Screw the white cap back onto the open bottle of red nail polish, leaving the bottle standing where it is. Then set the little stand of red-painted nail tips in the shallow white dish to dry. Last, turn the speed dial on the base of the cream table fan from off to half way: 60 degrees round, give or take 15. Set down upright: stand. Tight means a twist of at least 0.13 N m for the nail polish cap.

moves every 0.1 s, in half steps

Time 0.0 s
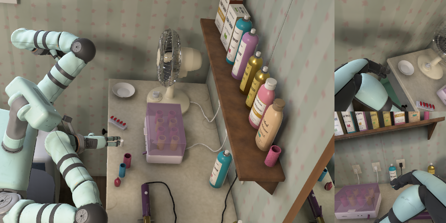C544 R480786513524556579597491477081t513490603i518589604m503590605e478767418 L430795620577552463484460410081t513510603i518411604m503411605e452747582

R497498497 L497496497
R496492499 L497492497
R494478497e485474492 L494480497e503492500
R494462497500500497500e474452487 L493464499500500497500e501478501
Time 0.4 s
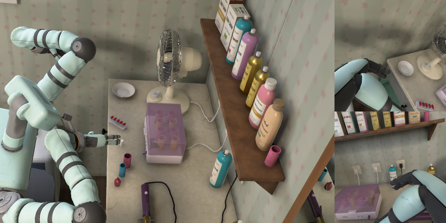C544 R480783513524557579597491477081t513490603i518589604m503590605e476765418 L430792620577552463484460410081t513510603i518411604m503411605e452746582

R491448498e474446487 L491450498e501470499
R491448498e477452487 L493448496e507472493
R497454497e481458488 L499454499e507474493
R503460497e484462491 L501460499e505474494
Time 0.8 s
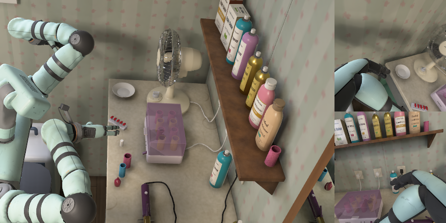C544 R478772513525556579597490477081t513490603i518589604m503590605e470753415 L429781620578551463483460410081t513510603i518411604m503411605e451739581

R503460497e484460491 L501458499e504472493
R499460499e485460492 L500458497e504474493
R499460499e487462494 L497460497e504474493
R499460499e487464494 L499460499e504476493
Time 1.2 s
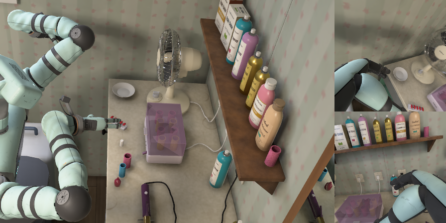C544 R479764513525556579597490477081t513490603i518589604m503590605e467743414 L429772620578551463483460410081t513510603i518411604m503411605e451732580

R500464497e490468493 L500462500e505480494
R501466499e490468493 L501464499501500501500e505480494
R501472499501500501500e491468495 L503470497e507482495
R503484497e496480496 L501482499e508490500
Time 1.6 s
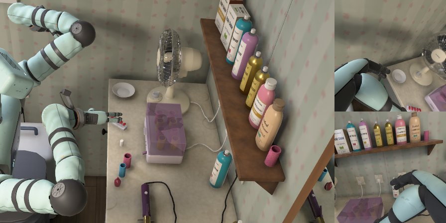C544 R480757513524556579597491477081t513490603i518589604m503590605e464736413 L430766620577552464484461409081t513510603i518411604m503411605e452727579

R501496499 Le507500501
L499498499
hold
hold
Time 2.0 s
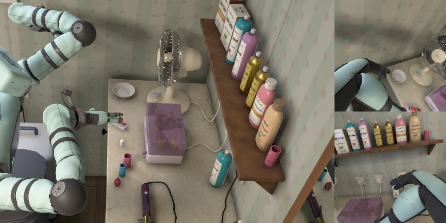C544 R480758513524556579597491477081t513490603i518589604m503590605e464735413 L430766620577552464484461409081t513510603i518411604m503411605e452727579

R496494496500500500500 L497494497500500500500
R494494497
Li501500500
Lm501500500
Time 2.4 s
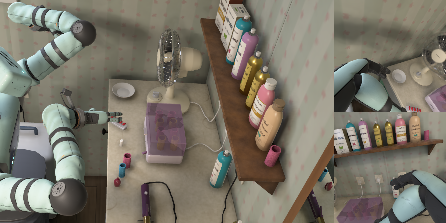C544 R480758513524556579597491477081t513490603i518589604m503590605e464735413 L430766620577552464484461410081t513510603i518411604m503411605e452727579

Li502500500m502500500
hold
hold
hold
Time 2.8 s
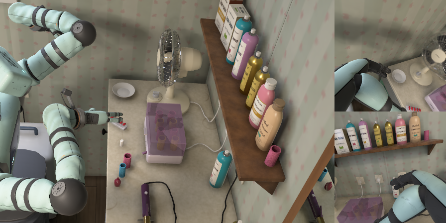C544 R480758513524556579597491477081t513490603i518589604m503590605e464735413 L430766620577552464484461410081t513510603i520411604m505411605e452727579

hold
hold
hold
Ri501500500
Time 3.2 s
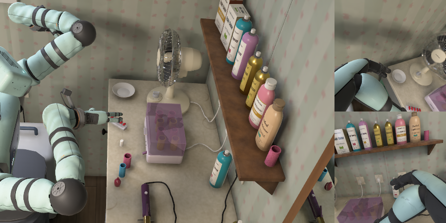C544 R480758513524556579597491477081t513490603i518589604m503590605e464735413 L430766620577552464484461410081t513510603i520411604m505411605e452727579

Rm501500500
Ri502500500m502500500
hold
hold
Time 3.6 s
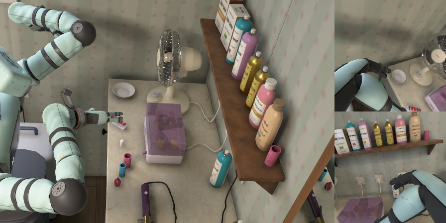C544 R480758513524556579597491477081t513490603i520589604m505590605e464735413 L430766620577552464484461410081t513510603i520411604m505411605e452727579

hold
hold
hold
R509520490500494506500t500505501i500492501m500494500 L489492498500496508500t500495501i500508501m500506500
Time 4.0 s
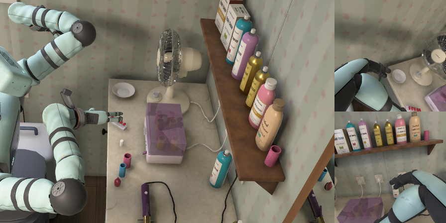C544 R480758513523556579597492477081t513490603i520589604m505589605e464735413 L430766620577553464485460409081t513510603i520411604m505411605e452727579

R519544482500488508500t500511501i500486501m500489500 L480486498501492520500t500489501i500514501m500511500e513512488
R524556476501486511500t500512501i500487501m500488500 L479482497502490528500t500488501i500513501m500512500e516510479
R524560473502484513500t500512500i500489500m500488500 L474478496503488532500t500488500i500511500m500512500e516512479
R524560473502484513500t500511500i500490500m500488500 L473478497505488534500t500489500i500511500m500512500e517520483
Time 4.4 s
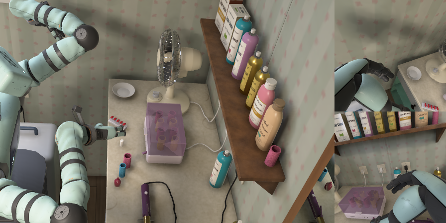C544 R486772508509557581599501489057t513504605i520572606m505575605e465747403 L424763621566569471501460408057t513496605i520428606m505425605e455729576

R524560476501484511500t500503500i500499500m500498500 L472480499503488535500t500488500i500510500m500512500e521530492
R524558479501484511500t501516499i500493499m500492499 L473478500502486534500t500488500i500511500m500512500
R526558480501484514500t500504500i500498500m500496500 L476478497502486534500t500490500i500505500m500505500
R524560479502484513500t499500500i500499500m500498500 L478478494502486534500t500497500i500504500m500505500
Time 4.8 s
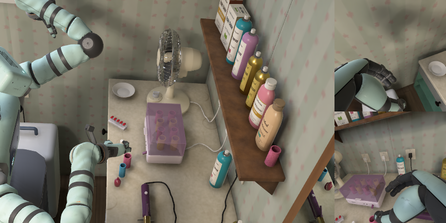C544 R491785504493557582599511501040t513514604i520567605m505567605e463759395 L419759620548585478521465409033t513483605i520439606m505437605e459736575

R523560477503486508500t499498500i500501500m500499500 L482478490502486534500t500497500m500503500
R520562475504490504500t500499500 L485476487502486534500t500493499i500506499m500505499
R516562474506490503500i500499500 L486476485502484534500t500499500i500501500m500501500
R510562474507492498500 L489476482502484534500t500499500
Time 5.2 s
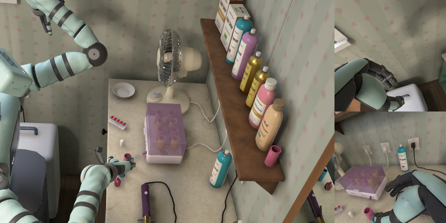C544 R495800498484553583599514510043t513512605i520567605m505567605e460769389 L415754618526595484540474412026t513480604i520442605m505441605e463745575

R510562474510496495500 L490474481502484534500t500502500i500498500
R507564474511496494500 L492474479502484531500
R507564474511496494500 L496476478502484531500
R507562474511496494500 L499478475500482533500
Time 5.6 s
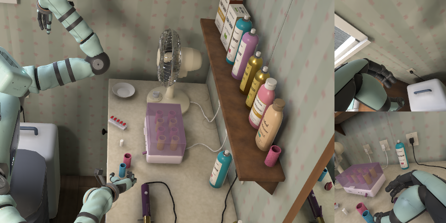C544 R498814493483547587599508515042t513512605i520567605m505567605e455782384 L414749613503599487556488418028t513481604i520441605m505440605e466754575

R507564474511496494500 L501478472500482533500
R507564474511496494500e473564492 L504478471502482531500
R509562475511496494500 L507478468502480531500
R507552480508498494500 L509478465502480531500
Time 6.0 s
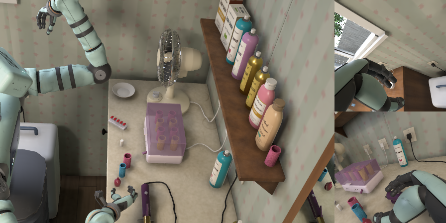C544 R500829487482540590598502518042t513512605i520567605m505567605e449794382 L415745606480597488569505427028t513481604i520441605m505440605e468763574

R505540483507498495500 L511480467503480530500e506540484
R501522490 L512482465503478530500
L513484461503478530500
L518488459502476528500
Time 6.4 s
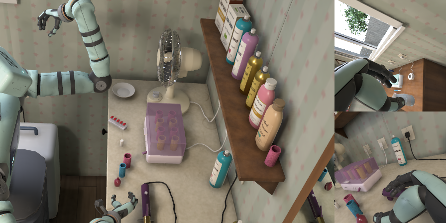C544 R500833485482539591598500519042t513512605i520567605m505567605e448797382 L418741597461591485576524440028t513481604i520441605m505440605e469772571

L522490458502476528500
L526494456503474527500
L529496453504474525500
L530498452504474525500
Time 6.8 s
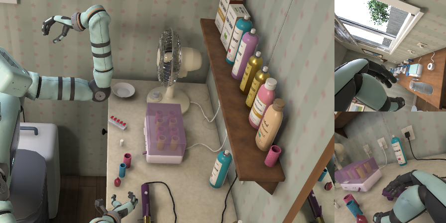C544 R500833485482539590598500519042t513512605i520567605m505567605e448797382 L424740587446581479580542456028t513481604i520441605m505440605e469782569

L531500450504472525500
L534504450506472524500
L537510450505472521500
L540518450505468518500
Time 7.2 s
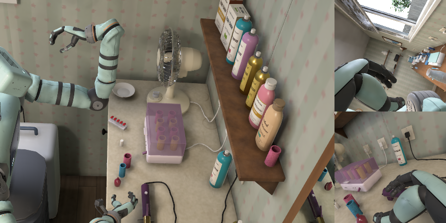C544 R500833485482539590598500519042t513512605i520567605m505567605e448797382 L432742575437572470578558476028t513481604i520441605m505440605e467791566

L543524449507468517500
L545528449508468518500
L547532448509466516500
L548536449509466514500
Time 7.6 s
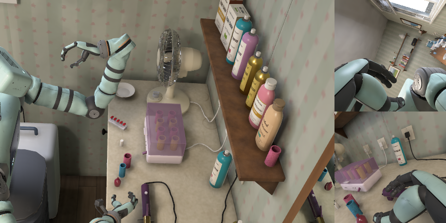C544 R500833485482539590598500519042t513512605i520567605m505567605e448797382 L444749562436566459572569499028t513481604i520441605m505440605e465801564

L548542452510466509500e476536554
L549552458513466506500e465532603
L552562463516466503500e456518619
L552568466516464501500e455500610
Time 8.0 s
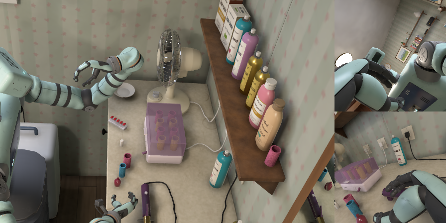C544 R501833485482539590598500519042t513512605i520567605m505567605e448797382 L456762552443567452565572524028t513481604i520441605m505440605e458808581

L552570466517464499500e459488594
L552574472518466498500e466484574
L551578482521468495500
L549582493523470489500
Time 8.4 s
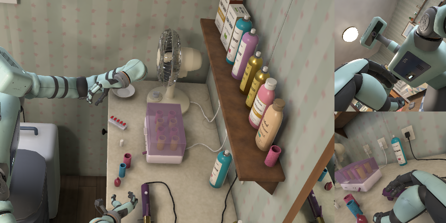C544 R500833485482539590598500519042t513512605i520567605m505567605e448797382 L468780547456575450557566549028t513481604i520441605m505440605e450806597

L548584500525474487500
L546584506526476486500
L543582509527476484500
L542580516527478484500
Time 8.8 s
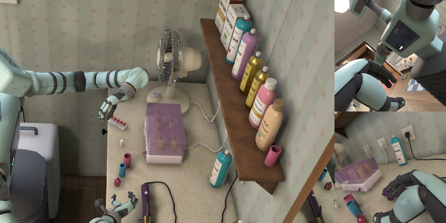C544 R500833486482539590598500519042t513512605i520567605m505567605e448797382 L480800549472587460551549571028t513481604i520441605m505440605e446804603

L541578526529482483500e491492516
L536572538530486481500
L532566548533490481500
L530564551534492480500
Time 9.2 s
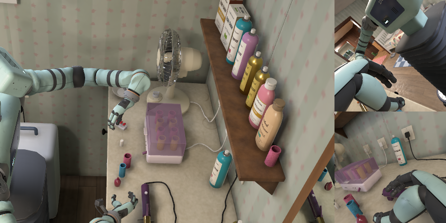C544 R500833486482539590598500519042t513512605i520567605m505567605e448797382 L489817559487597480548524584028t513481604i520441605m505440605e443801608

L528564549531492480500
L527566545529492483500
L523566537523494486500
L512556519514496491500
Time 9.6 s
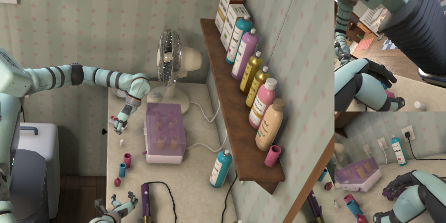C544 R500833486482539590598500519042t513512605i520567605m505567605e448797382 L495832568499600499546502589028t513481604i520441605m505440605e441800610

L502542504
L497522500501500499500
hold
hold
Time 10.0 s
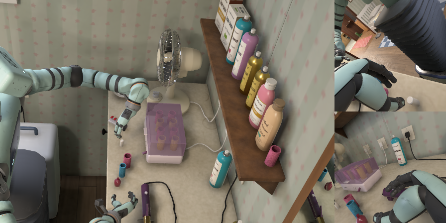C544 R500833486482539590598500519042t513512605i520567605m505567605e448797382 L495837569500600500545500589028t513481604i520441605m505440605e440802610

hold
hold
hold
R497494500 L499494499
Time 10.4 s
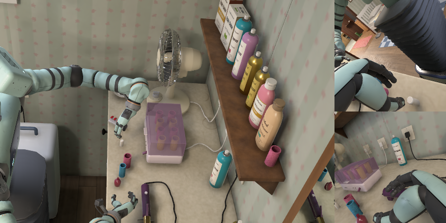C544 R500833486482539590598500519042t513512605i520567605m505567605e448797382 L495837569500600500545500589028t513481604i520441605m505440605e440802610

hold
L496494499
hold
hold
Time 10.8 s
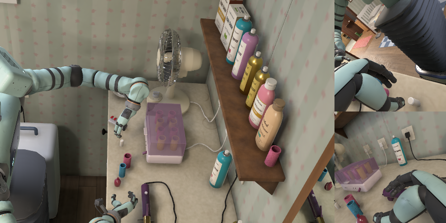C544 R500833486482539590598500519042t513512605i520567605m505567605e448797382 L495836569500600500545500589028t513481604i520441605m505440605e440802610

R494512519 L501526501
R492528539 L506552503e502526483
R493542556e500580543 L504554501e503528481
R492548566 L503544500
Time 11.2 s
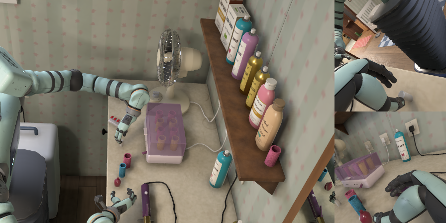C544 R499840495482539590598501519042t513512605i520567605m505567605e448807387 L496846569499600500545501589028t513481604i520441605m505440605e440806608

R489548566 L500536500
R489544560e491572559 L497528500
R490536550 L497516500
R492524539
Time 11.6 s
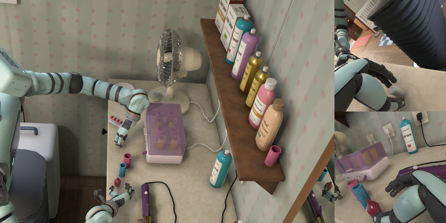C544 R497849508482539590598500519042t513512605i520567605m505567605e446823399 L496852569500600500545500589028t513481604i520441605m505440605e440809606

R492518533e489536536
R492514530
R493512526
R493510523
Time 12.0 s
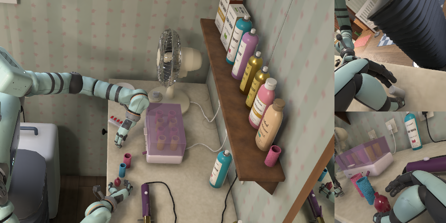C544 R496853514482539590598500519042t513512605i520567605m505567605e444829406 L496852569500600500545500589028t513481604i520441605m505440605e440809606

R495504514
hold
hold
hold
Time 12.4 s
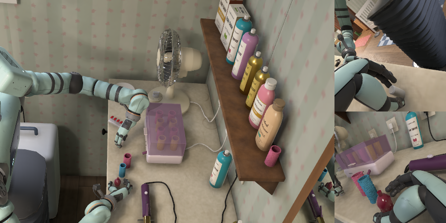C544 R496854516482539590598500519042t513512605i520567605m505567605e444831408 L496852569500600500545500589028t513481604i520441605m505440605e440809606

hold
hold
hold
hold
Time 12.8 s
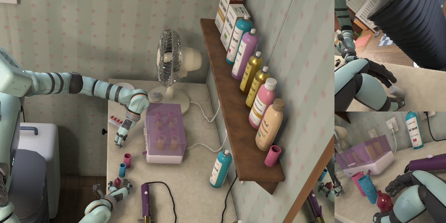C544 R496854516482539590598500519042t513512605i520567605m505567605e444831408 L496852569500600500545500589028t513481604i520441605m505440605e440809606

Rt500505500i500495500m500495500 Lt500495500i500505500m500505500
R497498497
Ri500495500m500495500 Li500505500m500505500
R499496499t500504500i500494500m500495500 Lt500496500i500505500m500505500
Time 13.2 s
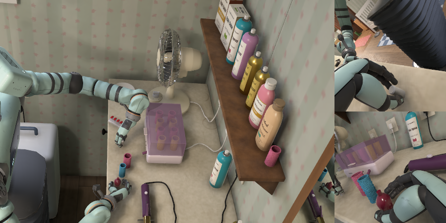C544 R496854516482539590598500519033t513516605i520561605m505562605e444831408 L496852569500600500545500589019t513477604i520446605m505445605e440809606

Rt500504500i500494500m500496500 Lt500497500i500505500m500505500
Rt500504500i500494500m500496500 Lt500497500i500505500m500505500
Rt500505500i500494500m500496500 Lt500496500i500505500m500505500
Rt500505500i500494500m500496500 Lt500496500i500505500m500505500
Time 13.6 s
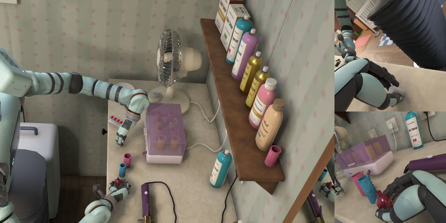C544 R496854516482539590598500519024t513520605i520555606m505557605e444831408 L496852569500600500545500589010t513473605i520451606m505451606e440809606

Rt500500499i500499499m500496500 Lt499500500i500506500m500506500
Rt500503499i500497499m501500500 Lt500497499i500502499m500502499
Rt500508498i499495498m500499499 Lt501492498i499502499m500502498
Rt501513498i499493499m500497499 Lt501486496i499503498m500503497
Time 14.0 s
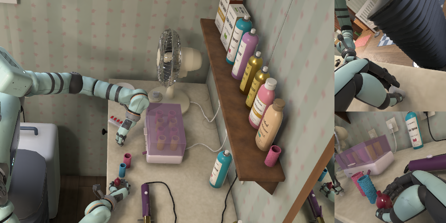C544 R496854516482539590598500519023t513520604i520554605m506556605e444831408 L496852569500600500545500589007t513473604i520453606m505452605e440809606

Rt501514497i499492498m499495498
Li499506497m500506497
Li498507498
Lm499507497
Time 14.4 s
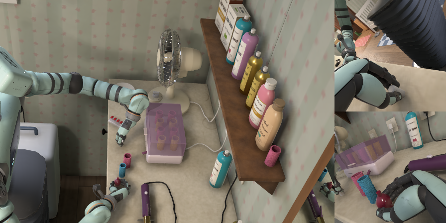C544 R496854516482539590598500519021t513521605i521554606m505555605e444831408 L496852569500600500545500589006t513471604i520453605m506452605e440809606

hold
hold
hold
hold
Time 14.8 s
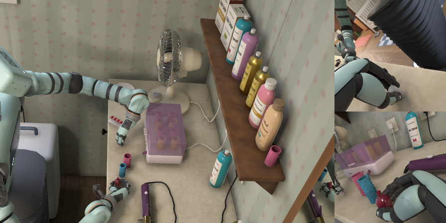C544 R496854516482539590598500519021t513521605i521554606m505555605e444831408 L496852569500600500545500589006t513471604i520453606m505453605e440809606

hold
hold
L497482497
L499456499
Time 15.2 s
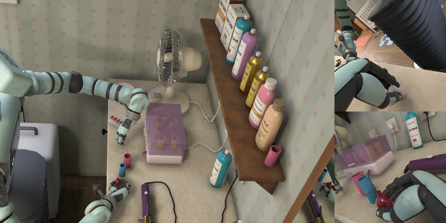C544 R496854516482539590598500519021t513521605i521554606m505555605e444831408 L496849569500600500545500589006t513471604i520453606m505453605e440808607

L498430496
R499498499 L498412487
L497418465
L498438434e528496474
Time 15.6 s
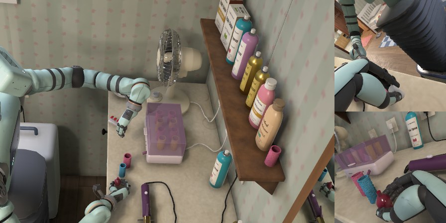C544 R496854516482539590598500519021t513521605i521554606m505555605e444831408 L496833564500600500545500589006t513471604i520453606m505453605e442802608

L498456409e535512458
R497498497 L497466401e536512451
Re495506503 L496474400e537512447
R497498500 L494482398e534516441
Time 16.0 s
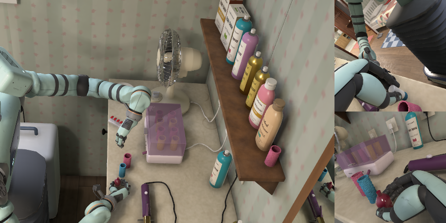C544 R496854515482539591598501519021t513521605i521554606m505555605e443831408 L496827542500600500545500589006t513471604i520453606m505453605e450804598

L494490398
L496496400
L496504411
L498510431
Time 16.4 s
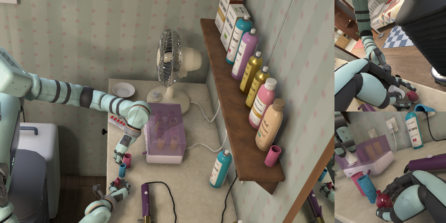C544 R496854515482539590598500519021t513521605i521554606m505555605e443831409 L496827521500600500545500589006t513471604i520453606m505453605e456807585

L496520453
L497532476
L497536492
L497534500i499507497m500505498
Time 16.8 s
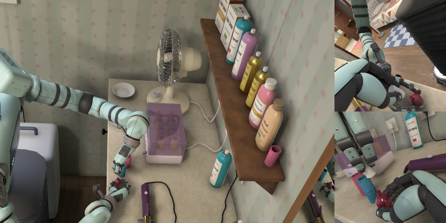C544 R496854515482539590598500519021t513521605i521554606m505555605e443832409 L496834516500600500545500589006t513471604i520453606m505453605e456811580

L497526500
hold
hold
hold
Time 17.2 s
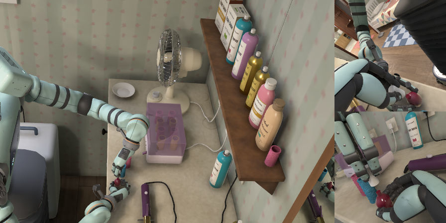C544 R496854515482539590598500519021t513521605i521554606m505555605e443831409 L495837516500600500545500589005t513471604i521454605m505452605e455813580

L499504501
L497510503
L497510503
L499510501
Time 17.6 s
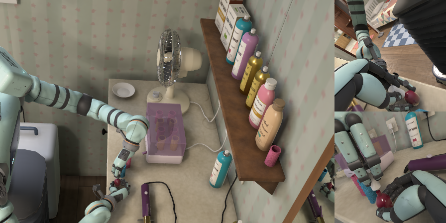C544 R496854515482539590598500519021t513521605i521554606m505555605e443831409 L496839517500600500545500589005t513471604i521454605m505452605e454814580

L497510500
L497508500
L497504500e498508493
L497504500
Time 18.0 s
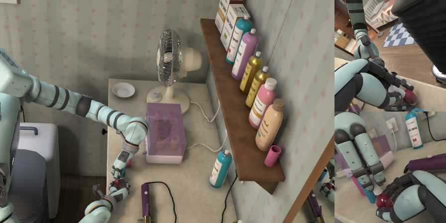C544 R496854515482539590598500519021t513521605i521554606m505555605e443831409 L495842517500600500545500589005t513471604i521454605m505453605e454815580

L499504501
L499502501500504500500
L497500500500524500500t502489497
L499498499501550499500
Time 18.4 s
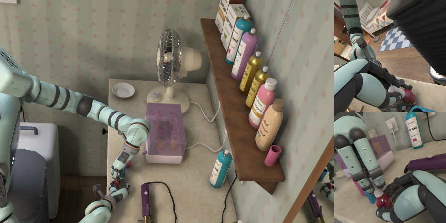C544 R496854515482539590598500519021t513521605i521554606m505555605e443832409 L495842517500600500557500582005t513472604i521454605m505453605e455814579

L499500499501574499500
L497500500500590500500
L499498501500596500500
L500498500500596500500
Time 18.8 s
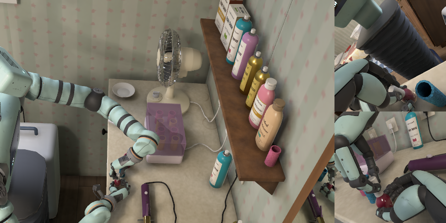C544 R496854515482539591598500519021t513521605i521554606m505555604e443832409 L495843517500600500596500528005t514471604i521454605m505453605e465797571

L500498500500598500500
L499498501500598500500e518440435
R497498500 L497498500499598499500
L497498500499598499500
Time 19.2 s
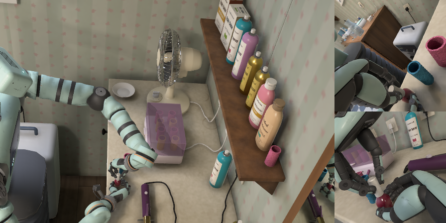C544 R496854515482539591598500519021t513521604i521555606m505555605e443832409 L496843517500600500589500455005t514471604i521453605m505453605e470783558

L499498501501598499500
Ri498491497m501497499 L499498501501598499500
L497498500500598500500
L499498501500596500500e500470503
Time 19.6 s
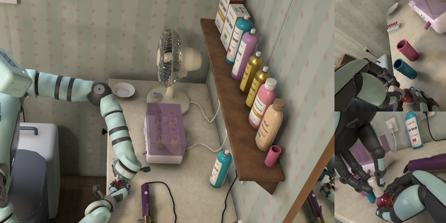C544 R496854515482539591598500519021t514521604i520555606m506555605e443832409 L496843517500600500535500406005t514471604i521454605m505453605e471772552

L499498501500596500500
L499498501500596500500
L499498501500596500500
L499498501499596501500e498476536
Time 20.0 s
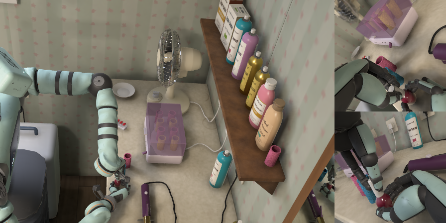C544 R496854515482539591598500519021t514521604i520555606m506555605e443832409 L496843517500600500461500408005t514471605i521454605m505453605e470765556

L497498500499596501500
L499498501500596500500
L499498501499596499500
L499498499497596500500e487492572
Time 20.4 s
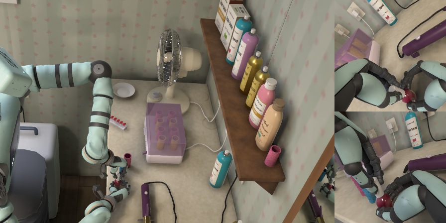C544 R496854515482539591598500519021t514521604i520555605m506555605e443831409 L496843517500600500409500459005t514471605i521454605m505453605e469759567

L497498500499594501500t500489496
L499498501500594500500
L499498501497584500500
L497498500497566500500
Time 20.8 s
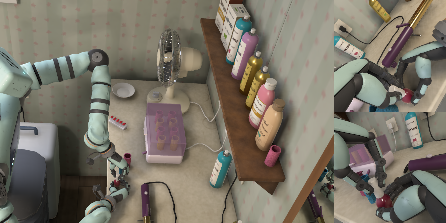C544 R496854515482539590598500519021t514521604i520554605m506555604e443832408 L495843517500600500403500525005t514471604i521453605m505453605e464758583

L497498500500538500500
hold
L499498499499502501500t498489496m500503499
hold
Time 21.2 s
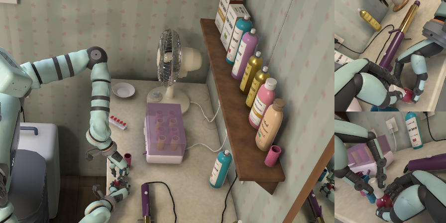C544 R496854515482539591598500519021t514521605i520554605m506555604e443832408 L495843517500600500407500536005t515471604i521453605m505453605e463758587

hold
Lt498492497i498506498
Lt499497499i499502499m500501499
Lt500501500i500499500m500499500
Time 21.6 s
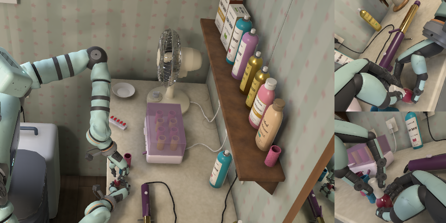C544 R496854515482539590598500519021t514521605i520554605m506555604e443832408 L495843517500600500407500536006t515472604i521452606m505453605e463758587

Lt500501500i500499500m500498500
Lt500502500i500498500m500498500
Lt500502500i500498500m500497500
Lt499506500i500493500m500492500
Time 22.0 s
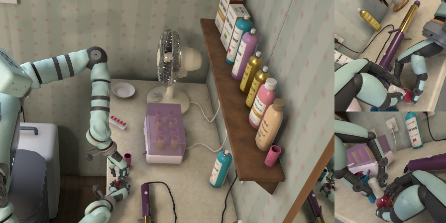C544 R496854515482539590598500519021t514521605i520554605m506555604e443832408 L495843517500600500407500536012t515474604i521450606m505450605e463758587

Li500492500m500490500
Lt498503500m500493500
Lm501498500
Li499499500
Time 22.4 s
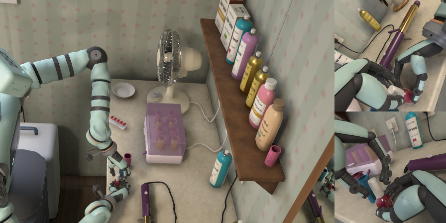C544 R496854515482539590598500519021t514521605i520554605m506555604e443832409 L495843517500600500407500536023t513478604i521443606m505442605e463758587

Rt499513497i499492498
hold
hold
L499498501
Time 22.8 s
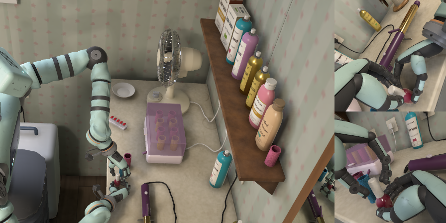C544 R496854515482539590598501519021t513521605i520554606m506555604e443832409 L495843517500600500407500536023t513478604i520443606m506443605e463758587

L499496501493498502500
L500496503485496505500
L499496504476496508500
L500496506472496510500
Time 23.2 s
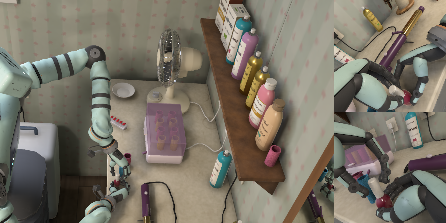C544 R496854515482539590598501519021t513521605i520554606m506555604e443832409 L495843517495599487406500533023t513478604i520443606m506443605e461761592

L500496506471496509500
L500498506471496509500
L499500504471496509500
L499500504469496510500
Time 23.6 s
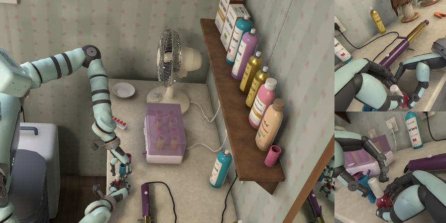C544 R496854515482539590598501519021t513521605i520554606m506555604e443832408 L496843517489593465405500530023t513478604i520443606m506443605e456768601

L499502504471496509500
L499502504475496507500
L499502501481496507500
L499500501488498505500
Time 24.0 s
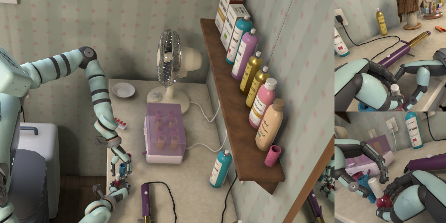C544 R496854515482539590598501519021t513521605i520554606m506555604e443832408 L496843518485585449404500528023t513478604i520443606m506443605e452774606

L497500500493498502500
L499498499
L499496499500500500500
hold
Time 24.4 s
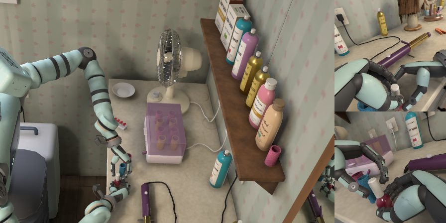C544 R496854515482539590598501519021t513521605i520554606m506555604e443832408 L496843518485584448404500527023t513478604i520443606m506443605e451775607

hold
Rt501515496i499491498m499495499 Lt500498500i500504500m500502500
Rt501522492i498487496m499492497 Lt500495500i500506500m500505500
Rt502524492m499491497 Li500506500
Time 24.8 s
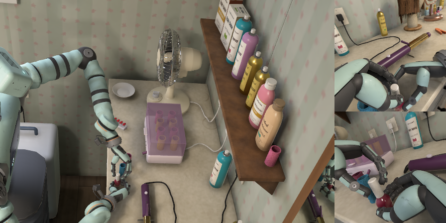C544 R496854515482539590598501519020t513522604i521554606m505555605e443832408 L496843518485584448404500527017t513475604i520447606m506446605e451775607

Ri497486495 Lt500496500i500506500m500505500
Lt500496500i500506500m500505500
Lt500496500i500506500m500505500
Lt499500500i500507499m500503500
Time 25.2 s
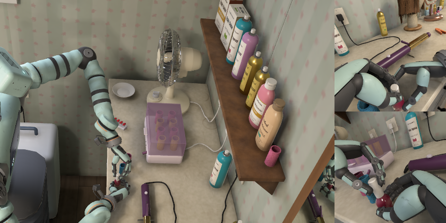C544 R496854515482539590598500519020t513521604i520554606m505554604e443832409 L496843518485584448404500527009t513473605i520452606m506450606e451775607

Lt500493498i499505498m499503498
Lt501484494i498507496m499507496
Lt503477490i497509495m499510495
hold
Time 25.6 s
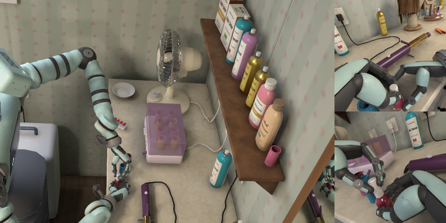C544 R496854516482539590598500519020t513522604i520554606m505554604e443832409 L496843517485584448404500527005t513470604i519454605m505451605e451775607

Li498510496
Lt502480492m499511495
hold
hold
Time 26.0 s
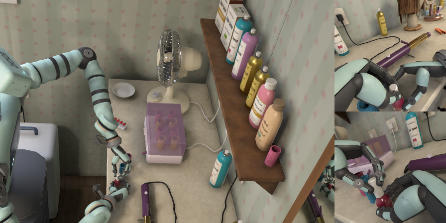C544 R496854516482539590598500519020t513522604i520554606m505554604e443832409 L496843517485584448404500527005t513470604i520454605m505451605e451775607

hold
L499500499500516500500
L499500499500530500500
Rt501524491 L500500497500534500500
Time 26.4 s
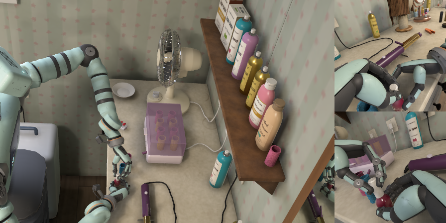C544 R496854516482539590598500519020t513521604i520554606m505554604e443832409 L495844517477584450409500541005t514470604i520454605m504451605e454769604

L501498499500534500500
L501498499500534500500
L501496499501536501500
L500496500501536501500
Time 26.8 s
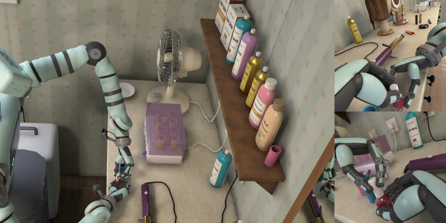C544 R496854516482539591598500519020t514522604i520554606m505554604e443832409 L496843517465584458423500564005t515471604i520454605m504452604e462752586

L499496499501536501500t498479491
L497498497500536500500
Rt499524492 L497498497500536500500e513514471
L497498497501536501500
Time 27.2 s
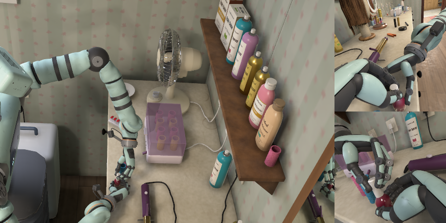C544 R496854516482539591598500519020t515521605i519554605m505553604e443832409 L496843517455584469443500582005t516471604i520454605m504452604e465751576

L499498499501536501500
Rt498525491i499487496m500494498 L497498497500536500500t496479491m501509496
L496498499500536500500
L496498499500536500500
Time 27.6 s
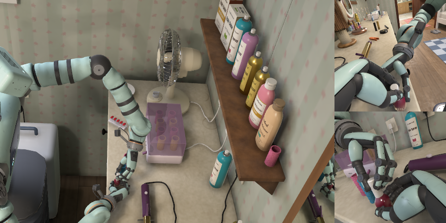C544 R496854516483539591598500519020t515520605i520553605m505552604e442832409 L496844517449584482467500594006t517471604i520454605m505452604e468755570

L497496497500534500500
L496496499501520501500t493478490
hold
hold
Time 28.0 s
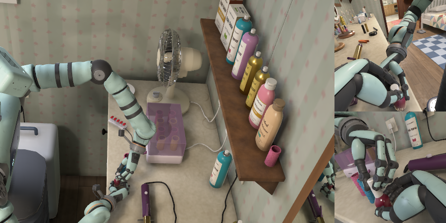C544 R496854515483539591598500519020t515520605i520553605m505552604e442832409 L496844517447584489478499598006t517471604i520454605m505452604e469757566

Rt497520494i499491497m500497499 Lt496484494i499507497m500507497
Rt499507499i500497499m500499500 Lt498494498i500503499m500502499
Rt500499500i500501500m500501500 Lt500501500i500499500m500499500
Rt500499500 L497496500t500501500
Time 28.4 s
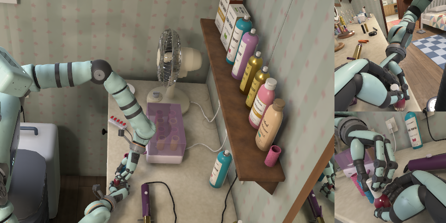C544 R496854515483539591598501519023t515518605i521554605m505553604e442832409 L496844517447584489479499598008t517473605i520452605m505452604e469757566

Rt500499499i500502500m500502500 Lt500502500i499498500m500497500
Rt500499499i500502500m500503500 Lt500502500i500498500m500497500
Rt499496500i500507500m500506501 Lt499505500i500493500m500494501
Rt499493500i499511500m500511501 Lt497510500i500487500m500489501
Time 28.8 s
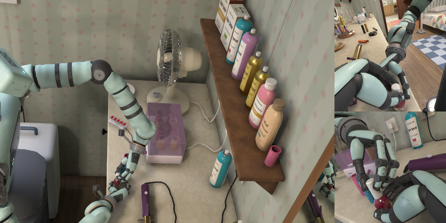C544 R496854515482539590598500519030t515516605i521559606m505557604e443832409 L496843517447584489479499598017t517476605i520448605m505447605e469757566

Rt498495500i499509500m500509501 Lt497514500i500483500m500484501
Rt498498500 Lt497512500i500486500
Ri500501500
Rt499501500 Lm500497500
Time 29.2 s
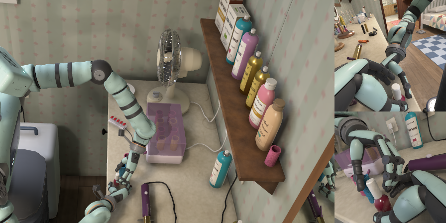C544 R496854515482539590598500519041t513512605i520566606m505565605e443832409 L496843517446584489479499598044t514489605i520432605m505432605e469757566

Lt499501500
hold
hold
hold
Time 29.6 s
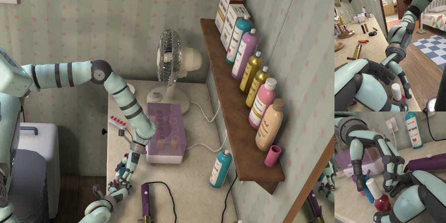C544 R496854515482539590598500519040t513513605i520566606m505565605e443832409 L496843517447584489479499598046t513490605i520432605m505432605e469757566

hold
hold
hold
Le504504490
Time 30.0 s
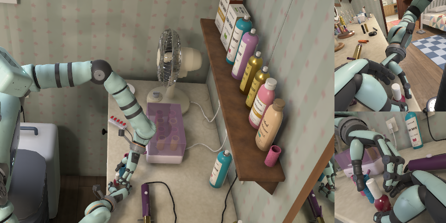C544 R496854515482539590598500519040t513513605i520566606m505565605e443832409 L496843517446584489479499598046t513490605i520432605m505432605e469757566

Le503500481
R500494494 L501490499
R502482477 L514468502499500499500
R503470460 L520448510499498499500e497490521
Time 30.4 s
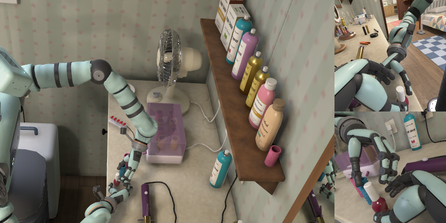C544 R497852512482539590598500519040t513513605i520566606m505565605e443830406 L498839518447584488479500598046t513490605i520432605m505432605e469756564

R506462449 L521442524497488500500e488482546
R503456446 L513448539497476500500e485472553
R496452448 L503464548497470500500e479470559
R492456452 L493482550494466500500e474478562
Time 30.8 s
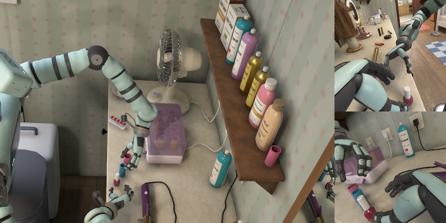C544 R497843500482539590598500519040t513513605i520566606m505565605e443821395 L501830526450583477461502592046t513490605i520432605m505432605e465749576

R492464464 L489488549494464500500
R493476478500500500500 L486494549496464502500
R495486490 L486494549494466500500
L486494549494466500500
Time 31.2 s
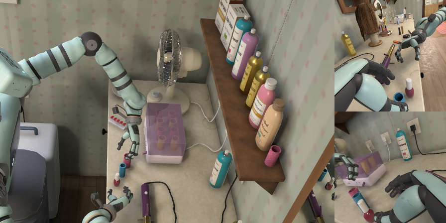C544 R496839495483539590598500519040t513513605i520566606m505565605e442816389 L498829536459582460437506577046t513490605i520432605m505432605e457744590

L486494549494466500500
L486494549494466500500e462490549
L486494549496466502500
L486494549496464502500
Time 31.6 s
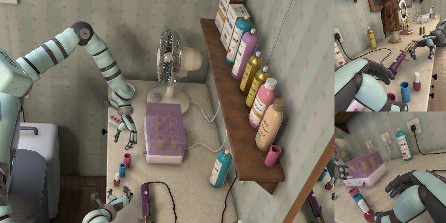C544 R496839495482539590598500519040t513513605i520566606m505565605e443816389 L496828547471580448418508557046t513490605i520432605m505432605e448742601

L484496548494464500500
L486496546496466499500
L486496546497466500500
L486494546496466502500
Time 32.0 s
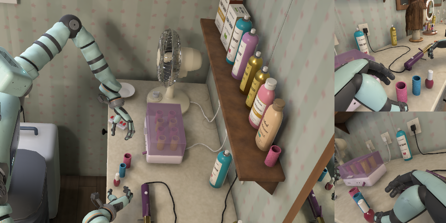C544 R496839496482539590598500519040t513513605i520566606m505565605e443816389 L494828557486578439406509533046t513490605i520432605m505432605e435744614

L484496545494466500500
L484500545494464500500
L484502545494464500500
L485504543496468502500
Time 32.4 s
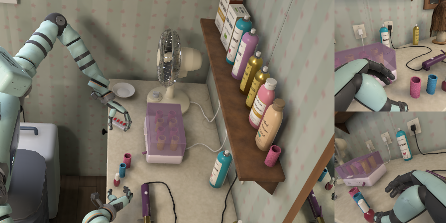C544 R496839496482539590598500519040t513513605i520566606m505565605e443816389 L491829567503575434401509506046t513490605i520432605m505432605e420750624

L488504537497472500500
L490502529497476500500
L489504528497478500500
L486506533497472500500
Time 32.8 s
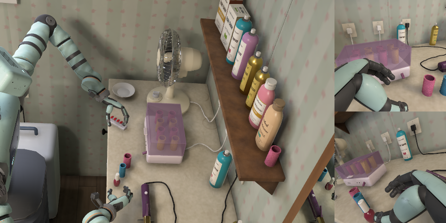C544 R496839496482539590598500519040t513513605i520566606m505565605e443816389 L489830575515573434401508487046t513490605i520432605m505432605e409757629

L485508540499466501500
L484510545497464503500
L484510545496464502500
L484510545496464502500
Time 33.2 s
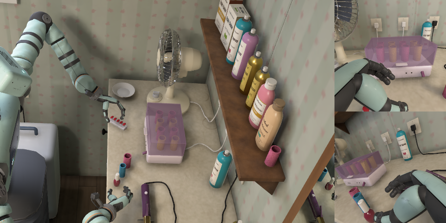C544 R496839496482539590598500519040t513513605i520566606m505565605e443816389 L486833585532572438408506460046t513490605i520432605m505432605e405754629

L484510545496464502500
L484510542496464502500
L484510542496464502500
L485510543497466503500
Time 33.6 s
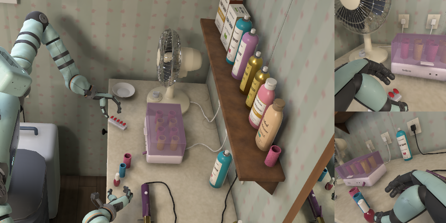C544 R496839496482539590598500519040t513513605i520566606m505565605e443816389 L484836595547570446423503437046t513490605i520432605m505432605e401754629

L484510542497466503500e489508503
L484508539497466500500
L486508536497468500500
L492504527497476500500
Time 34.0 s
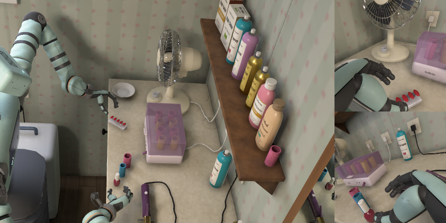C544 R496839496482539590598500519040t513513605i520566606m505565605e443816389 L481838604558570457440500420046t513490605i520432605m505432605e399756630

L494502519499484501500
L495500509500490500500
hold
L497496497500500500500
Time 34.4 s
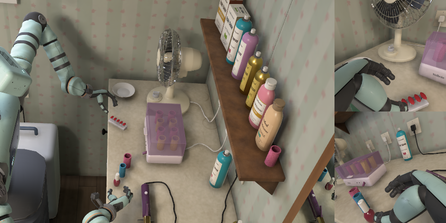C544 R496839496482539590598500519040t513513605i520566606m505565605e443816389 L481839606560570460445500416046t513490605i520432605m505432605e399756630

L499496499
hold
L500500497
L511520491
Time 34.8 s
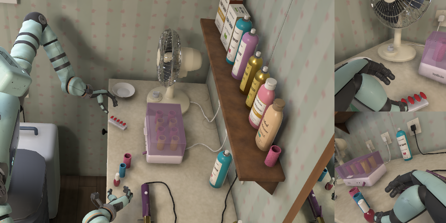C544 R496839496482539590598500519040t513513605i520566606m505565605e443816389 L481839606560570460445500416046t513490605i520432605m505432605e399756630

L520538483
L524544482
L523542483
L518534486
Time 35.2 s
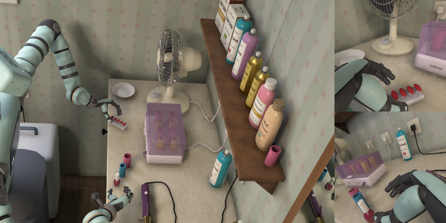C544 R497839496482539590598501519040t513513605i520566606m505565605e443816389 L487850602560570460445500417046t513490605i520432605m505432605e413761629

L513526488
L511522488
L511520488
L507510493
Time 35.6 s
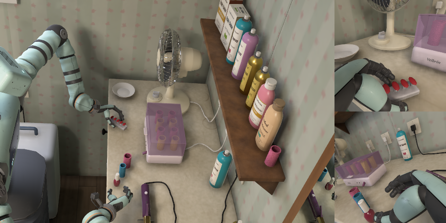C544 R496839496483539590598500519040t513513605i520566606m505565605e443816389 L490854600560569460445500417045t513490605i520432605m506432605e420766627

hold
hold
Lt500495500i500505500m500505500
hold
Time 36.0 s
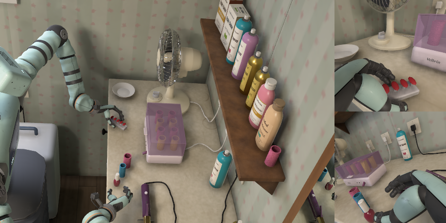C544 R496839496482539590598500519040t513513605i520566606m505565605e443816389 L490855600560570461445500416042t513488605i520434605m506433605e420766627

Lt500495500i500505500
Lt500496500i500505500m499505501
L497500497t500496500i500505500
Lt499496500i500505500m499505500
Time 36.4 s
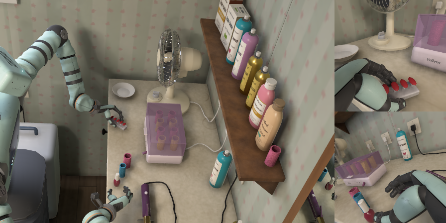C544 R496839496482539590598500519040t513513605i520566606m505565605e443816389 L490854600560570461445501416033t513483605i520440605m506435606e420766627

Lt499495500i500505500m499506500
Lt500495500i500505500
Lt500495500i500505500m499506500
Lt500495500i500505500m499506500
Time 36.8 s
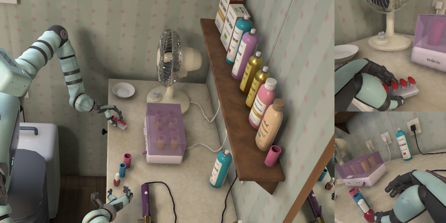C544 R496839496482539590598500519040t513513605i520566606m505565605e443816389 L490854600560569461445501416024t513478605i520445606m506438606e420766627

Lt500500499i500506500m499506500
Li500501499m499507499
Li499501499m499507499
Lm499507499
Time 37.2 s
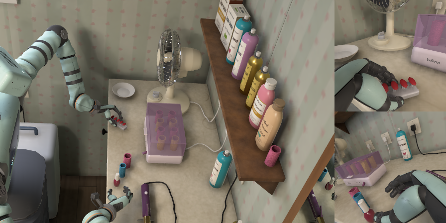C544 R496839496482539590598500519040t513513605i520566606m505565605e443816389 L490854600560569461445501416023t512480604i520447605m506441606e420766627

Lm499502499
Lt501494499i500503499m499503498
Lt501490498i499505499m499505498
Lt501488497i499506498m499507498
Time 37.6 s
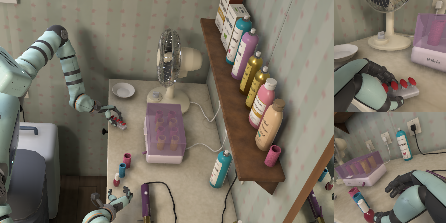C544 R496839496482539590598500519040t513513605i520566606m505565605e443816389 L490855600560569461445500417022t513478604i520447605m506441605e420767627

hold
Li499507498
hold
hold
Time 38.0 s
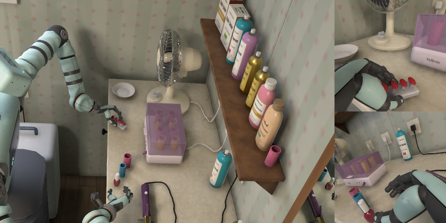C544 R496839496482539590598500519040t513513605i520566606m505565605e443816389 L490855600560569461445500417021t513478604i520447605m506441605e420766627

hold
hold
hold
hold
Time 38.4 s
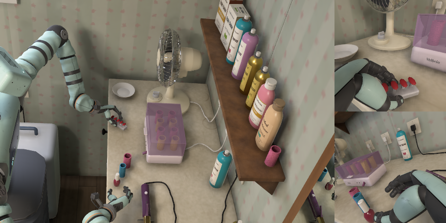C544 R496839496482539590598500519040t513513605i520566606m505565605e443816389 L490855600560569461445500416021t513478604i520447605m506441605e420766627

hold
hold
L497486500
L497460500
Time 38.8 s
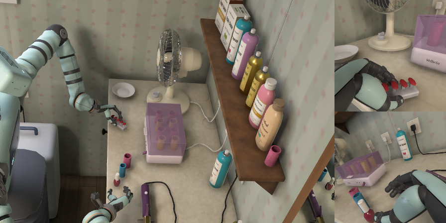C544 R496839496482539590598501519040t513513605i520566606m505565605e443816389 L490853600560570460445500416021t513478604i520447605m506442605e420766627

L499440513500496500500t500491498i499506498m499505499
L499432534500488500500t500493499i499505499m500504499
L500446557500480500500
L502472579500472500500t500491498
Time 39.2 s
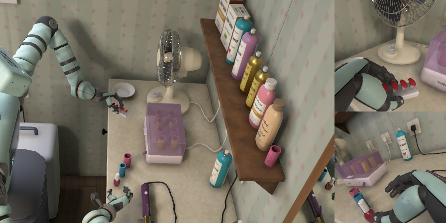C544 R496839496482539590598500519040t513513605i520566606m505565605e443816389 L490841610564570467455500411021t512478604i520448605m506442605e410758629

L505488593500468500500t500489497i499506498m500505498
L505494596500466500500
L504498595501466499500
L502502593501466499500
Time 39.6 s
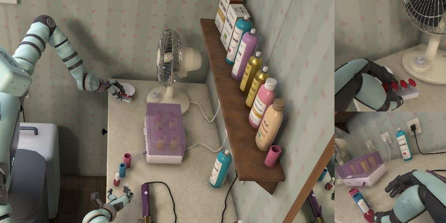C544 R496839496482539590598500519040t513513605i520566606m505565605e443816389 L492841632570570484479499402021t511478604i520448605m506442605e408758629

L502506591501466501500t502489498
L503506586501466501500
L503504572501472499500
L501504552501480499500
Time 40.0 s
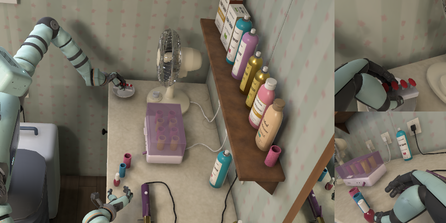C544 R496839496482539590598500519040t513513605i520566606m505565605e443816389 L493843651572569500501499400021t512478604i520447605m506442605e411759629

L499500531501486501500e521502495
L498496511501494501500t501491498m499504499
Lt500493498i499505498
hold
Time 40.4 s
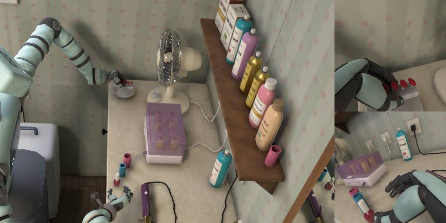C544 R496839496482539590598500519040t513513605i520566606m505565605e443816389 L493843654571570503505500400021t512478604i520447605m505442605e413759628

hold
Lm500503499
L500500497
L500514497
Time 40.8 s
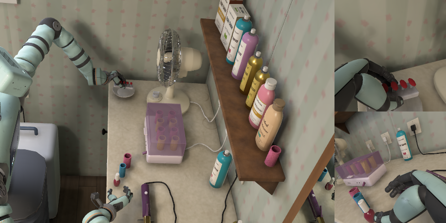C544 R496839496482539590598500519040t513513605i520566606m505565605e443816389 L493844653571570503505500400021t511479604i520448605m505442605e413759628

L500526497
L500526497
L499518499
L499508499
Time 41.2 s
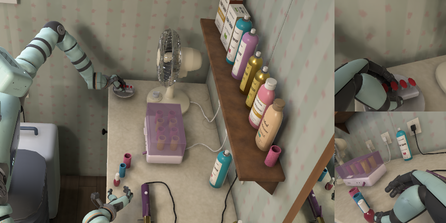C544 R496839496482539590598500519040t513513605i520566606m505565605e443816389 L493849653572570503505500400021t512479604i520448605m505442605e417763628

hold
Lt501491498m500504499
Lt501490498i499506498
Lt501492498i499505499
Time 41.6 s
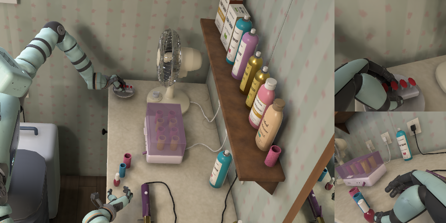C544 R496839496482539590598500519040t513513605i520566606m505565605e443816389 L493849653572570503505500400021t512478604i520447605m506442605e417763628

Lt500497500i500502500m500501500
Lt500501500i500499500m500499500
L499500499t500502500i500498500m500499500
Lt500502500i500497500m500498500
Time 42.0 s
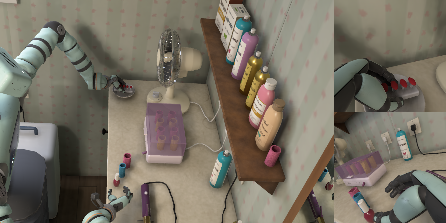C544 R496839496482539590598500519040t513513605i520566606m505565605e443816389 L493849653572570503505500400024t512480604i520447605m506440605e417763628

Lt500502500i500497500m500497500
Lt500505500i500491500m500494500
Lt500511500i500482500m500490500
Lt501509500i500481500m500493500
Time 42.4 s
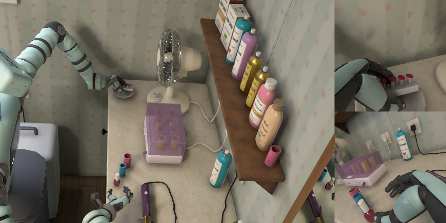C544 R496839496482539590598500519040t513513605i520566606m505565605e443816389 L493850653571570503505500400041t512487604i520434605m506432605e418763628

Li499487500
Li500498500
Li500503500
Li500504500
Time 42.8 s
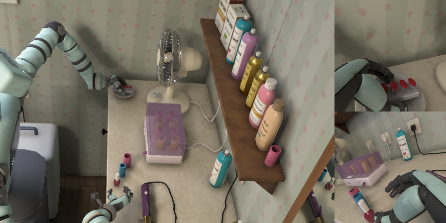C544 R496839496482539590598500519040t513513605i520566606m505565605e443816389 L493850653571570503505500400049t513491604i520429605m506430605e418763628

hold
hold
hold
L497492497
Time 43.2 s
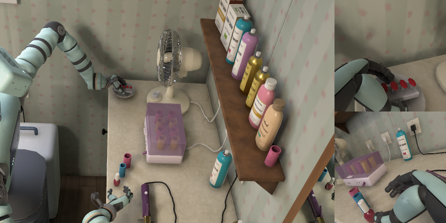C544 R496839496482539590598500519040t513513605i520566606m505565605e443816389 L493850653571570503505500400048t513491604i520430605m506430605e418763628

L489474498
L484454497
L488436492501496496500
L499428486501492493500
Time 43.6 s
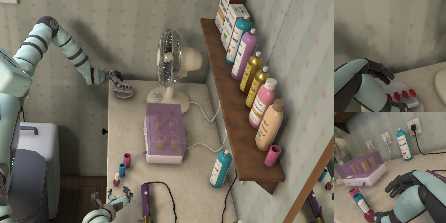C544 R496839496482539590598500519040t513513605i520566606m505565605e443816389 L491839652573569505507500400048t513491604i520430605m506430605e411759629

L533446476502488489500
L568472467503482484500
L582494463505478483500
L582504463503478481500
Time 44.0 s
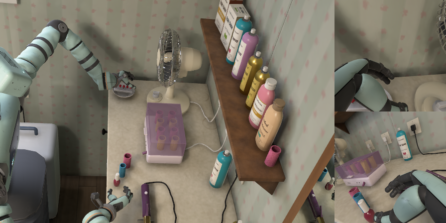C544 R496839496482539590598501519040t513513605i520566606m505565605e443816389 L506834646578560517521501402048t513491604i520430605m506430605e421760626

L573510466503480481500e595532459
L561512468503482484500
L544510475502486489500
L530508481501490493500
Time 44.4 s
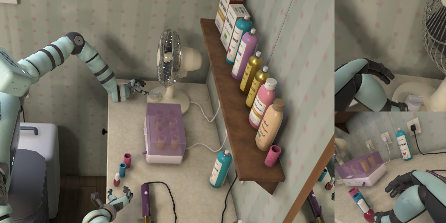C544 R496839496482539590598500519040t513513605i520566606m505565605e442816389 L519837641581551528533499406048t513491604i520430605m506430605e438766618

L515502489
L504500496501500499500
hold
L497496500
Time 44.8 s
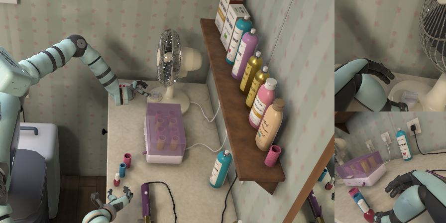C544 R496839496482539590598500519040t513513605i520566606m505565605e442816389 L520838640582550529534500406048t513491604i520430605m506430605e441768616

hold
hold
L516512506
L533526514
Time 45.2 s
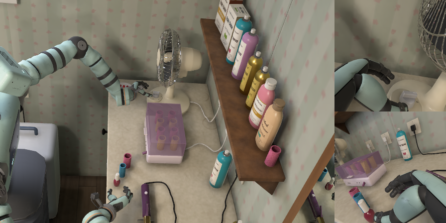C544 R496839496483539590598500519040t513513605i520566606m505565605e443816389 L523840641582550529534499406048t513491604i520430605m506430605e442769615

L535528512
L530522511
L527516508
L520512507
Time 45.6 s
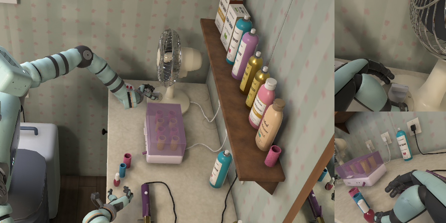C544 R496839496482539590598500519040t513513605i520566606m505565605e443816389 L530846644581550529534500406048t513491604i520430605m506430605e447776611

L510504504
hold
Lm499500500
hold
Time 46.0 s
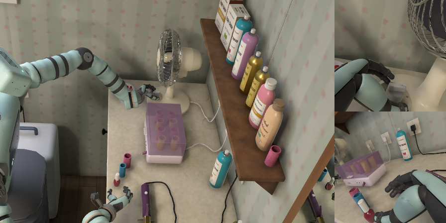C544 R496839495482539590598500519040t513513605i520566606m505565605e443816389 L531846644582550529534500406048t513491604i520430605m506430605e448778609

Lt500497500i500503500m499503500
Lt500495500i500505500m499505500
Lt500495500i500505500
Lt500495500i500505500m499505500
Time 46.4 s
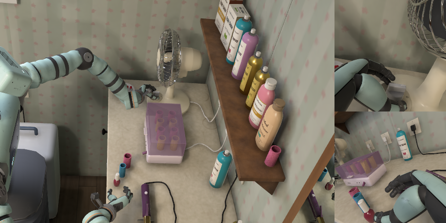C544 R496839496482539590598500519040t513513605i520566606m505565605e443816389 L531846645582550529534500406040t513487604i520435605m506433605e448778609

Lt500496500i500505500m499505500
Lt500496500i500505500m499505500
Lt500497500i500504500m499505500
Lt500497500i500504500m499505500
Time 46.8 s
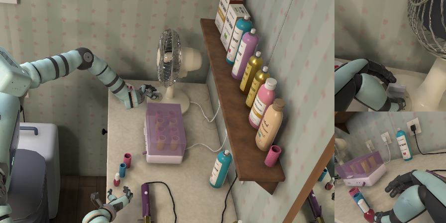C544 R496839496482539590598500519040t513513605i520566606m505565605e443816389 L531846645582550529534500406032t513483604i520440605m506436605e448778609

Lt500497500i500504500m499505500
Lt500501500i500504500m499506500
Li500505500
Li500499500m500506500
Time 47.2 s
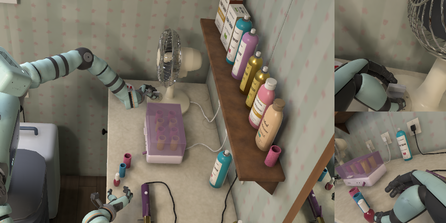C544 R496839496482539590598500519040t513513605i520566606m505565605e443816389 L531846645582550529534500406029t513484604i520444606m506439606e448778609

Li500499500m500506499
Lm499507499
Lm499504499
Lt500493499i500504499m499504498
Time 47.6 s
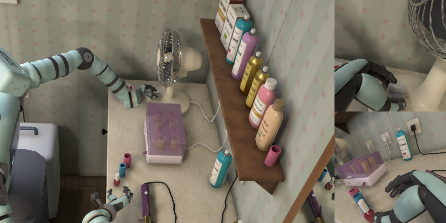C544 R496839496482539590598500519040t513513605i520566606m505565605e443816389 L531846645582550529534500406029t513484604i520443605m506442606e448778609

Lt501485497i499507498m499508497
Lt501480495i499510497m499510496
Lt501482496
Lm499511497
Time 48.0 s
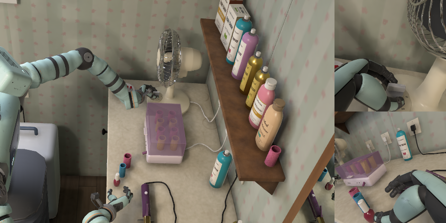C544 R496839495482539590598500519040t513513605i520566606m505565605e443816389 L531846645582550529534500406024t513480604i520444605m506442605e448778609

hold
Lm499511496
hold
hold
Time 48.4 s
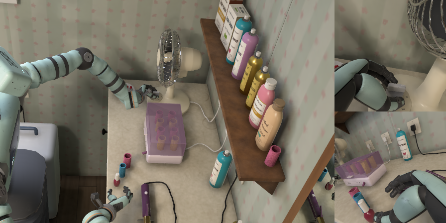C544 R496839496482539590598500519040t513513605i520566606m505565605e443816389 L531846645582550529534500406024t513481604i520445605m506443605e448778609

hold
hold
L497500497500502500500
L497500500500514500500
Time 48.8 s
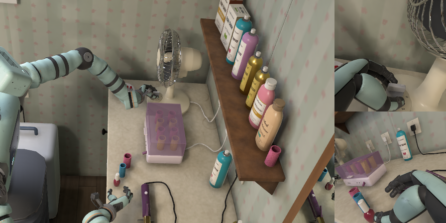C544 R496839496482539590598500519040t513513605i520566606m505565605e443816389 L531846645582550528532500405024t513480604i520445605m506443605e448778609

L497498503499526501500
L497498503499534501500
L497500503499536499500
L496500502499536499500t501484496i499507499m499509498
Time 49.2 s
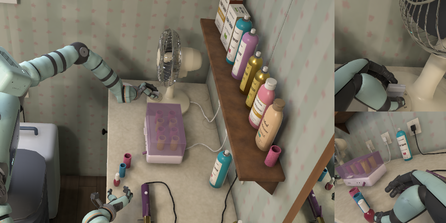C544 R496839496482539590598500519040t513513605i520566606m505565605e443816389 L531846645587550506507500400024t513481605i520446605m506443605e443775614

L497498503500536500500t501482495i498507498m499509497
L497498503500534500500i498508498
L499500501499534501500m500510497
L499500501497532500500
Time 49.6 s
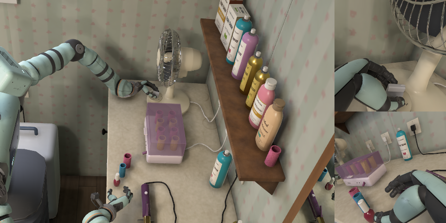C544 R496839496482539590598500519040t513513605i520566606m505565605e443816389 L531846645585550484481500402024t513481604i520445605m506443605e438775618

L497500500499530499500
L497500500500526500500
L497500500499522501500
L499498499497520500500
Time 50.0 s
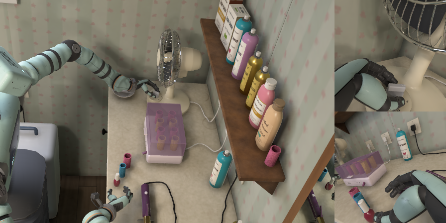C544 R496839496482539590598500519040t513513605i520566606m505565605e443816389 L531846645581550468464500407024t513480604i520445605m506443605e434778621

L497500500499518499500
L497500500500516500500
L497500500500514500500
L499498499500512500500
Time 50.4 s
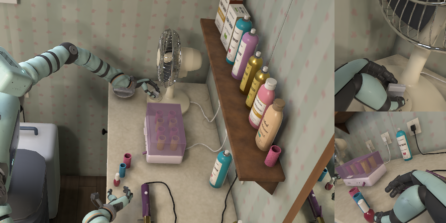C544 R496839495482539590598500519040t513513605i520566606m505565605e443816389 L531846645576550459453500412024t513481604i520445605m506443605e431783622

L497500500500512500500
L497500500499514499500
L497500500497514500500
L497500500499516501500
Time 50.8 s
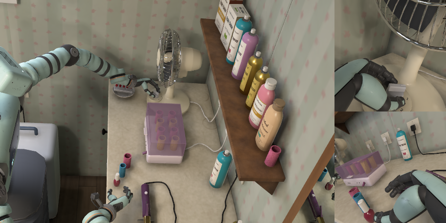C544 R496839495482539590598500519040t513513605i520566606m505565605e443816389 L531846645572550452444500417024t514481604i520445605m506443605e432785621

L497500500500518500500
L499500501500520500500
L499500501499522501500
L497500500499516501500
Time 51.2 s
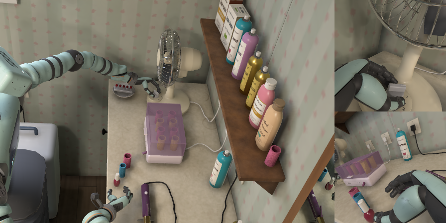C544 R496839495482539590598500519040t513513605i520566606m505565605e443816389 L532846646564550442432500426024t514481604i520445605m506443605e437788617

hold
hold
hold
hold
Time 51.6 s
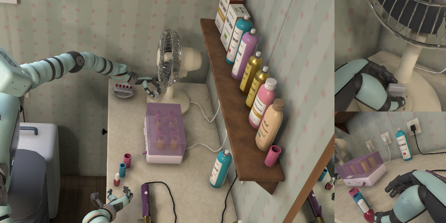C544 R496839495482539590598500519040t513513605i520566606m505565605e443816389 L532846646563550441432500427024t514481604i520445605m506443605e438789617

Lt499482495m499509497
hold
hold
hold
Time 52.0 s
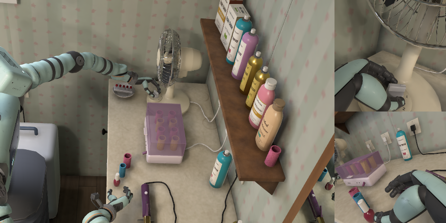C544 R496839495482539590598500519040t513513605i520566606m505565605e443816389 L532846646563550441432500427024t513481604i520445605m506443605e438789617

hold
hold
hold
hold
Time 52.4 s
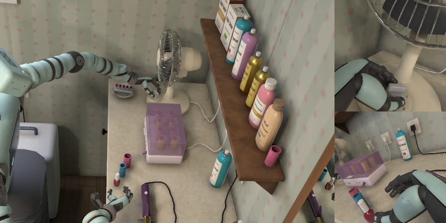C544 R496839495482539590598500519040t513513605i520566606m505565605e443816389 L532846646563550441432500427024t513481604i520445605m506443605e438789617

hold
hold
hold
hold
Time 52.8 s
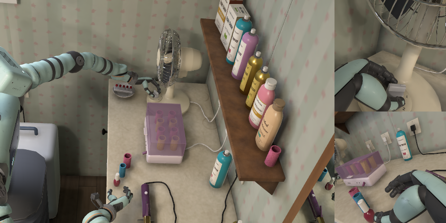C544 R496839495482539590598500519040t513513605i520566606m505565605e443816389 L532846646563550441432500427024t513481604i520445605m506443605e438789617

hold
hold
hold
Lt499491498i499504499m499505499
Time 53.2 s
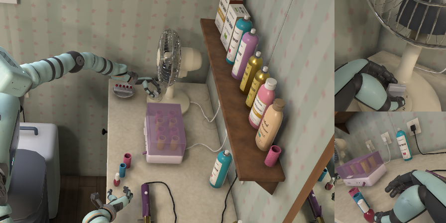C544 R496839495482539590598500519040t513513605i520566606m505565605e443816389 L532846646563550441432500427024t513481604i520445605m506443605e438789617

Lt501500500i500501500m500501500
Lt500501500i500499500m500499500
Lt500501500i500498500m500498500
Lt499502500i500498500m500497500
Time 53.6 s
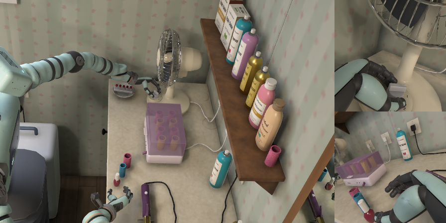C544 R496839496482539590598500519040t513513605i520566606m505565605e443816389 L531846646563550441432500427028t514483605i520443605m507442605e438789617

Lt499502500i500498500m500497500
Lt499507500i500490500m499490500
Lt500510500i500487500m499484500
Lt500508500m499483500
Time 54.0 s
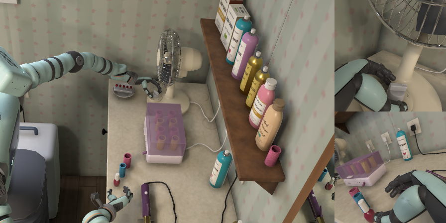C544 R496839496482539590598500519040t513513605i520566606m505565605e443816389 L531846646563550441432500427046t513490605i520432606m507432605e437789617

Lm498486500
Lm497490500
Lm498498500
Lm499504501
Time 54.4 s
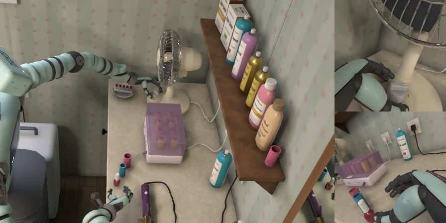C544 R496839496482539590598500519040t513513605i520566606m505565605e443816389 L531846646563550441432500427055t513493605i520429605m505422605e437789617

Lm500505501
Lm500506500
Lm500505500
L489486503m500505500
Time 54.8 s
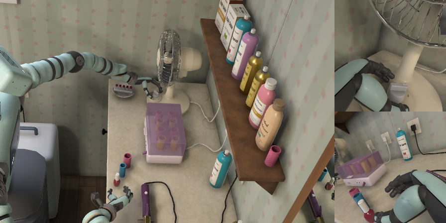C544 R496839496482539590598500519040t513513605i520566606m505565605e443816389 L531846646563550441432500427053t513494605i520429605m505426605e438789617

L474470517m500505500
L455454527
L438442528m500499500
L430438512
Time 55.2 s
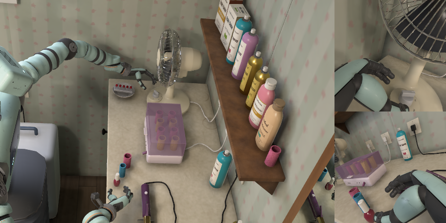C544 R496839496482539590598500519040t513513605i520566606m505565605e443816389 L521836652563550441432500427052t513494605i520429605m505429605e429779623

L427444488
L436454475
L453468474
L472480480
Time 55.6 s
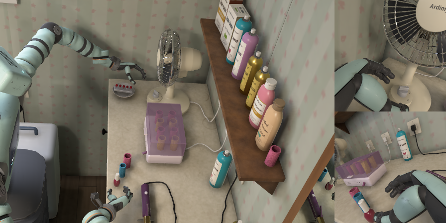C544 R496839496482539590598500519040t513513605i520566606m505565605e443816389 L509828647564550441432500427052t513494605i520429605m505428605e414765629

L487490491
hold
hold
hold
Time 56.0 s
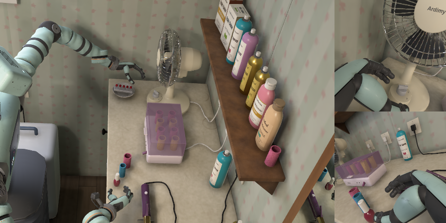C544 R496839496482539590598500519040t513513605i520566606m505565605e443816389 L508828647563550441432500427052t513494605i520429605m505428605e412764629

hold
hold
hold
hold
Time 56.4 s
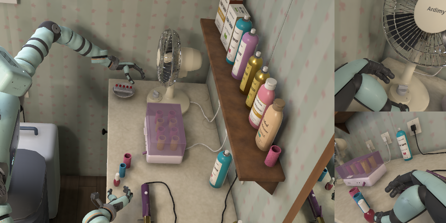C544 R496839496482539590598500519040t513513605i520566606m505565605e443816389 L508828647563550441432500427052t513494605i520429605m505428605e412764629

hold
hold
hold
hold
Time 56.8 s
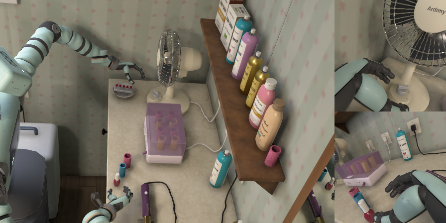C544 R496839496482539590598500519040t513513605i520566606m505565605e443816389 L508828647563550441432500427052t513494605i520429605m505428605e412764629

hold
hold
hold
hold
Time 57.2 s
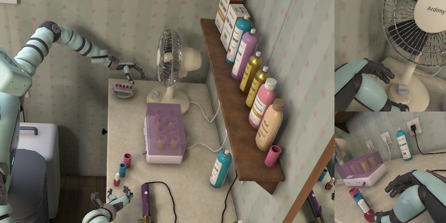C544 R496839496482539590598500519040t513513605i520566606m505565605e443816389 L508828647563550441432500427052t513494605i520429605m505428605e412764629

hold
hold
hold
hold
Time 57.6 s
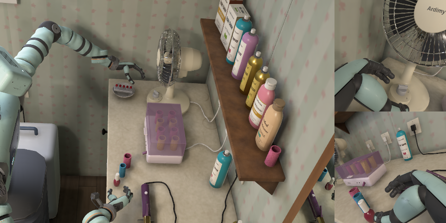C544 R496839496482539590598500519040t513513605i520566606m505565605e443816389 L508828647563550441432500427052t513494605i520429605m505428605e412764629

hold
hold
hold
hold
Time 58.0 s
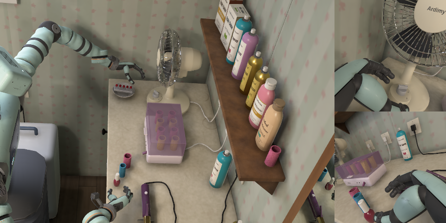C544 R496839496482539590598500519040t513513605i520566606m505565605e443816389 L508828647563550441432500427052t513494605i520429605m505428605e412764629

hold
hold
hold
hold
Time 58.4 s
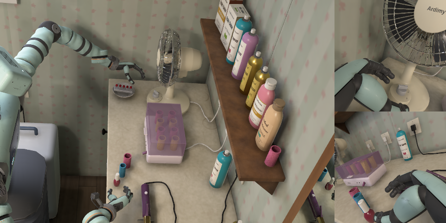C544 R496839496482539590598500519040t513513605i520566606m505565605e443816389 L508828647563550441432500427052t513494605i520429605m505428605e412764629

hold
hold
hold
hold
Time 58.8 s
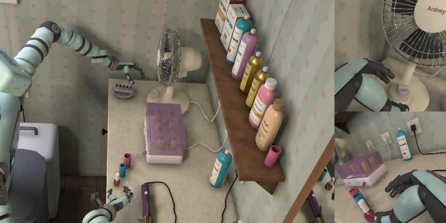C544 R496839496482539590598500519040t513513605i520566606m505565605e443816389 L508828647563550441432500427052t513494605i520429605m505428605e412764629

done
